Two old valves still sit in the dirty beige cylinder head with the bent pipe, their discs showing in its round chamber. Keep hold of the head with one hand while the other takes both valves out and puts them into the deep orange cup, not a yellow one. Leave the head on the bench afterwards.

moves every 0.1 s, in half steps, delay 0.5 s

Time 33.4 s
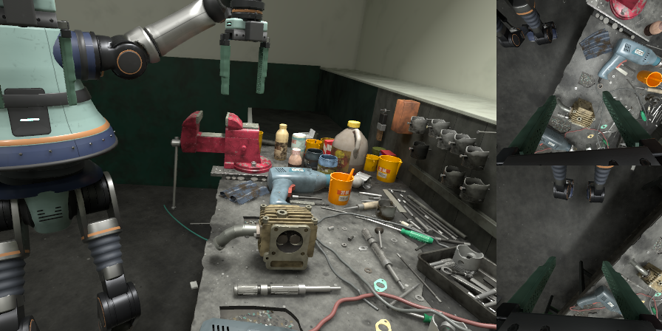C521 R424524370500600500584500554080e354474356 L500523429500600500585500553080e478472497

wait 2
Le489484498
Le483472497
R502500502502502500470 L498500500498502500460e486478500
R509504505508506497500 L498504500494506499460
R517510507513514494500 L500510502491510497460
R528514509518520489500 L500514502486514498460
R533516513522524486500 L496514503484518499460
R535516514524526486500 L497514505481520497464
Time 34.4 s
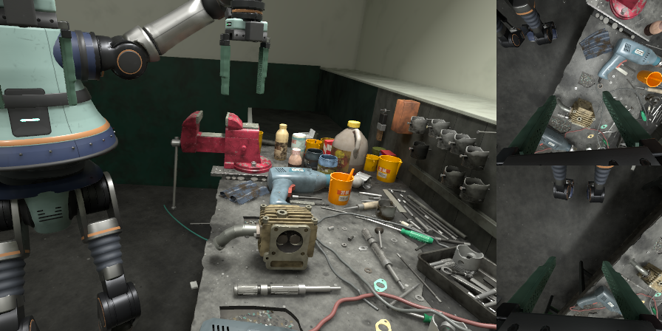C521 R423524370500600500584500554076e355474356 L500523429500600500585500553080e476468497

R535516514524526486500 L496516503481520495500
R535516512524526486500 L498516502481520497500e508564535
R535514512524526488500 L498514502483518497500e505562530
R532512511522522488500 L496512503485518497500e506564523
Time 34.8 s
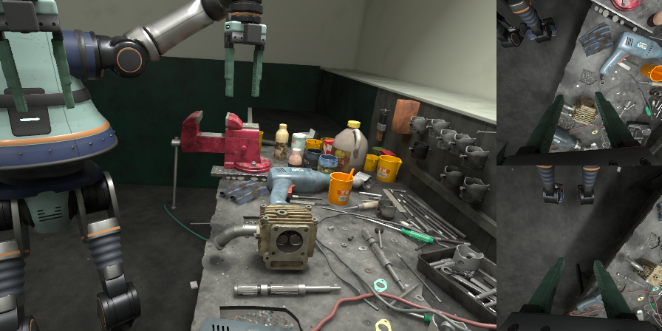C521 R428526372506599511589490544050e354478353 L500525430501600491589503546045e477475504

R530510509520520488500 L496512501486516498500e503556520
R530512509520522488500 L496512499486518498500
R532514511522524488500 L494512499485520497500
R534514510524526486500 L493512497487518496500
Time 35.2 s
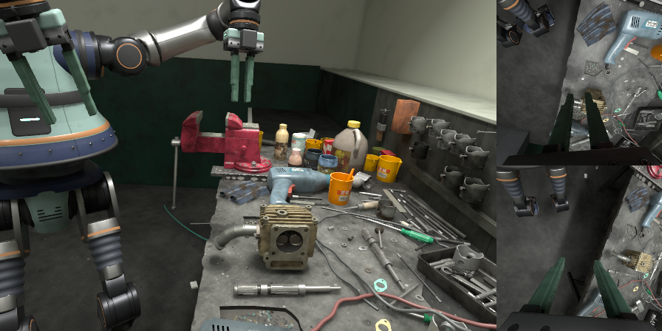C521 R436530375520595526594474522050e353484350 L499528431501597477595507531014e479489512

R536512510524526486500 L494514491491518495500
R536514510524526486500 L494514479495518493500
R536514508524526486500 L495512470501516492500
R534512508522524486500 L494508465506516491500
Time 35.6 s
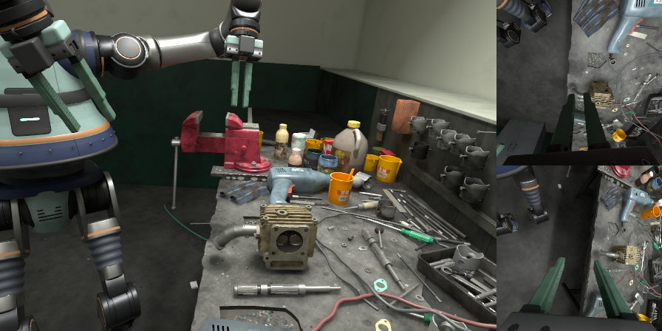C521 R443532377533587536593464501050e352490347 L499531431499594466598508517014e477495517

R532510507520522488500 L497508462508512490500e560616412
R531512505520522488500 L501508457510510488500e550616392
R532512507522522488500e493520495 L497506448514512485500e538580382
R534510506524524486500 L492506441518512485500e528534381
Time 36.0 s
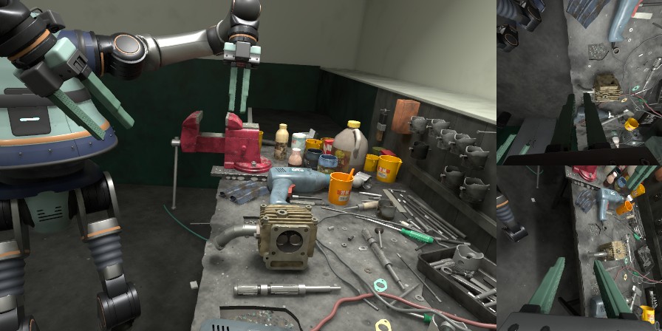C521 R451536380552574543586456473050e350497345 L497534427498592461600503502014e479498516

R534512508524526486500 L491506439520512484500e519510397
R534512508524526486500 L494506440518514485500e511496403
R536512506524526486500 L493506438518514485500e506486418
R535512504524526486500 L493506438518514485500e503468422
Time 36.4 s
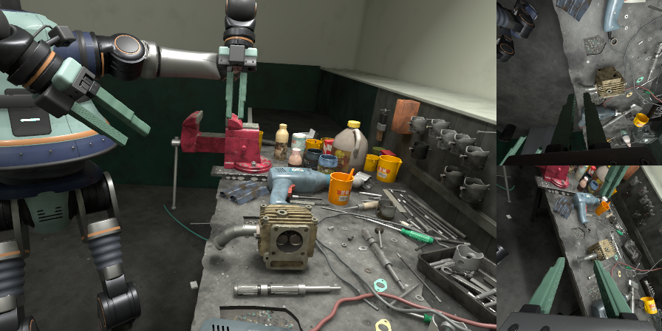C521 R457538381563564544577455454050e349502343 L496536419501594467600496493014e489520494

R536512506524526486500 L493506438518514485500e498466429
R536512510526526485500 L494506440518514485500e494466432
R535510512526524485500 L494506440518514485500e488468429
R534512506526524487500 L494506440518514485500e483472426
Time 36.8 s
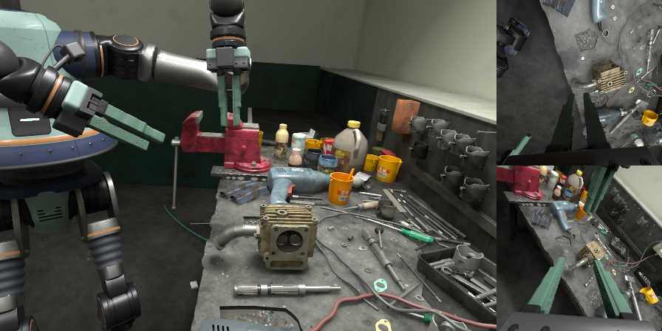C521 R466541383579547539559459431050e349506343 L495538404510598482597486481014e492519473

R534508498524528486500e533472529 L493506438518514485500e477472427
R532514498524528486500e546508532 L493508438518514485500e471476428
R533514500524528486500 L493506436518514485500e468470431
R533512502524526486500 L494506442516512487500e464466435
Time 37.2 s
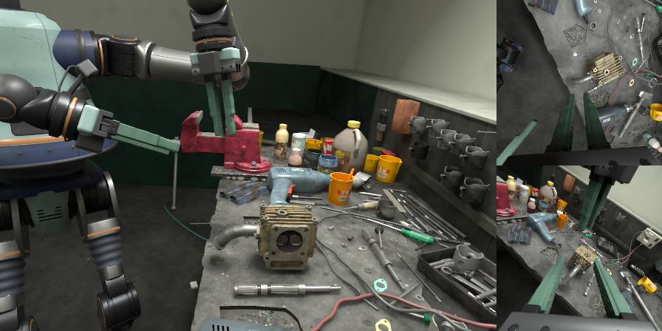C521 R472544385589533532543467416050e357495349 L493539392519598493593480469014e491512457

R533512502524526488500e529556513 L494502454512510490500e469466453
R528512499522524488500e522564508 L496502468507508493500e479474471
R522510500519520491500e516560507 L499502484
R514506502513514492500e509548505
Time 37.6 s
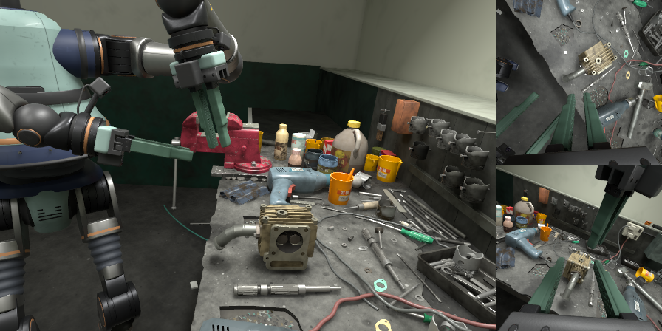C521 R480546385596519518522480404050e367494356 L492541379530595504586475456014e485506440

Re502526502
R502500500502502500500
hold
hold
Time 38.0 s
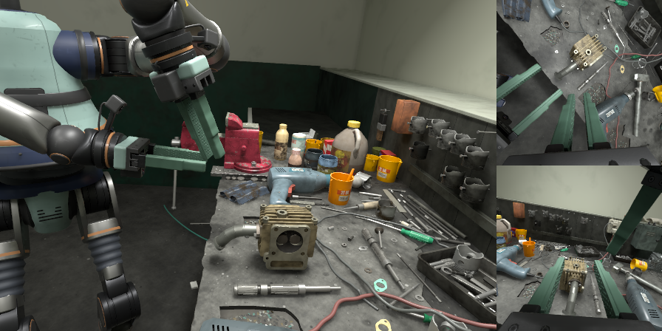C521 R486549385600508502503496400050e372506359 L491541370537593510581473449014e479500433

R500502500 L500502500
R500512500e500514500 L500510500e500510500
R500526500e500528500 L500526500e500524498
R500540500e500540500 L500540500e500536500
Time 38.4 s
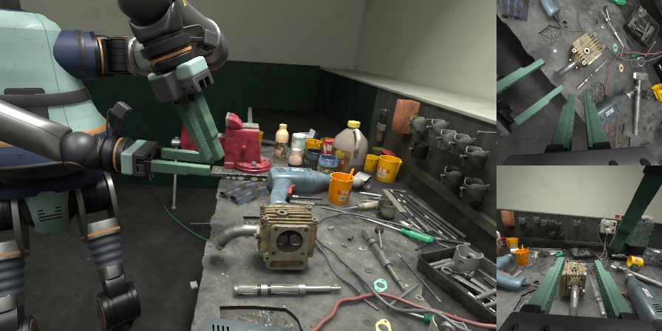C521 R488549385600506498498500400050e373509359 L491541370537593509581473449014e480500433

R500550500e500550500 L500550500e500546500
R500552500e500552500 L500552500e500550500
R500546500e500546500 L500548500e500546500
R500544500e500544500 L500544500e500544498
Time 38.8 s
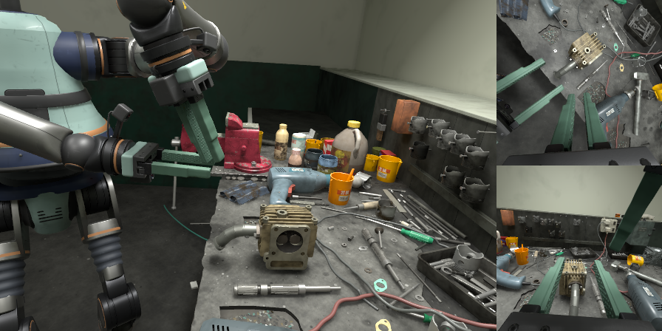C521 R488552385600506498498500400050e373512359 L491544370537593509581473449014e480503433

R500540500e500540500 L500540500e500542498
R500540500e500540500 L500540500e500540498
R500538500e500538500 L500538500e500538498
R500532500e500534500 L500532500e498534498
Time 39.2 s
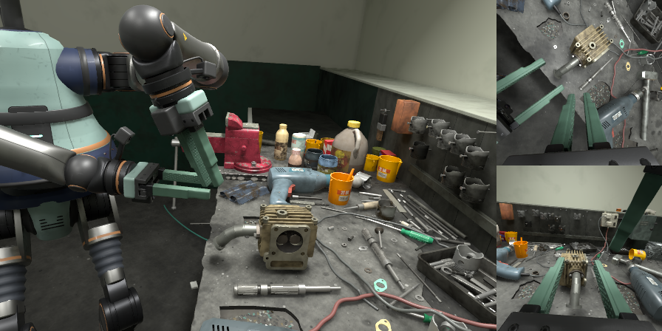C521 R488563385600506498498500400050e373523359 L491555370536593509581473449014e480513433

R500520500e500522500 L500520500e498526498
hold
hold
hold
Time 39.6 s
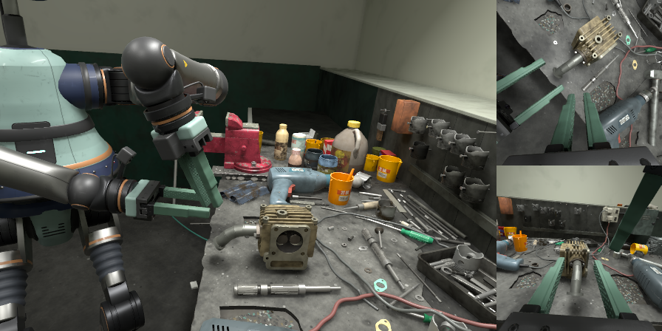C521 R488573385600506498498500400050e373532359 L491565370537593509581473449014e480522433

hold
hold
R512508500
R529518501e513536514
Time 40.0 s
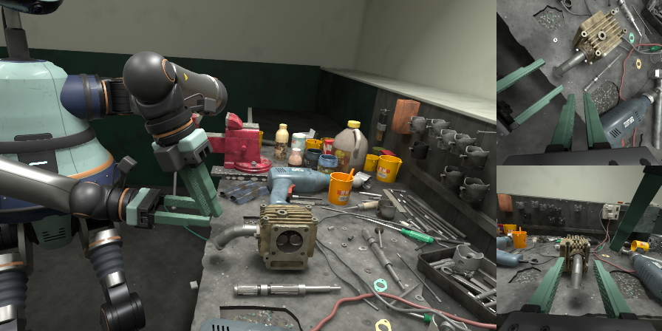C521 R488574385600506498498500400050e373534359 L491566370536593509581473449014e480525433

R545528500e521556525
R557532498e527560538
R557530498e524558543
R551528499e524556546
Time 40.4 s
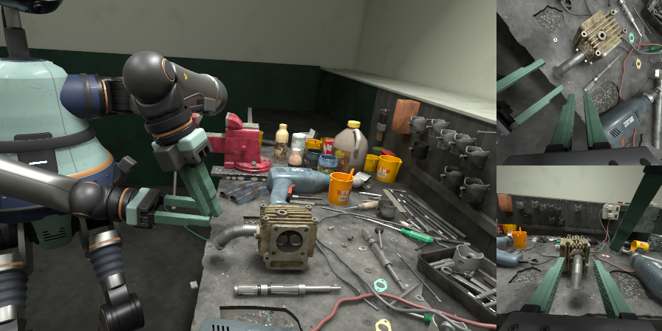C521 R489575385600506498498500400050e373535359 L491566370537593509581473449014e480525433

R540524497
R528518499
R516510499
hold
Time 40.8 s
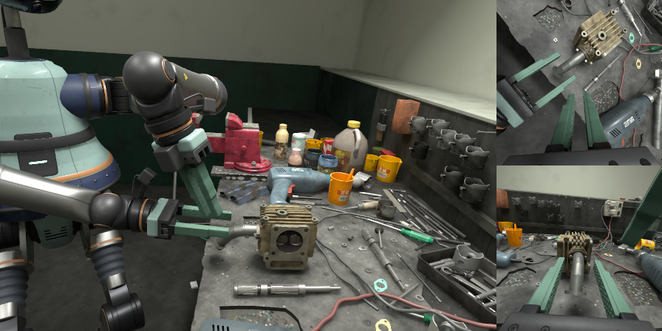C521 R500581385600505498498500400050e378547367 L491566370536593509581473449014e480525433

hold
R500500500500500500460
R500500500500500500460
R500500500500500500460
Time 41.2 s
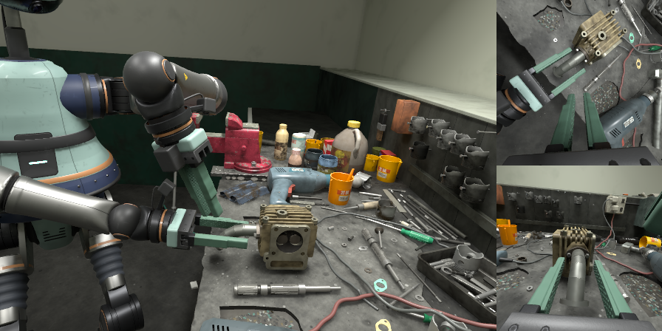C521 R507585385600505498498500400050e382554374 L491566370537593509581473449014e480525433

R500498500500500500464
hold
hold
hold
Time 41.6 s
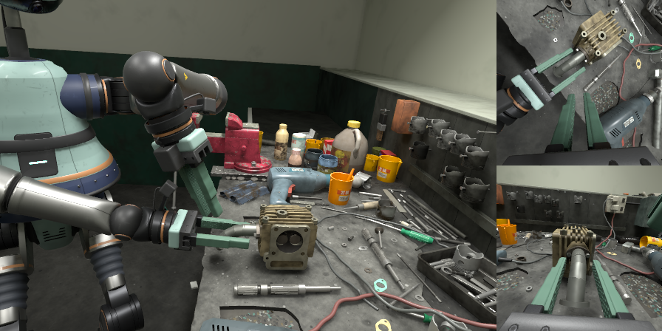C521 R507585385600505498498500400036e382554374 L491566370536593509581473449014e480525433

hold
hold
hold
hold
hold
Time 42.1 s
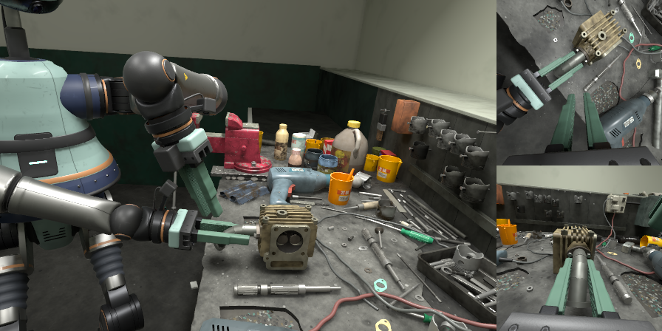C521 R507585385600505498498501400024e382554374 L491566370536593509581473449014e480525433

R494496501498504498500
R484494503498506498500
R472492505498508498500
R461492509500510498500
R459492511500512498500
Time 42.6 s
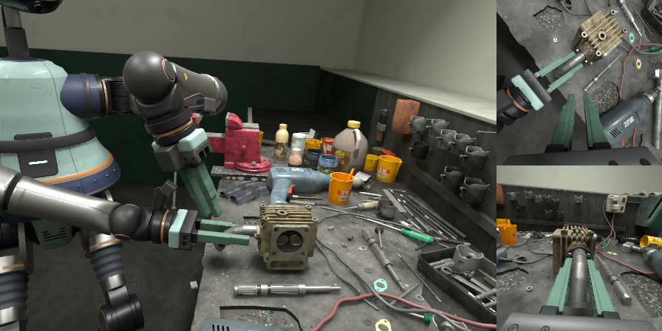C521 R507585385600506498498501400024e382554374 L491567370536593509581473449014e480525433

R462492513499510496500
R462492513499510496500
R459494511499512496500
R461494511499512496500
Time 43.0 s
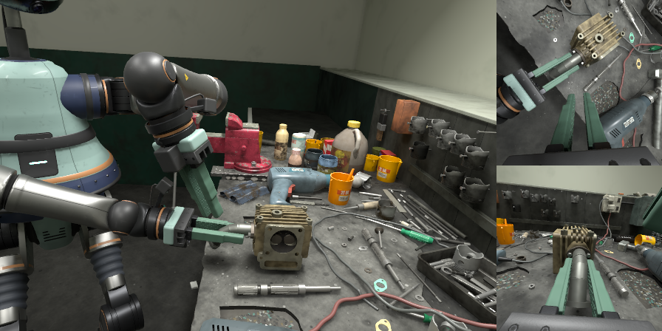C521 R501585386599506489489500401024e380552371 L491567370536593509581473449014e480525433

R463494511499512496500
R465494510499510496500
R467494508499508496500
R475496506499506496500
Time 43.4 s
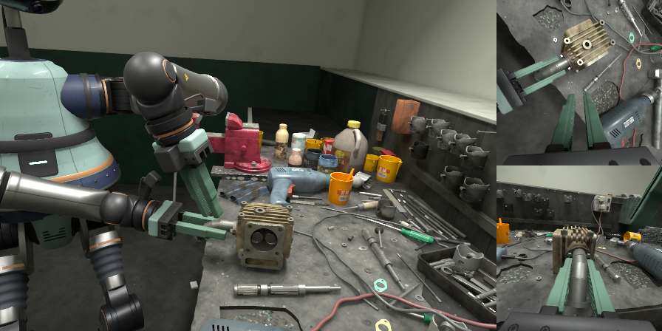C521 R493585388598506481481500402024e378551368 L492567370536593509581473449014e480525433

R483496505499506496500
hold
hold
hold
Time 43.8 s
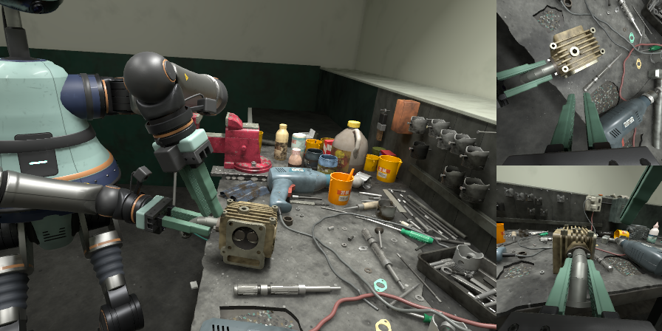C521 R486585390596506473473500404024e377552366 L492567370536593509581473449014e480525433

L504510501e503500506
L511522504502500498500e503494508
L517538507e506490513
R500496502 L522548508e511504516
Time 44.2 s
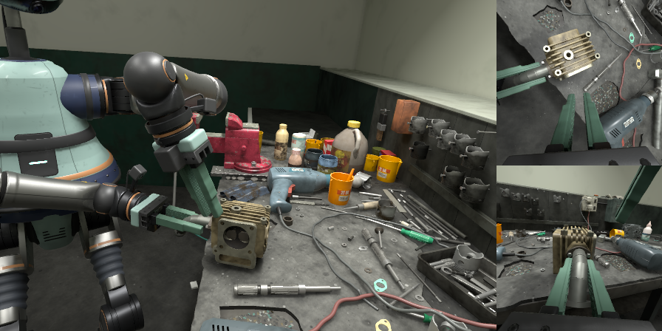C521 R484585391595506470470500405024e377553366 L491567370536593509581473449014e480525433

L526552510e513518518
R500498500 L526554508e510522512
R500498498501500496500 L523548504
R501496496508500497500 L518540501502500498500
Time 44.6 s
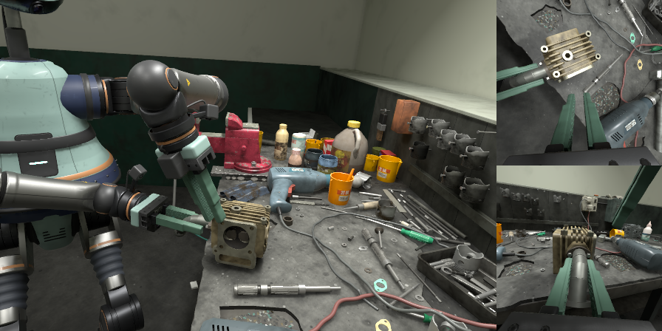C521 R484585391595506470470500404024e377553366 L494571371537592510581473448014e480524434

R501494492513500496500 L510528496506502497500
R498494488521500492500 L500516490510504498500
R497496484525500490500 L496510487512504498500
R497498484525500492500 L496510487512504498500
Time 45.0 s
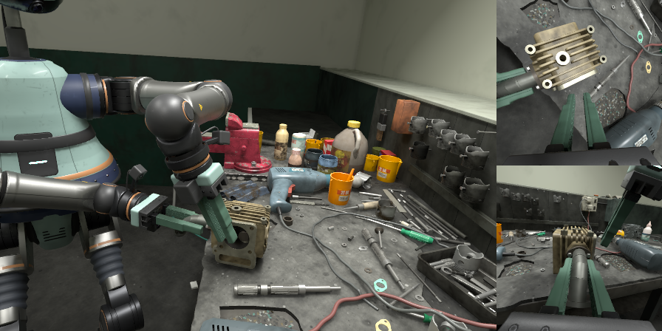C521 R484585391595506470470501404024e376553366 L499583372537592510581473448014e483528437

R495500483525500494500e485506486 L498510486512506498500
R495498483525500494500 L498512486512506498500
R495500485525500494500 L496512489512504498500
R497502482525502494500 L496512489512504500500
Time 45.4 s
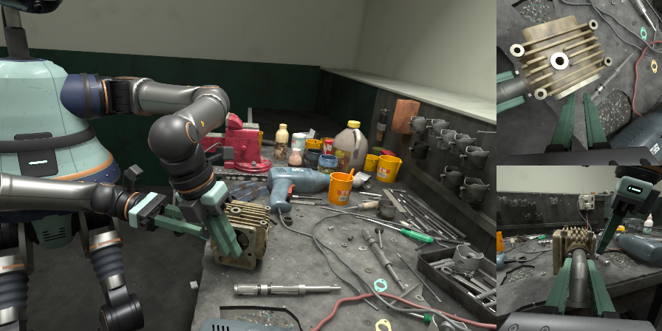C521 R484584389596506472471515406027e374554364 L500587371539591515580475445014e480530433

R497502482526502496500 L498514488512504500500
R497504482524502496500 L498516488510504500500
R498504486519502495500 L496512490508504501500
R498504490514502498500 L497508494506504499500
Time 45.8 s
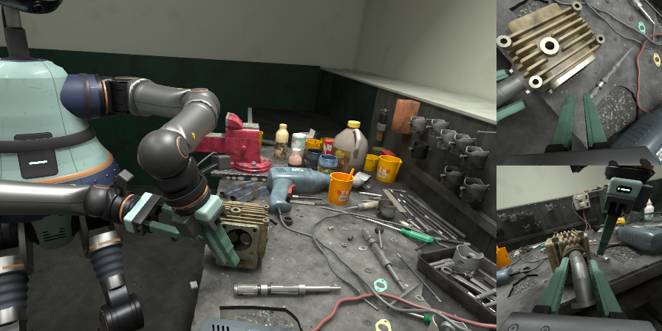C521 R483584385596507474473534410037e371556361 L500590368541589522577479440014e475532426

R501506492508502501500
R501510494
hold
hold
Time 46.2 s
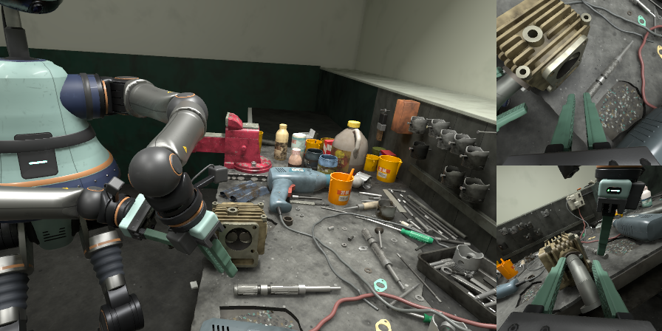C521 R482583383597507475475551418037e367559360 L499593365542587528575484436014e469534420

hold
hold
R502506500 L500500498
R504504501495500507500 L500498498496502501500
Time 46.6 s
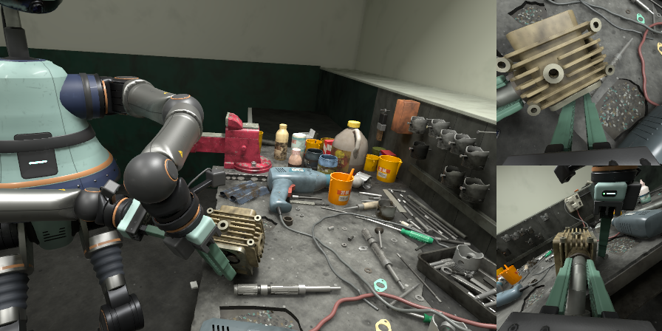C521 R482583382597507475475554419024e367560359 L499593365542586528575484435014e468534419

R505500503493500507500 L498494498494504501500
R507498505491500508500 L498492500492506501500
R507496507491500508500 L498492498492506501500
R508494509487500508500 L500490502490502502500
R506494513481500507500 L501486508488498502500
R507496519475500506500 L502484514486496502500
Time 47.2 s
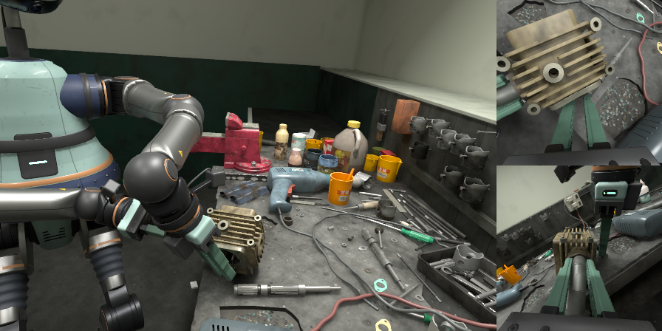C521 R482583382596509475474552419023e367558359 L499593365542587526574483435014e470534421

R508496521473500507500 L504484513486494502500
R508498521473500507500 L506486513488490500500
R508500521473498507500 L507488507489484494500
R506502521473498507500 L509492503490478488500
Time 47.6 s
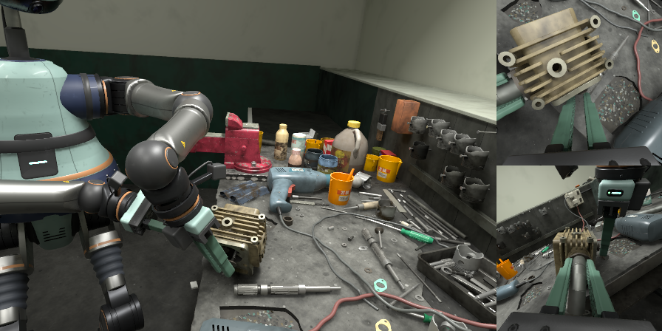C521 R484582384596513474471544415023e370554360 L498591365542589519572480434014e475532426

R505502517479498506500e519484517 L508494499491472483500
R504502513486498502500 L508494497493470481514
L507492495494470479500e479492473
R501500504500498500500 L508494497495470481500
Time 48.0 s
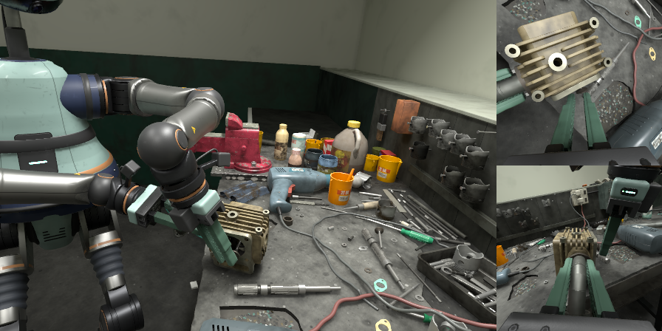C521 R485582388595513470468522408023e375550364 L499587368541590513576474441014e479531431

L508496497493476485500
L504498499496482489500
L502498500
L500500500500498498500
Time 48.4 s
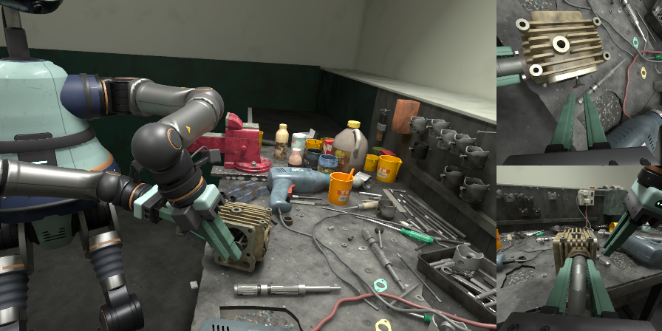C521 R486582390594513469467507406023e378548367 L501586368551584517583458462024e476530428

hold
hold
L501500506
L502500512
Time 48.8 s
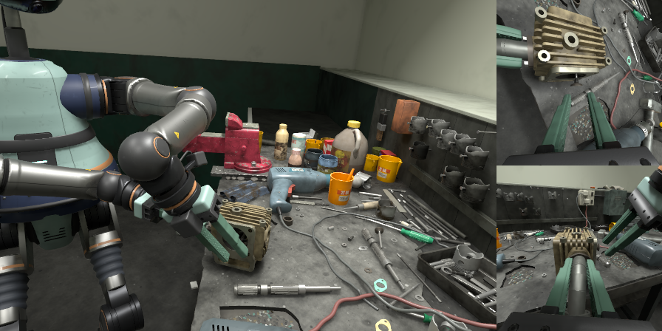C521 R486582390594513468467507406023e378548367 L502585367555580522583450475028e473530424

L503498520
L504500524
L505500519
L504500511
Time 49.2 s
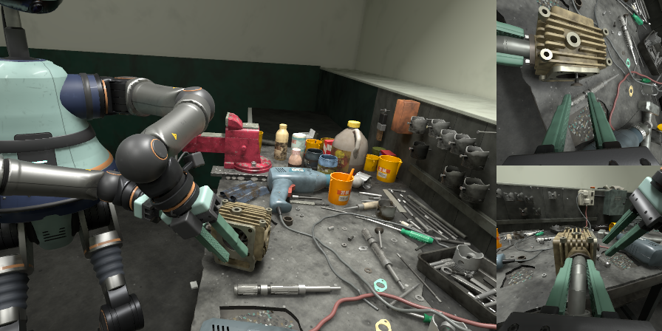C521 R486582390594513468467507406023e378548367 L502585367555580522583450475028e474530425

hold
L500500502
L500500502500502500472
hold
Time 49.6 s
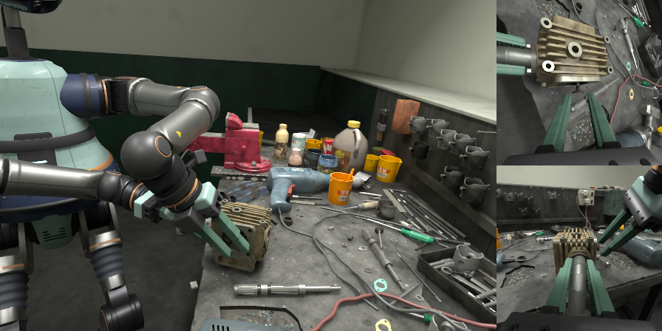C521 R486582390594513468467507406023e378548367 L503585372555580522583450475028e477530429

L500500500
hold
hold
hold
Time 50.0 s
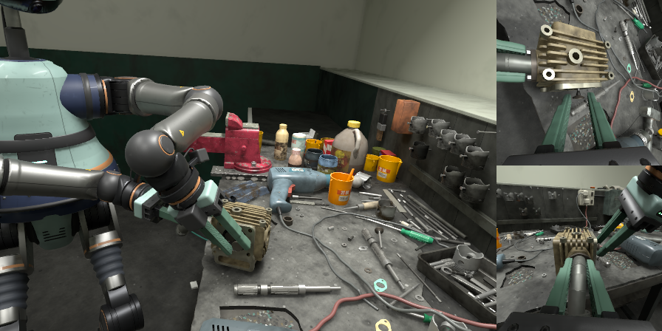C521 R486582390594513468467507406023e378548367 L503585373555580522583450475028e478530430

L497500494
L496500487
L492500475
L488500464
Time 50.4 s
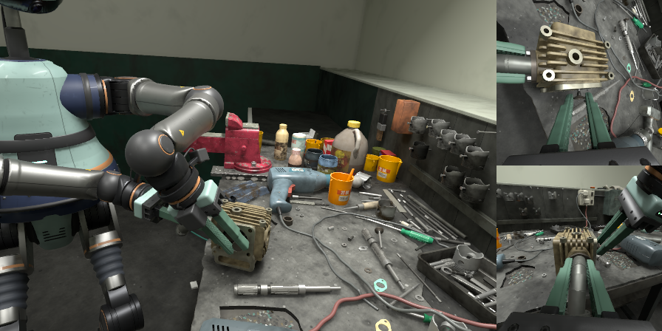C521 R486582390594513468467507406023e378548367 L503585373556580522583450474021e478530430

L486498456494502503500
L485494452489506504500
L488482457481512507500
L494464468475516508500
L506436487477514510500
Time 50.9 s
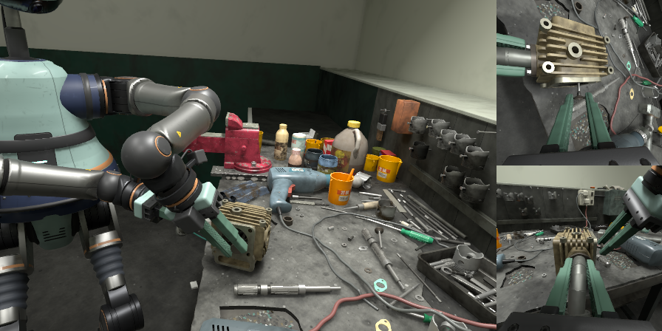C521 R486582390594513468467507406023e378548367 L502585367555580522583450474021e474531425

L514416502482510511500
L523418514481504509500e529458548
L527436526482496503500e529472550
L533460537483486495500e529488550
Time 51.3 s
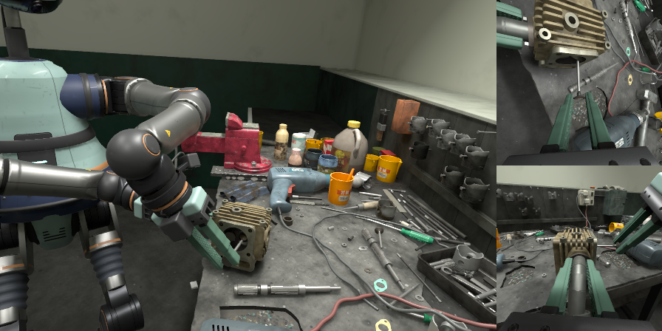C521 R486582390594513468467507406023e378548367 L499582359553584510583451474021e474529425

L541480548482476491500e529498552
L544494553482470489500e528506554
L546498555481468487500e523506553
L545500557483468487500
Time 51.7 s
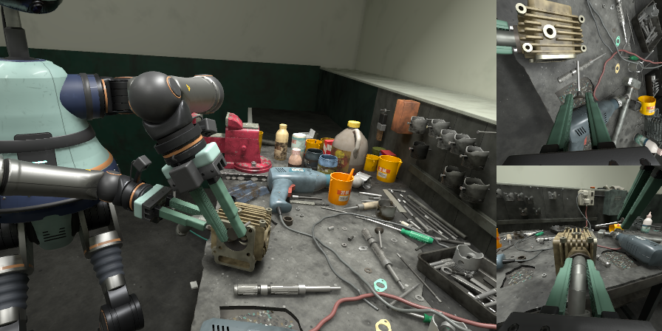C521 R486582390594513468467507406023e378548367 L503566360548588494585452477021e480522435

L545498559483470487500
L545496557481470487500
L545498557481468487500
L545498557483468487500
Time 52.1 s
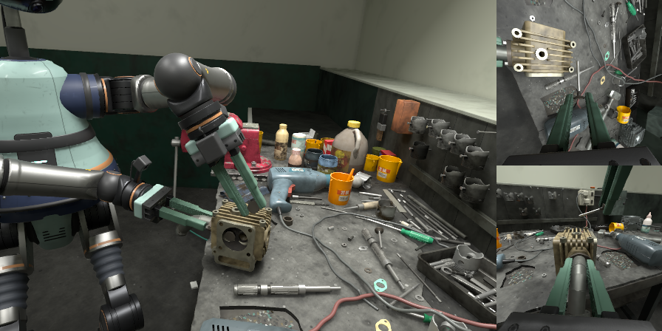C521 R486582390594513468467507406023e378548367 L511562370555583491583445500021e486522446

L545500559483468485500
L543500559481470485500
L543498558481470487500
L545496557481470487500e505504538
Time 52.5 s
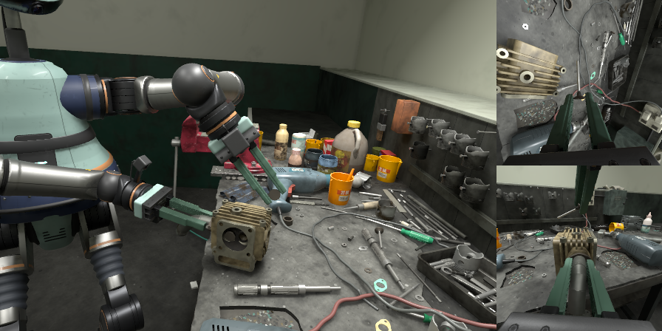C521 R486582390594513468467507406023e378548367 L521561383565576495574439526021e490524457

L543498558483470487500e503502538
L541498560483470487500
L543498559481468487500
L543498559481468487500
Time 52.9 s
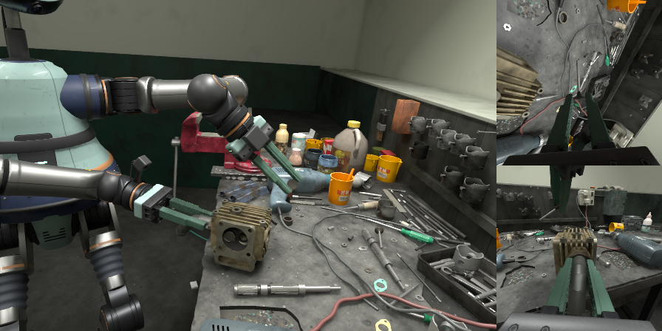C521 R486582390594513468467507406023e378548367 L531561396573568501559436550021e492527466

L541500560483468487500
L541500560481470487500
L541498558481470485500
L541498560481470485500
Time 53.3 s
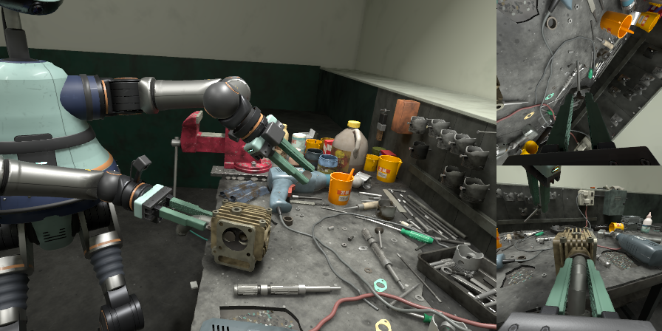C521 R486582390594513468467507406023e378548367 L541561410579561511535440572021e493529474

L541500560483470487500
L541500560481468487500e498500521
L539500560481470487500e498496514
L539500560481470487500
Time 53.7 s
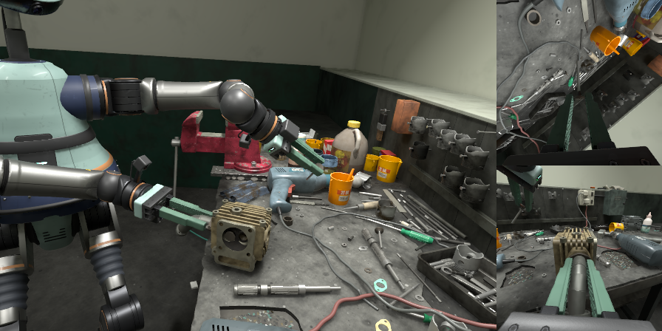C521 R486582390594513468467507406023e378548367 L549560422581555521514448584021e492531480

L541500560481470487500
L541500558483470487500
L539500558483470487500
L537502559481470487500
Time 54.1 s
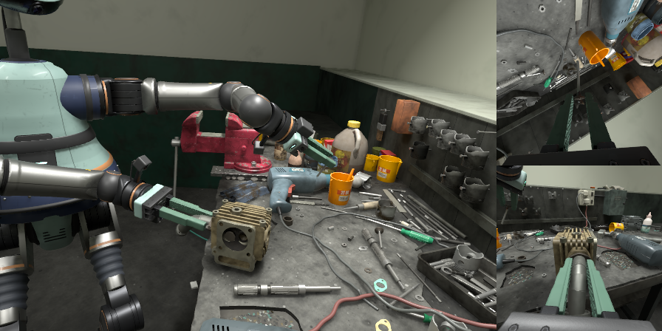C521 R486582390594513468467507406023e378548367 L559560436580550534486461591021e492532484

L537502559481470487500
L530500545486476488500
L522500531490484492500
L511500516495490497500
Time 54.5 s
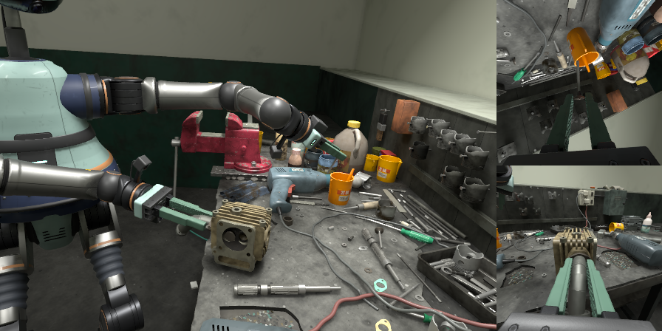C521 R486582390594513468467507406023e378548367 L567560448576548544464474590021e492533486

hold
hold
hold
L499508504
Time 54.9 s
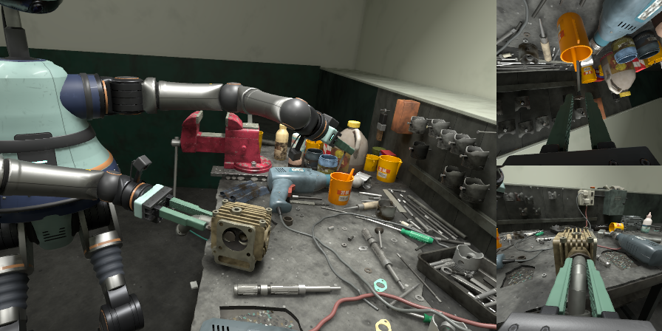C521 R486582390594513468467507406023e378548367 L574560460570547554444489582021e492534486

L497518507
L497530509500502500500
L499542508
L499552506
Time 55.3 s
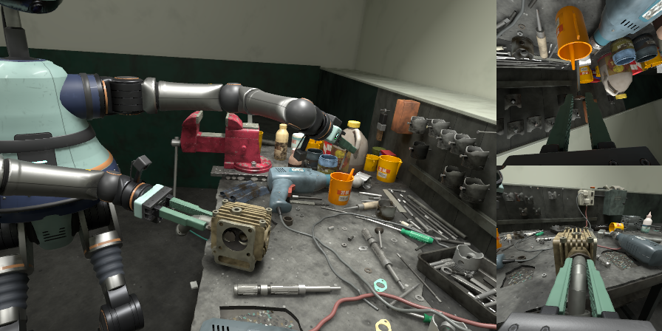C521 R486582390594513468467507406023e378548367 L575561460569547555443490581021e492534485

L498556502
L500552500
L500544500e501502496
L500534500e501502494
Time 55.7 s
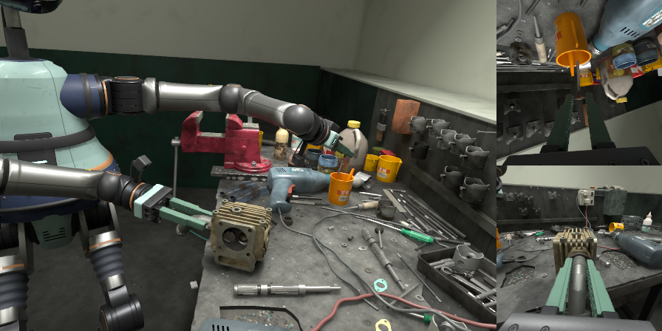C521 R486582390594513468467507406023e378548367 L574567462570547554443490582021e492535487

L500524500
L500516500
L500508498500500500510
L500502500500500500505
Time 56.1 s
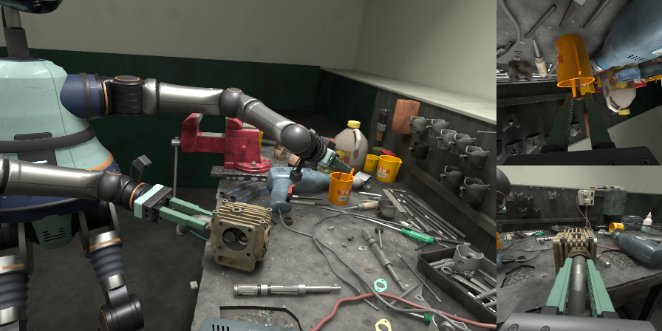C521 R486582390594513468467507406023e378548367 L574578462570547555443489582021e492537487

L500500500
hold
hold
hold
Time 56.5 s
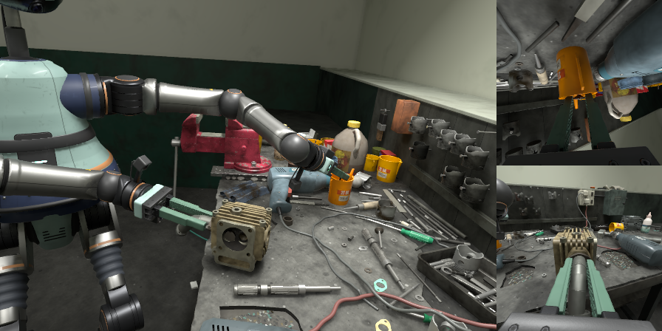C521 R486582390594513468467507406023e378548367 L574581462570547554443490582029e492538486

L495484497
L490468492
L483454487502502502500
L476450480505506503500
L469462471509514506500
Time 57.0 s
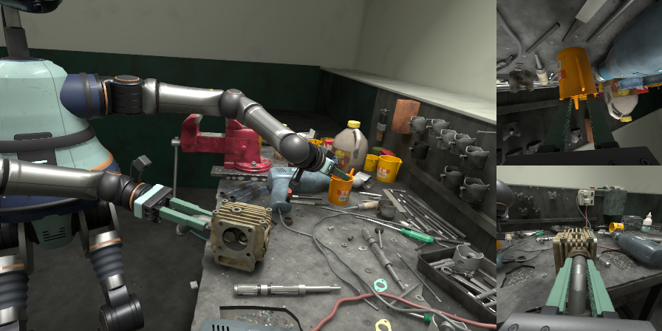C521 R486582390594513468467507406023e378548367 L574581462570547554443490582026e492538486

L465478462514522510500
L464490456519528513500
L463494454521530515500
L463496454521530515500
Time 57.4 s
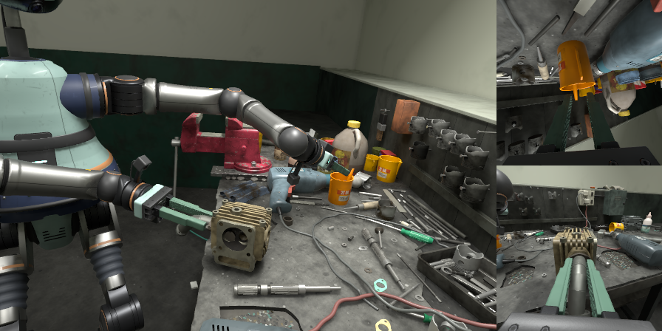C521 R486582390594513468467507406023e378548367 L571574460570547554444488582026e492536487

L463498454519528515500
L461498452519528517500e503490493
L461496452519530517488e503490491
Re500500498 L461496452521530515500e502492489
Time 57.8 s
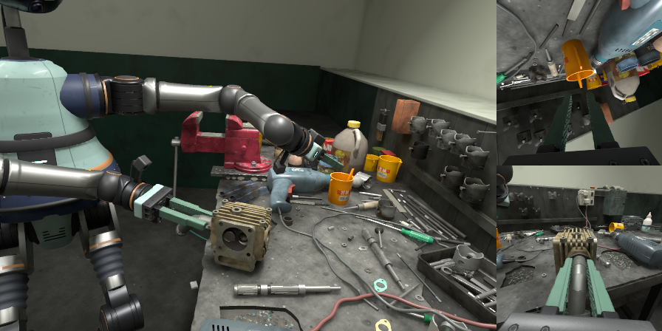C521 R486582390594513468467507406023e378548367 L564569451575547546461475589026e491535488

L461498454521528515500e502494487
L461498454519530515500
L461498454519530515500
L461498454519530515500
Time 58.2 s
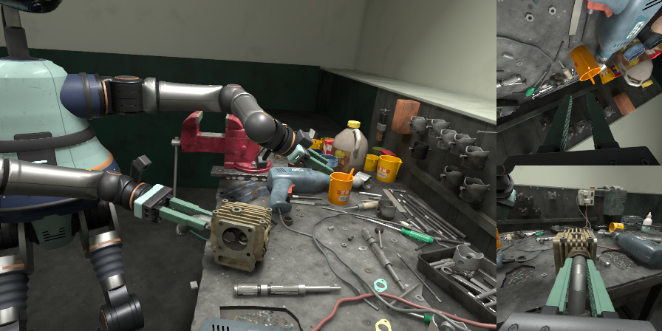C521 R486582390594513468467507406023e378547367 L555569440578550536485458590025e492534487

L461498454521528515500
L459498452521530515500
L459498454519530515500
L459498454519530515500
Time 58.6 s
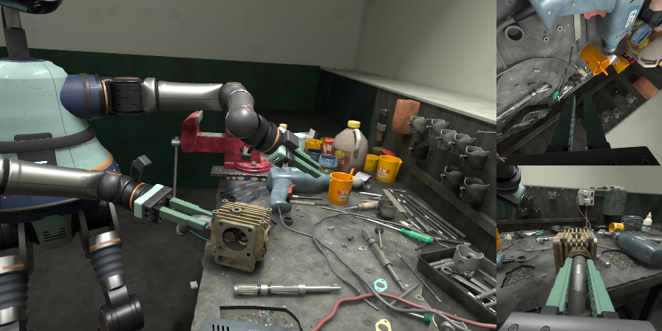C521 R486582390594513468467507406023e378547367 L547568430580555526511445583014e492533484

L459498454521528515500e501486469
L459498452521528515500e500484467
L459498454519530517500e499484472
L460498456519530517500
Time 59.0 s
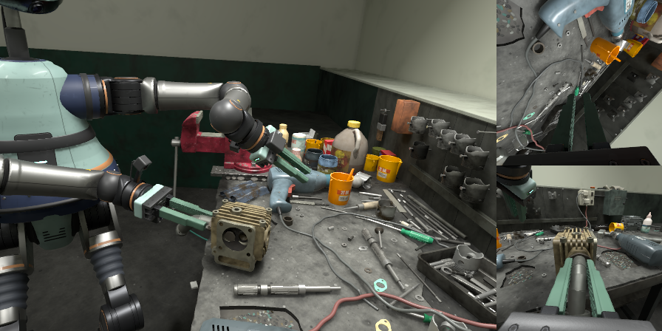C521 R486582390594513468467507406023e378547367 L538568419578560517535436568014e493532480

L459498454519530515500
L459498452521530515500
L458498455521530515500
L458498455519530515500
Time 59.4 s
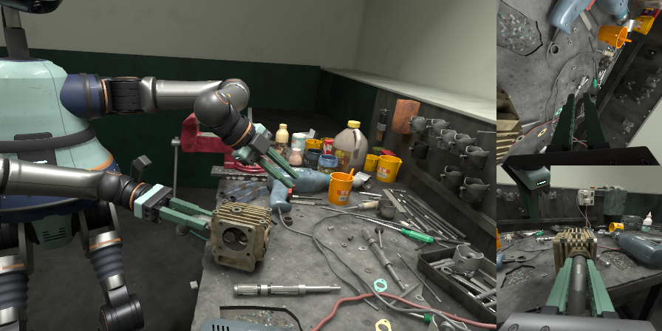C521 R486582390594513468467507406023e378547367 L529567409573567510555432548014e493528473

L458498457519528515500
L458498457519528515500
L458498457521530515500
L458498457521530515500
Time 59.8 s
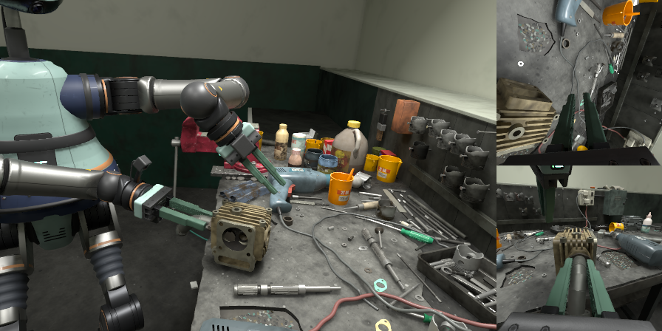C521 R486582390594513468467507406023e378547367 L520567399567575504572434523014e492526465

L456498457519530517500
L456500457519530517500e482484454
L458500457519530515500
L458498457519530515500
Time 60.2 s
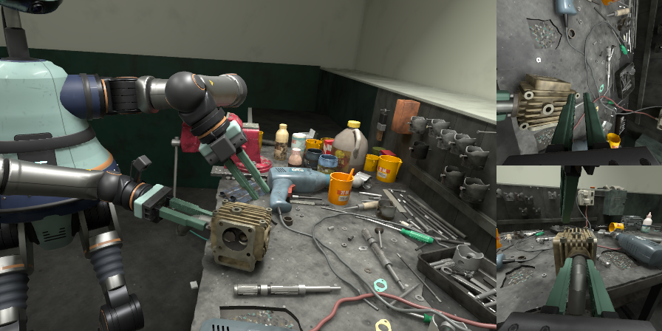C521 R486582390594513468467507406023e378547367 L511566389558581502581442498014e490524456

L458500459519528515500e473484450
L467508465517526513500e477484459
L479518473514522510500e483496471
L495536485510516508500e490506479
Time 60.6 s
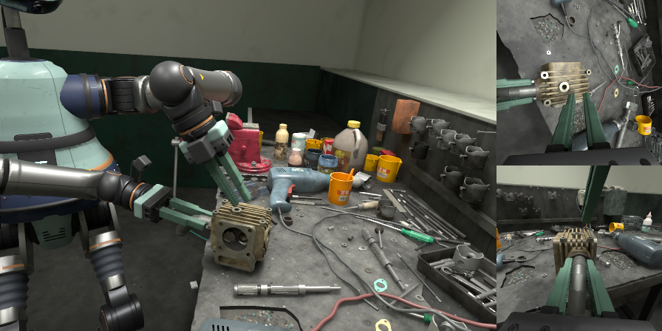C521 R486582390594513468467507406023e378547367 L501566379548587502584454471014e486522446

L506550491507510505500e499520492
L520560500e509532505
L525568506500502502500e512532510
L526560508
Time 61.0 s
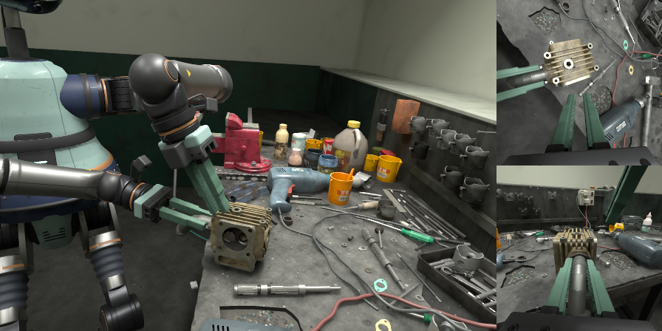C521 R486582390594513468467507406023e378547367 L493567371540592505580468449014e481519437

L519542507
L509520503
hold
hold
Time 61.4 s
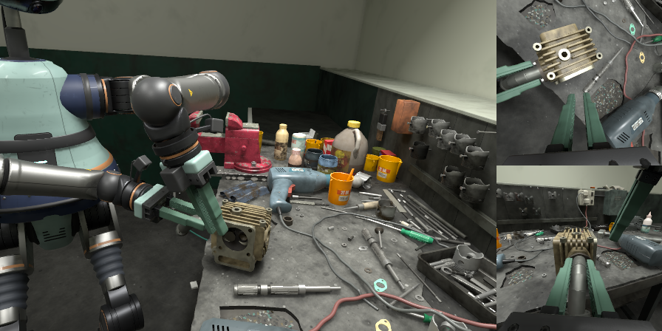C521 R486582390594513468467507406023e378547367 L496578370537592507577473442014e482525436

hold
R500500500506498497500 L502502498502500498500
R499498494511498496500 L501504496506502497500
R496496489519498493500 L501508492510502496500
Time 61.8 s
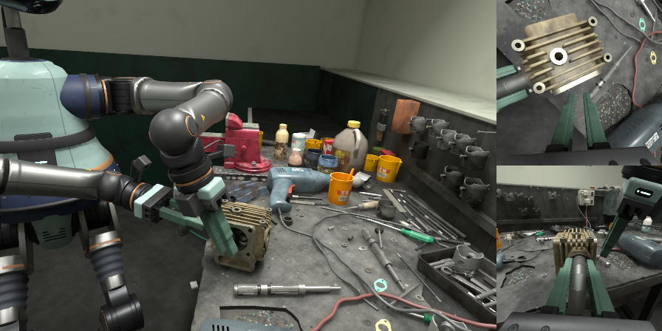C521 R486582390594513468467507406023e378547367 L499586371537593507577474442014e483528437

R495496485527498489500 L500510490511502496500
R495496483529500489500 L498512488512504498500
R495496481529500491500 L496512487512506498500
R495498481527500491500 L496514487512506498500
R495500481527500489500 L496514487512506498500
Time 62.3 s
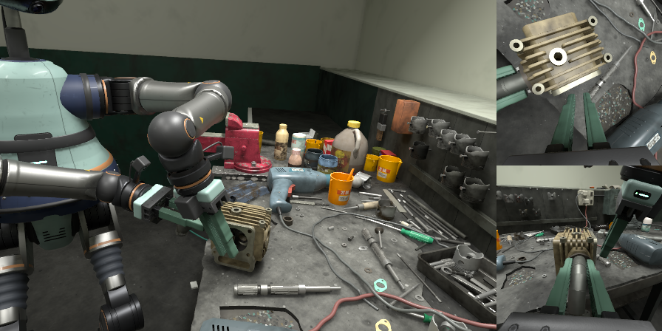C521 R485582389594513470468514406024e377548365 L499587370539592510576474440014e481528435

R495500481527500489500 L496516489514504498500
R495502481525500492500 L496518489514504498500
R495502481525502492500 L494518489512506498500
R495504481525502492500 L496516490512504498500
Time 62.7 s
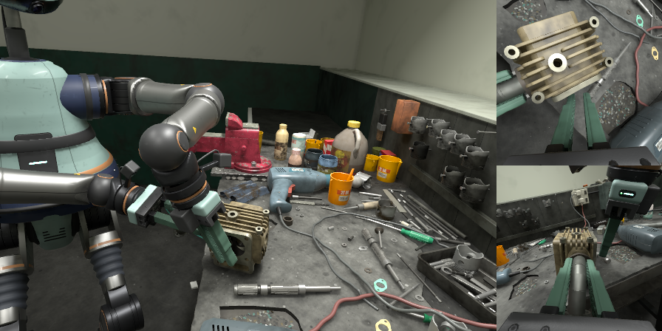C521 R484582386595513473470534411024e372552361 L499589367541590516574478436014e476529428

R495502483519502493500 L497514492510504500500
R496502487511502494500 L497510494506504501500
L500506498
R499498496500502498500
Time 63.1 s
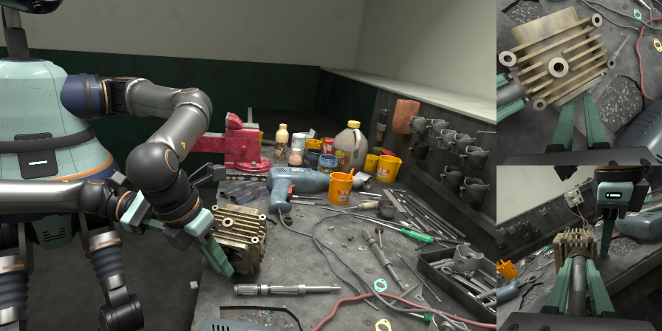C521 R483582382596512476473553420023e367557358 L498593365543587523571484431014e470532421

hold
hold
R497500494500500498500 L500498498503500495500
R497500492503500495500 L497500496507502493500
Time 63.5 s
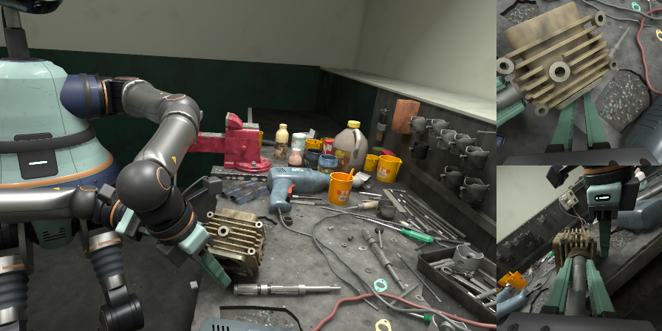C521 R482583379597511477475565428023e364560357 L497596364543586528569488429014e466534417

R496502489509502494500 L495502497510506490500
R496502487511502494500 L495504497512506488500
R496502487513502494500 L495504497512506488500
R496504487513502494500 L495504495512508488500
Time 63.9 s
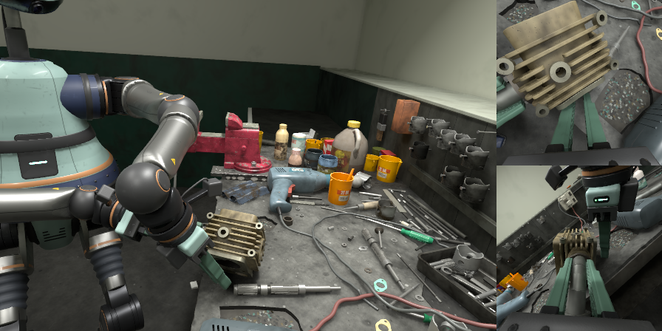C521 R482583379597512477475566429023e364560357 L497596363544586528569488428014e465534417

R496504487511502496500 L497504494512508488500
R496504487511502496500 L495504497512508488500
R496504489510502496500 L495504497510506490500
R496504490506502497500 L498502498509506492500
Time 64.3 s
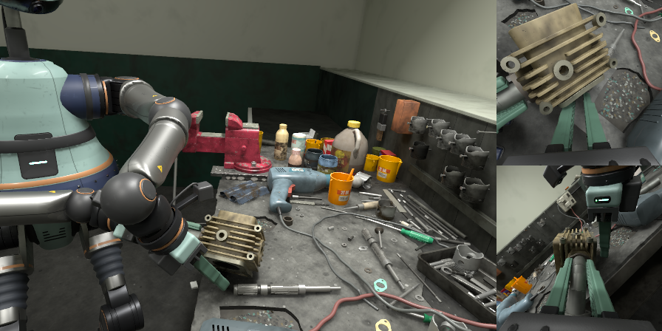C521 R482583377597510478478572435023e362563357 L496596363551579532565488425014e460536413

hold
R497502496 L500500500
R497502496496502499500
hold
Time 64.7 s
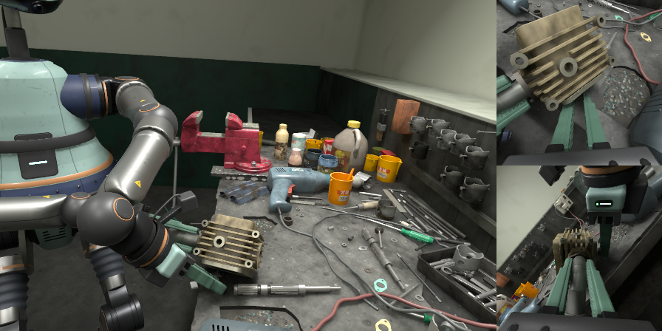C521 R481584375597510479480580444023e359565357 L495597362560571536559490420014e454539409

hold
R500500500492502501500 L500498500496498501500
R500500502486502502500e508484499 L500496500492498501500
R501498506481502505500 L502492502488496500500
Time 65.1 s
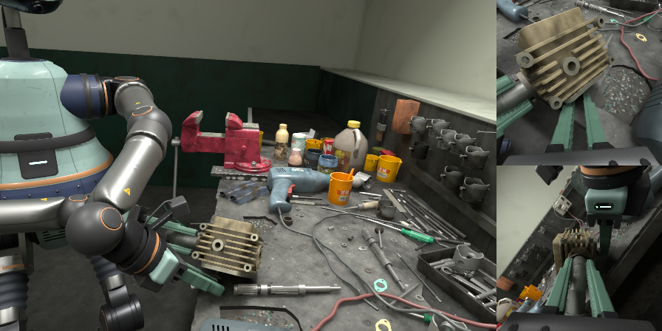C521 R481584375597509480481582446023e359566357 L495597362563569537558491419013e453540409

R502498510477502506500 L502490502484494501500
R502496514473502507500 L503488504480492501500
R505496515471502509500 L503484506478490500500
R505496517469500508500 L503482508477486498500
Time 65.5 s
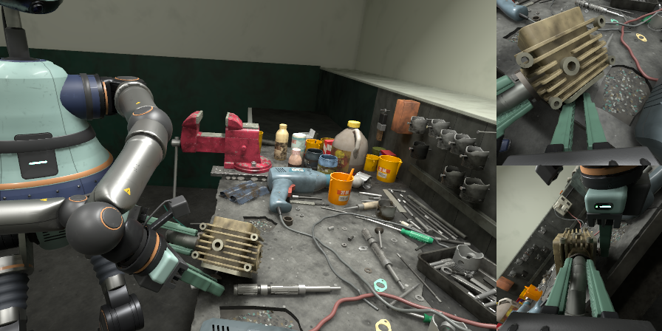C521 R481584375597509479480581445023e360565357 L495597362562570536558490419014e455539410

R505494517469500508500 L504482510477486498500e531476525
R505494519469502509500 L504480511477484498500
R505494519469502509500 L504480513477482498500
R505496519471500509500 L504482511480482500500
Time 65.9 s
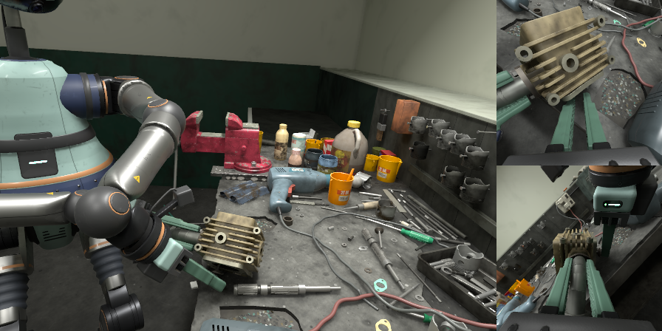C521 R482583378597511477476570432023e364560357 L496595362560574529562479424014e463535415

R506498521471500509500 L506482511479480498500
R506498521471500507500 L506484511481478497500
R506500521471500509500 L504486513483478497500
R507502519473500509500 L502490510486480498500
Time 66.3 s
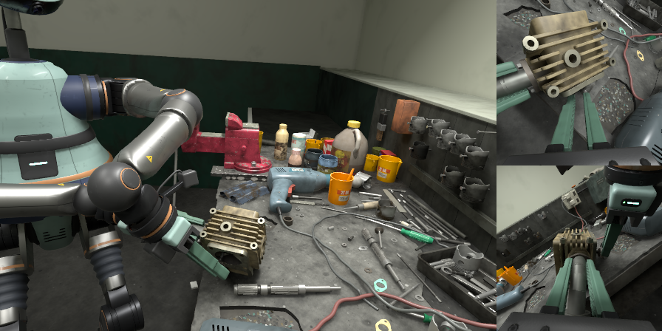C521 R483582383596512474471548417024e369555359 L497590365558578522571465439014e470530421

R505504519475500506500 L499492508487480498515
R505504517479500506500 L495496507491482497500
R504504513483500507500e515484516 L495496507492484499500
R503502508 L495498505494488499500
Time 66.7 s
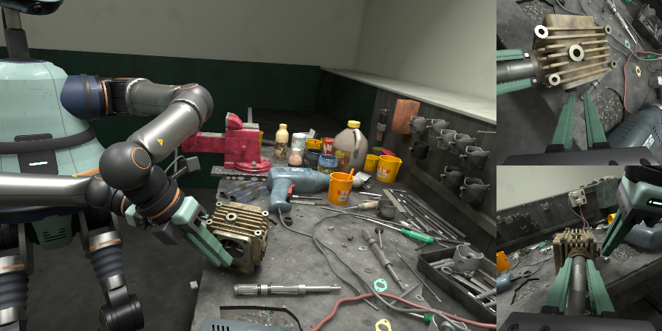C521 R485581386595512471469529409023e374551363 L498587367557580520577456454014e474528425

L496498503496492499500
L498500500498496500500
R503502504498498502500
hold
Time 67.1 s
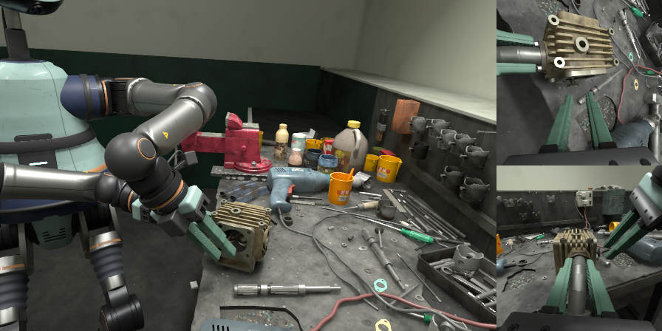C521 R486582390594512468467507406023e378548367 L497585369555581521583452471029e475528426

hold
L503502504
L502502510
L503502518502500500500
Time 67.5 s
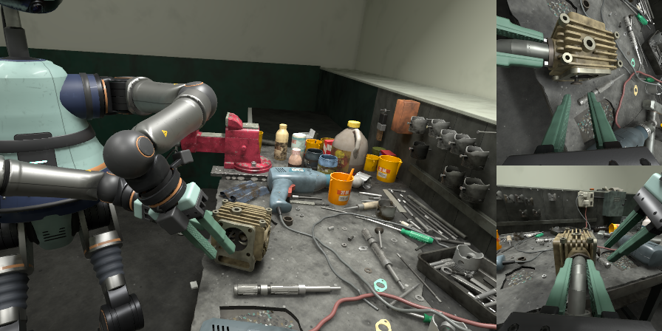C521 R486582390594512468467508406023e378548367 L496585369554581521584451476029e475528426

L503500520
L505500519502502500500
L505502519
L502502514
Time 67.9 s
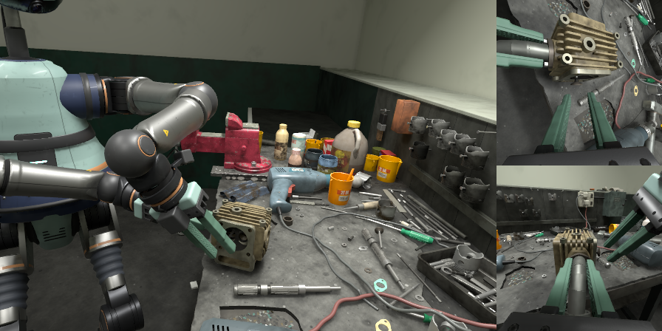C521 R486582390594512468467507406023e378548367 L497585370554581521584451476029e475528427

L501500506502500500500
hold
hold
hold
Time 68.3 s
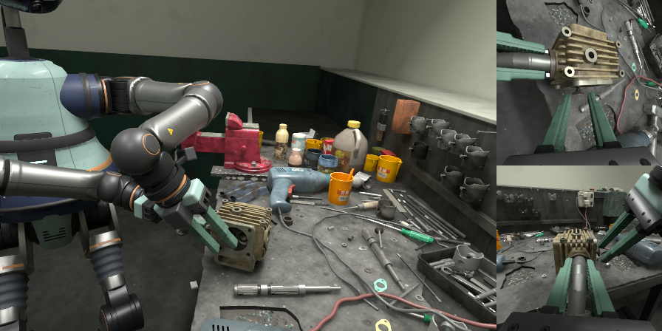C521 R486582390594512468467507406023e378548367 L497585374555581522583451474029e478528430

L500502500500500500472
hold
hold
hold
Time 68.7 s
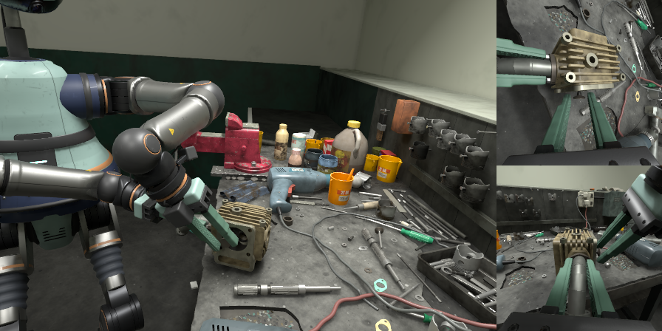C521 R486582390594512468467507406023e378548367 L497585375555581523583451474029e478528431

hold
hold
L499500494
L495500485
L491500471
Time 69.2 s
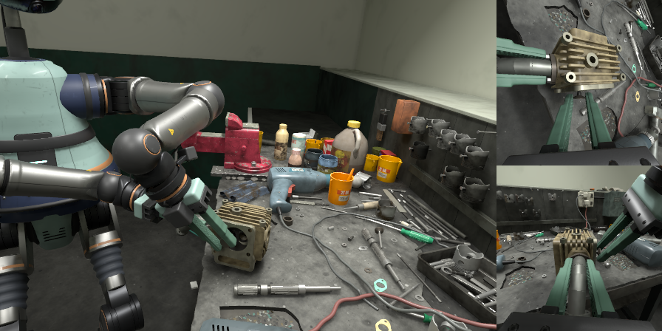C521 R486582390594512468467507406023e378548367 L497585375555580523583451474021e478528431

L489500463
L486500456494502501500
L485498450488506502500
L492486455481512507500
L502468463477516510500
L519440480477514510500
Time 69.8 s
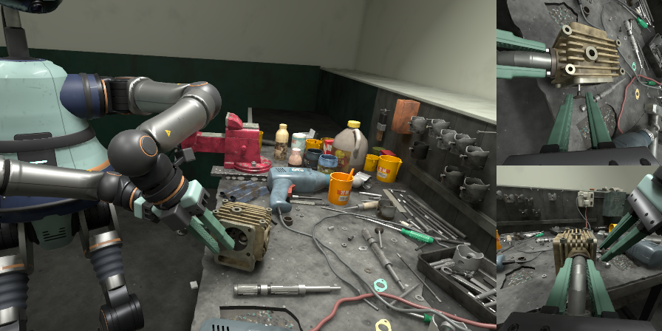C521 R486582390594512468467507406023e378548367 L496585371555581523583451474021e474528426

L533420492480510512500
L541418503481504509500e524458543
L541434515482498503500e524468543
L544456529483490497500e526484546
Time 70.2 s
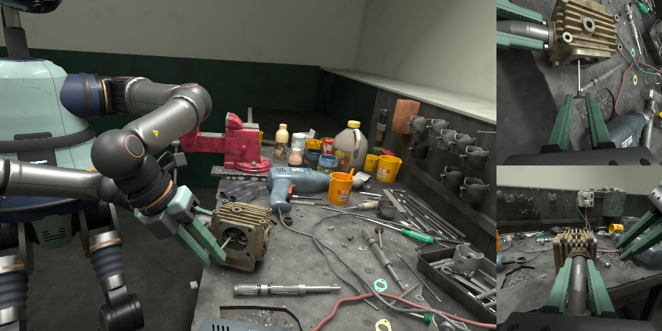C521 R486582390594512468467507406023e378548367 L494583361553584511583451474021e474527425

L546476543483480493500
L545490551482472489500
L546494555481470487500
L547498559483468485500
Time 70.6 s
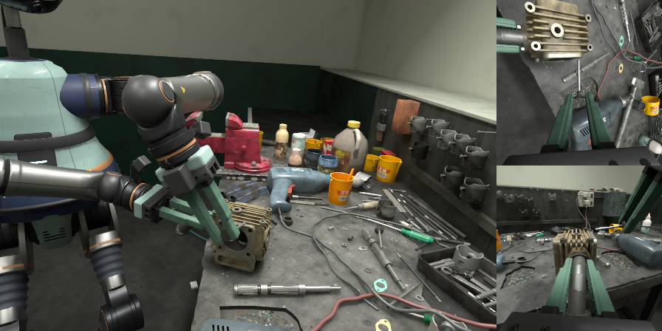C521 R486582390594512468467507406023e378548367 L501567360547588495585453476021e480520434

L545500559483468487500
L545500559481468487500
L545498559481468487500
L545498559483468485500e512506545
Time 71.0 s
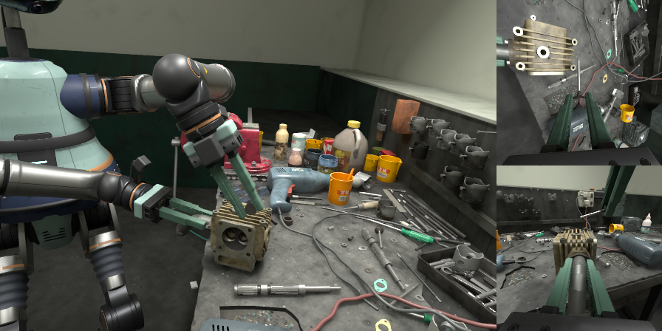C521 R486582390594512468467507406023e378548367 L510562369554584491584446497021e486520446

L545500559483470485500e510504545
L545498559481470487500e508504545
L545498559481468487500
L545498559481468487500
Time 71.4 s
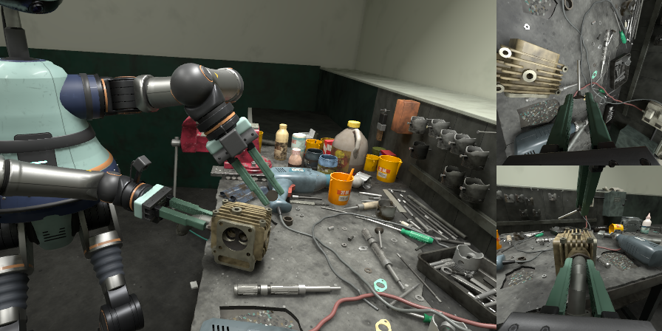C521 R486582390594512468467507406023e378548367 L521562384565576495574438527021e490522457

L543500561481468487500
L543498561481468487500
L543500561483468485500
L543500559483470485500
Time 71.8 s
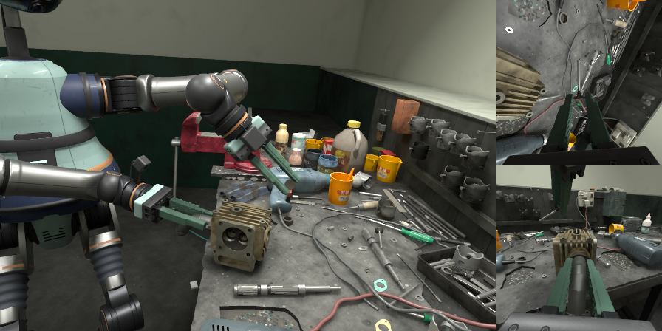C521 R486582390594512468467507406023e378548367 L530561395572569501560436548021e492524466

L543498559481470487500
L543498561481470487500
L541500562481468487500
L541500562481468485500e498502523
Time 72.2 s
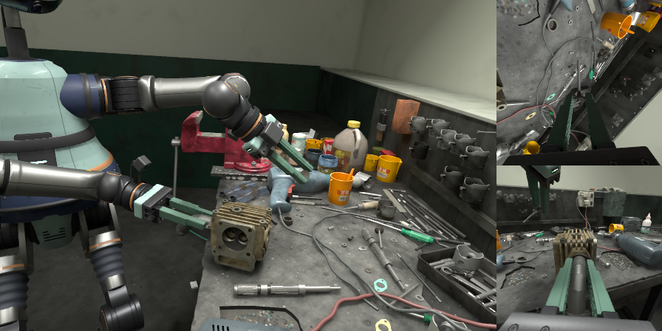C521 R486582390594512468467507406023e378548367 L539561409578562510539439569021e492527474

L541500560483470485500
L541498560481470487500
L541500562481470487500
L541500560481470487500
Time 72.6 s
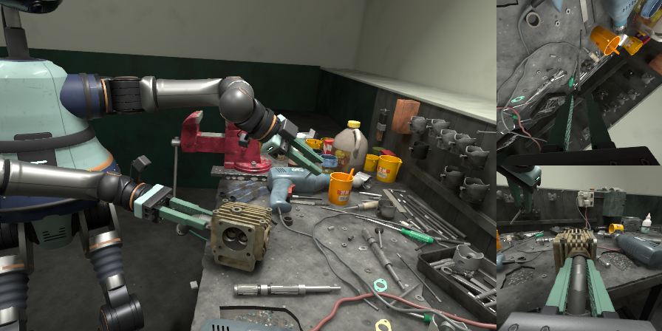C521 R486582390594512468467507406023e378548367 L549561422581555521515447583021e492529481

L541502562481468487500
L539502560481468487500
L539500562483470485500
L539500560483470485500
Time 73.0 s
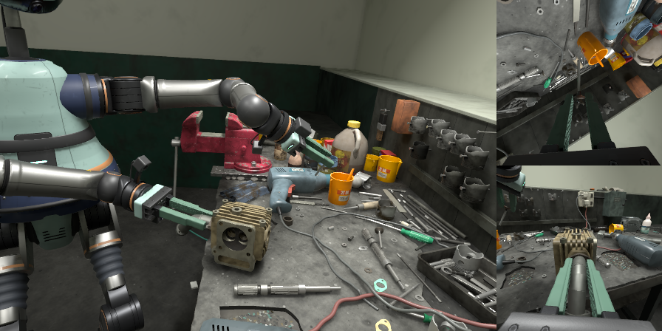C521 R486582390594512468467507406023e378548367 L557560436580550532490459590021e492530485

L539502558481470487500
L530502545486476490500
L522500533490482492500
L511500516
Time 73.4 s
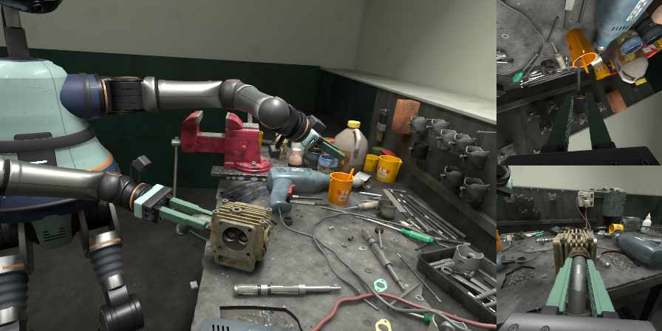C521 R486582390594512468467507406023e378548367 L566560449576547544464474590021e492532488

L503502506498498498500
hold
hold
hold
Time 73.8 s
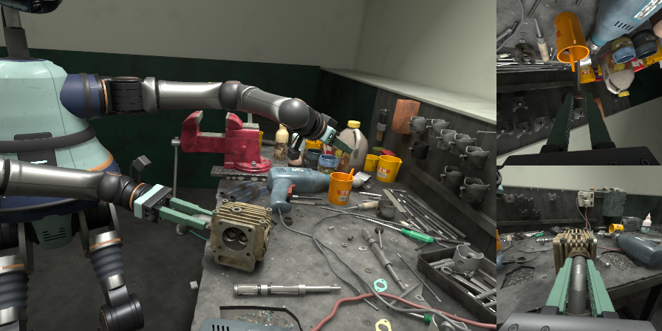C521 R486582390594512468467507406023e378548367 L573560461570546554445487583021e492533487

hold
L500512502500500502500
L500524502e498498500
L500542502500500502500
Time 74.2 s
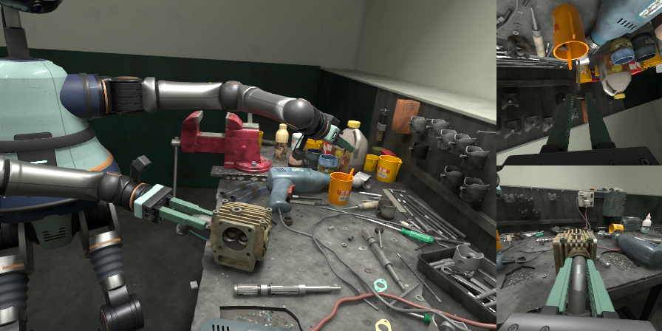C521 R486582390594512468467507406023e378548367 L574560462570546555443490581021e492533487

L500554500
L500562500
L500558500
L500548500
L500538500
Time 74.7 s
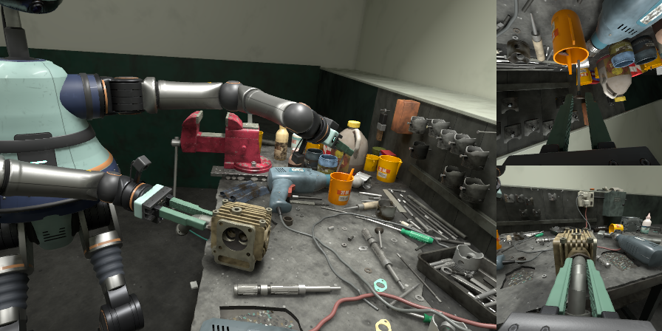C521 R486582390594512468467507406023e378548367 L574565463569547555443489581021e492533487

L500524500
L500512500500500500510
L500506500500500500505
hold
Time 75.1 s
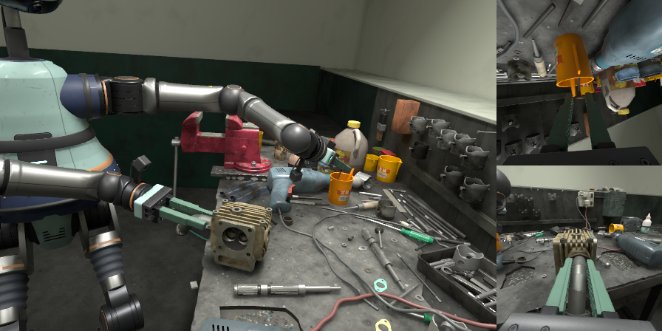C521 R486582390594512468467507406023e378548367 L574577463569547555443489581021e492536486

hold
hold
hold
R508500501498496502500 L497488496
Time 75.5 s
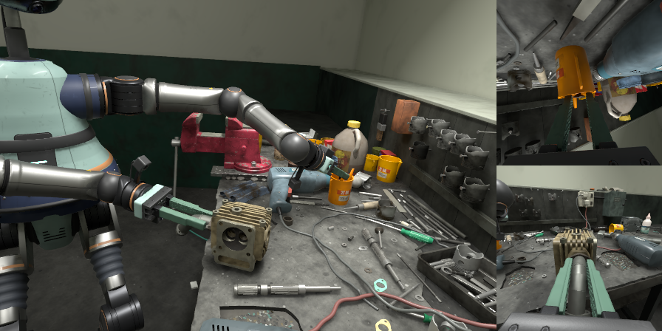C521 R486582390594512468467507406023e378548367 L574581463569547555443489581030e492537486

R516500497498492502500 L493472493
R530500495500488500500 L488456492498500502500
R541500493500484498500 L488448490495500505500
R549506491500484500500 L493452493490500510500
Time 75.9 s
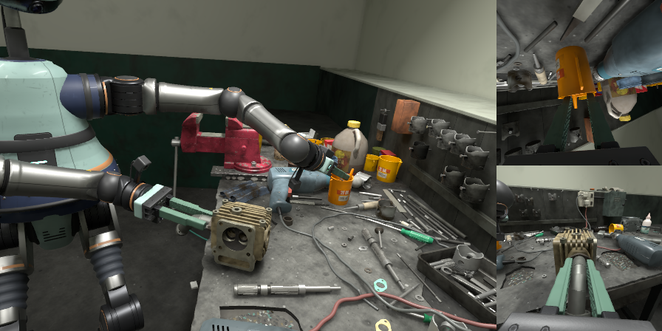C521 R486582390594512468467507406023e378548367 L574581463569547555443489581026e492537486

R551508491500484500500 L499460496484500515500
R551508491500484500500 L502464498479498520500e497476505
R553508491500484498500 L504468499476498523500
R552508493500484498500 L506468499476498523500
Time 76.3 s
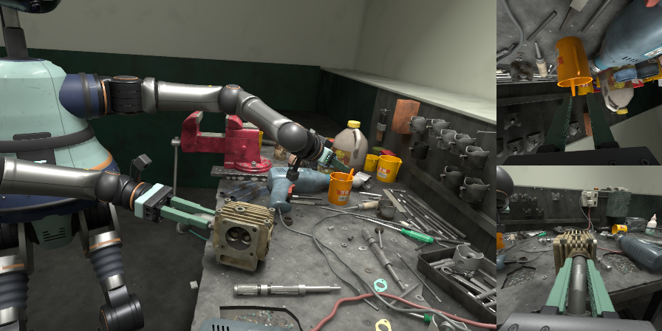C521 R489580389596513475474506404024e378546366 L571571461569549554443490582026e492535487

R550512493500484500500 L506470501478498522500
R550512493500486502500 L506476497481500520500
R546512494500488502500 L504484499486500513500
R542514497500490500500 L504496499493500507500
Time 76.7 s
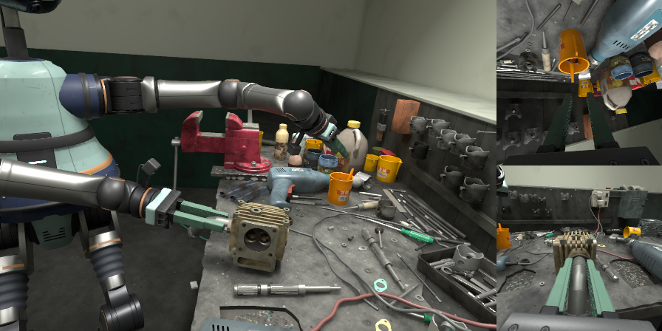C521 R497580387598512486485506401024e378546366 L570562460561565546443495582026e491530489

R534516496500494500500 L504502499498500502500
hold
R519518505500500502526
hold
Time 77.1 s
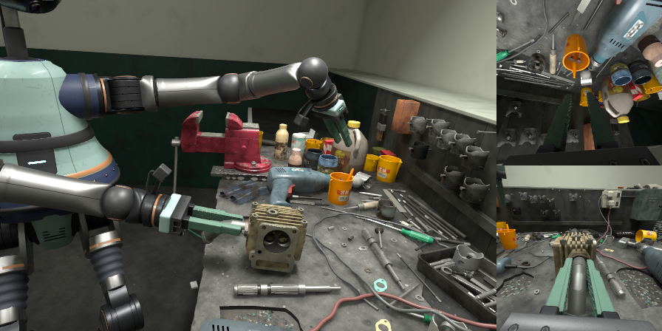C521 R505580384599512498498507400023e380549369 L570556460551579535443500582026e491527487

L506508499
L504504499
R509510503
hold
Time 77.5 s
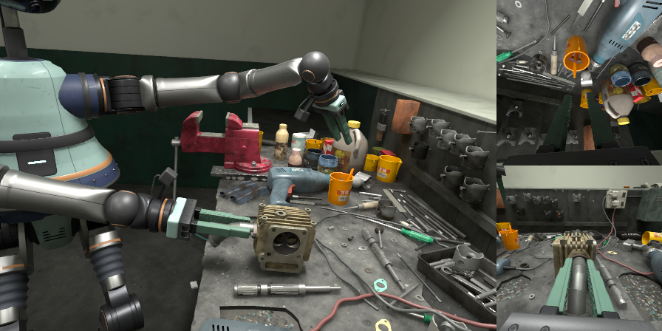C521 R507580384599512501500507400027e380553371 L570556460550579535443500582026e491527487

hold
hold
hold
hold
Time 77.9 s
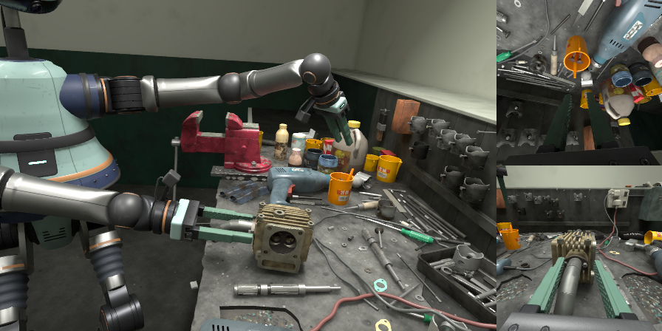C521 R508580384599511501500508400050e381554373 L571556460550579535443500582026e491527486

L506504499
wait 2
L502504500
hold
R504508497
R489502498498502502500
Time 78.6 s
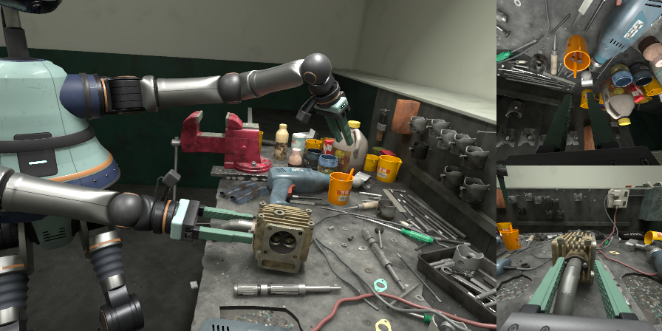C521 R508580384599511501501508400050e381554373 L571556460550579535443500582026e491527486

R471494499496504499500
R447478501493504495500
R426472505493504495500
R417470502495506493500
R418472504495506493500e453468449
R432476504495504495500e467472465
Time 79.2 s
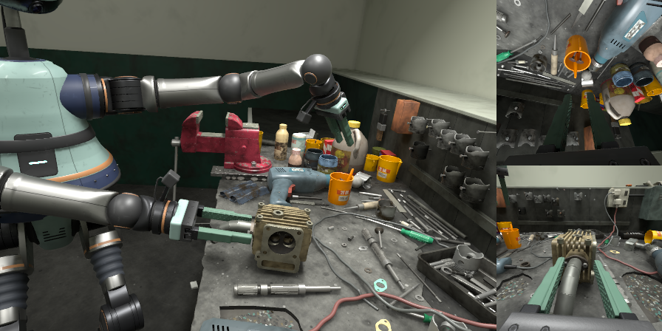C521 R506581384599512501500507400050e379551369 L572557460550579535443500582026e491527486

R452482502495502497500
R476492502
R492496501500500498500
hold
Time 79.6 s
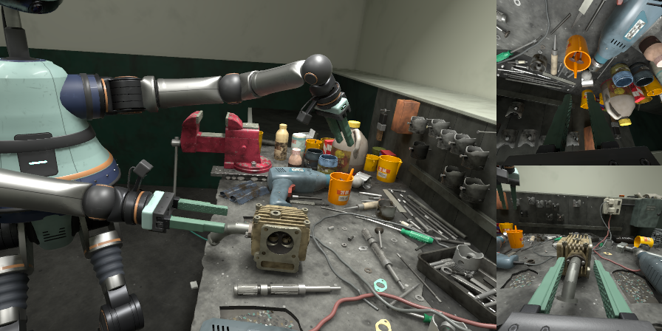C521 R490575385600507496496502400050e369544357 L572557460550579535443500582026e491527486

hold
hold
hold
R502502500
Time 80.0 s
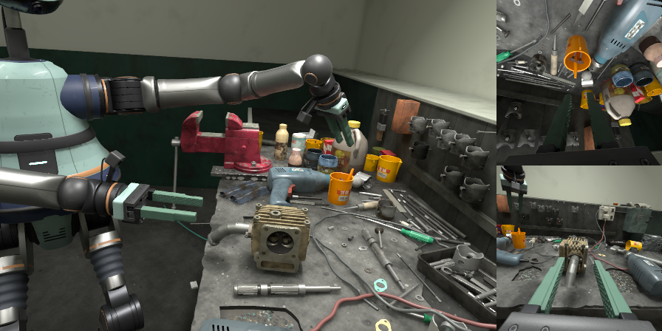C521 R481572385600505495495500400050e366541353 L571557460550579535443500582026e491527486

hold
R500502502
hold
hold
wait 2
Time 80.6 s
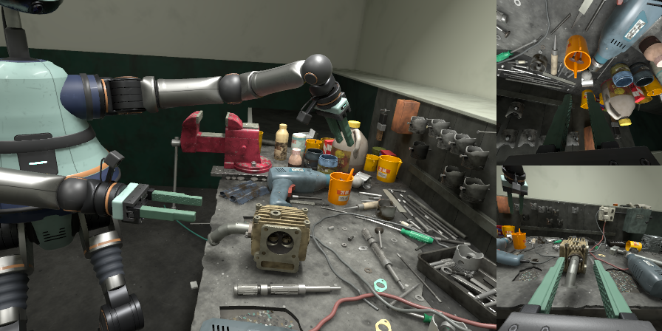C521 R482573385600505494494500400050e366542353 L571557460550579535443500582026e491527486

hold
hold
hold
hold
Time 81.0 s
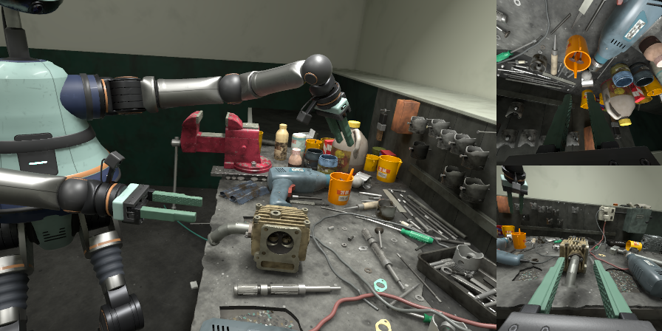C521 R481573386600505495495500400050e366542353 L571557460550579535443500582026e491527486

hold
hold
hold
hold
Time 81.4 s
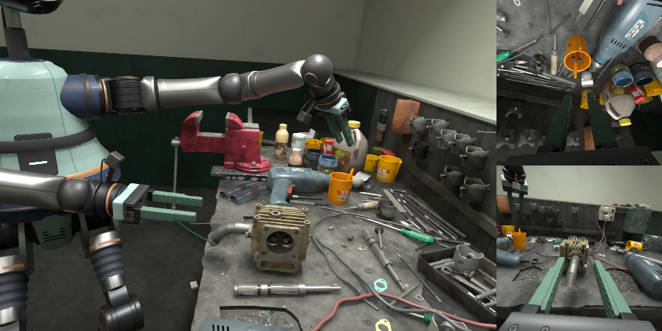C521 R481573386600505495495500400050e366542353 L571557460550579535443500582026e491527486

done
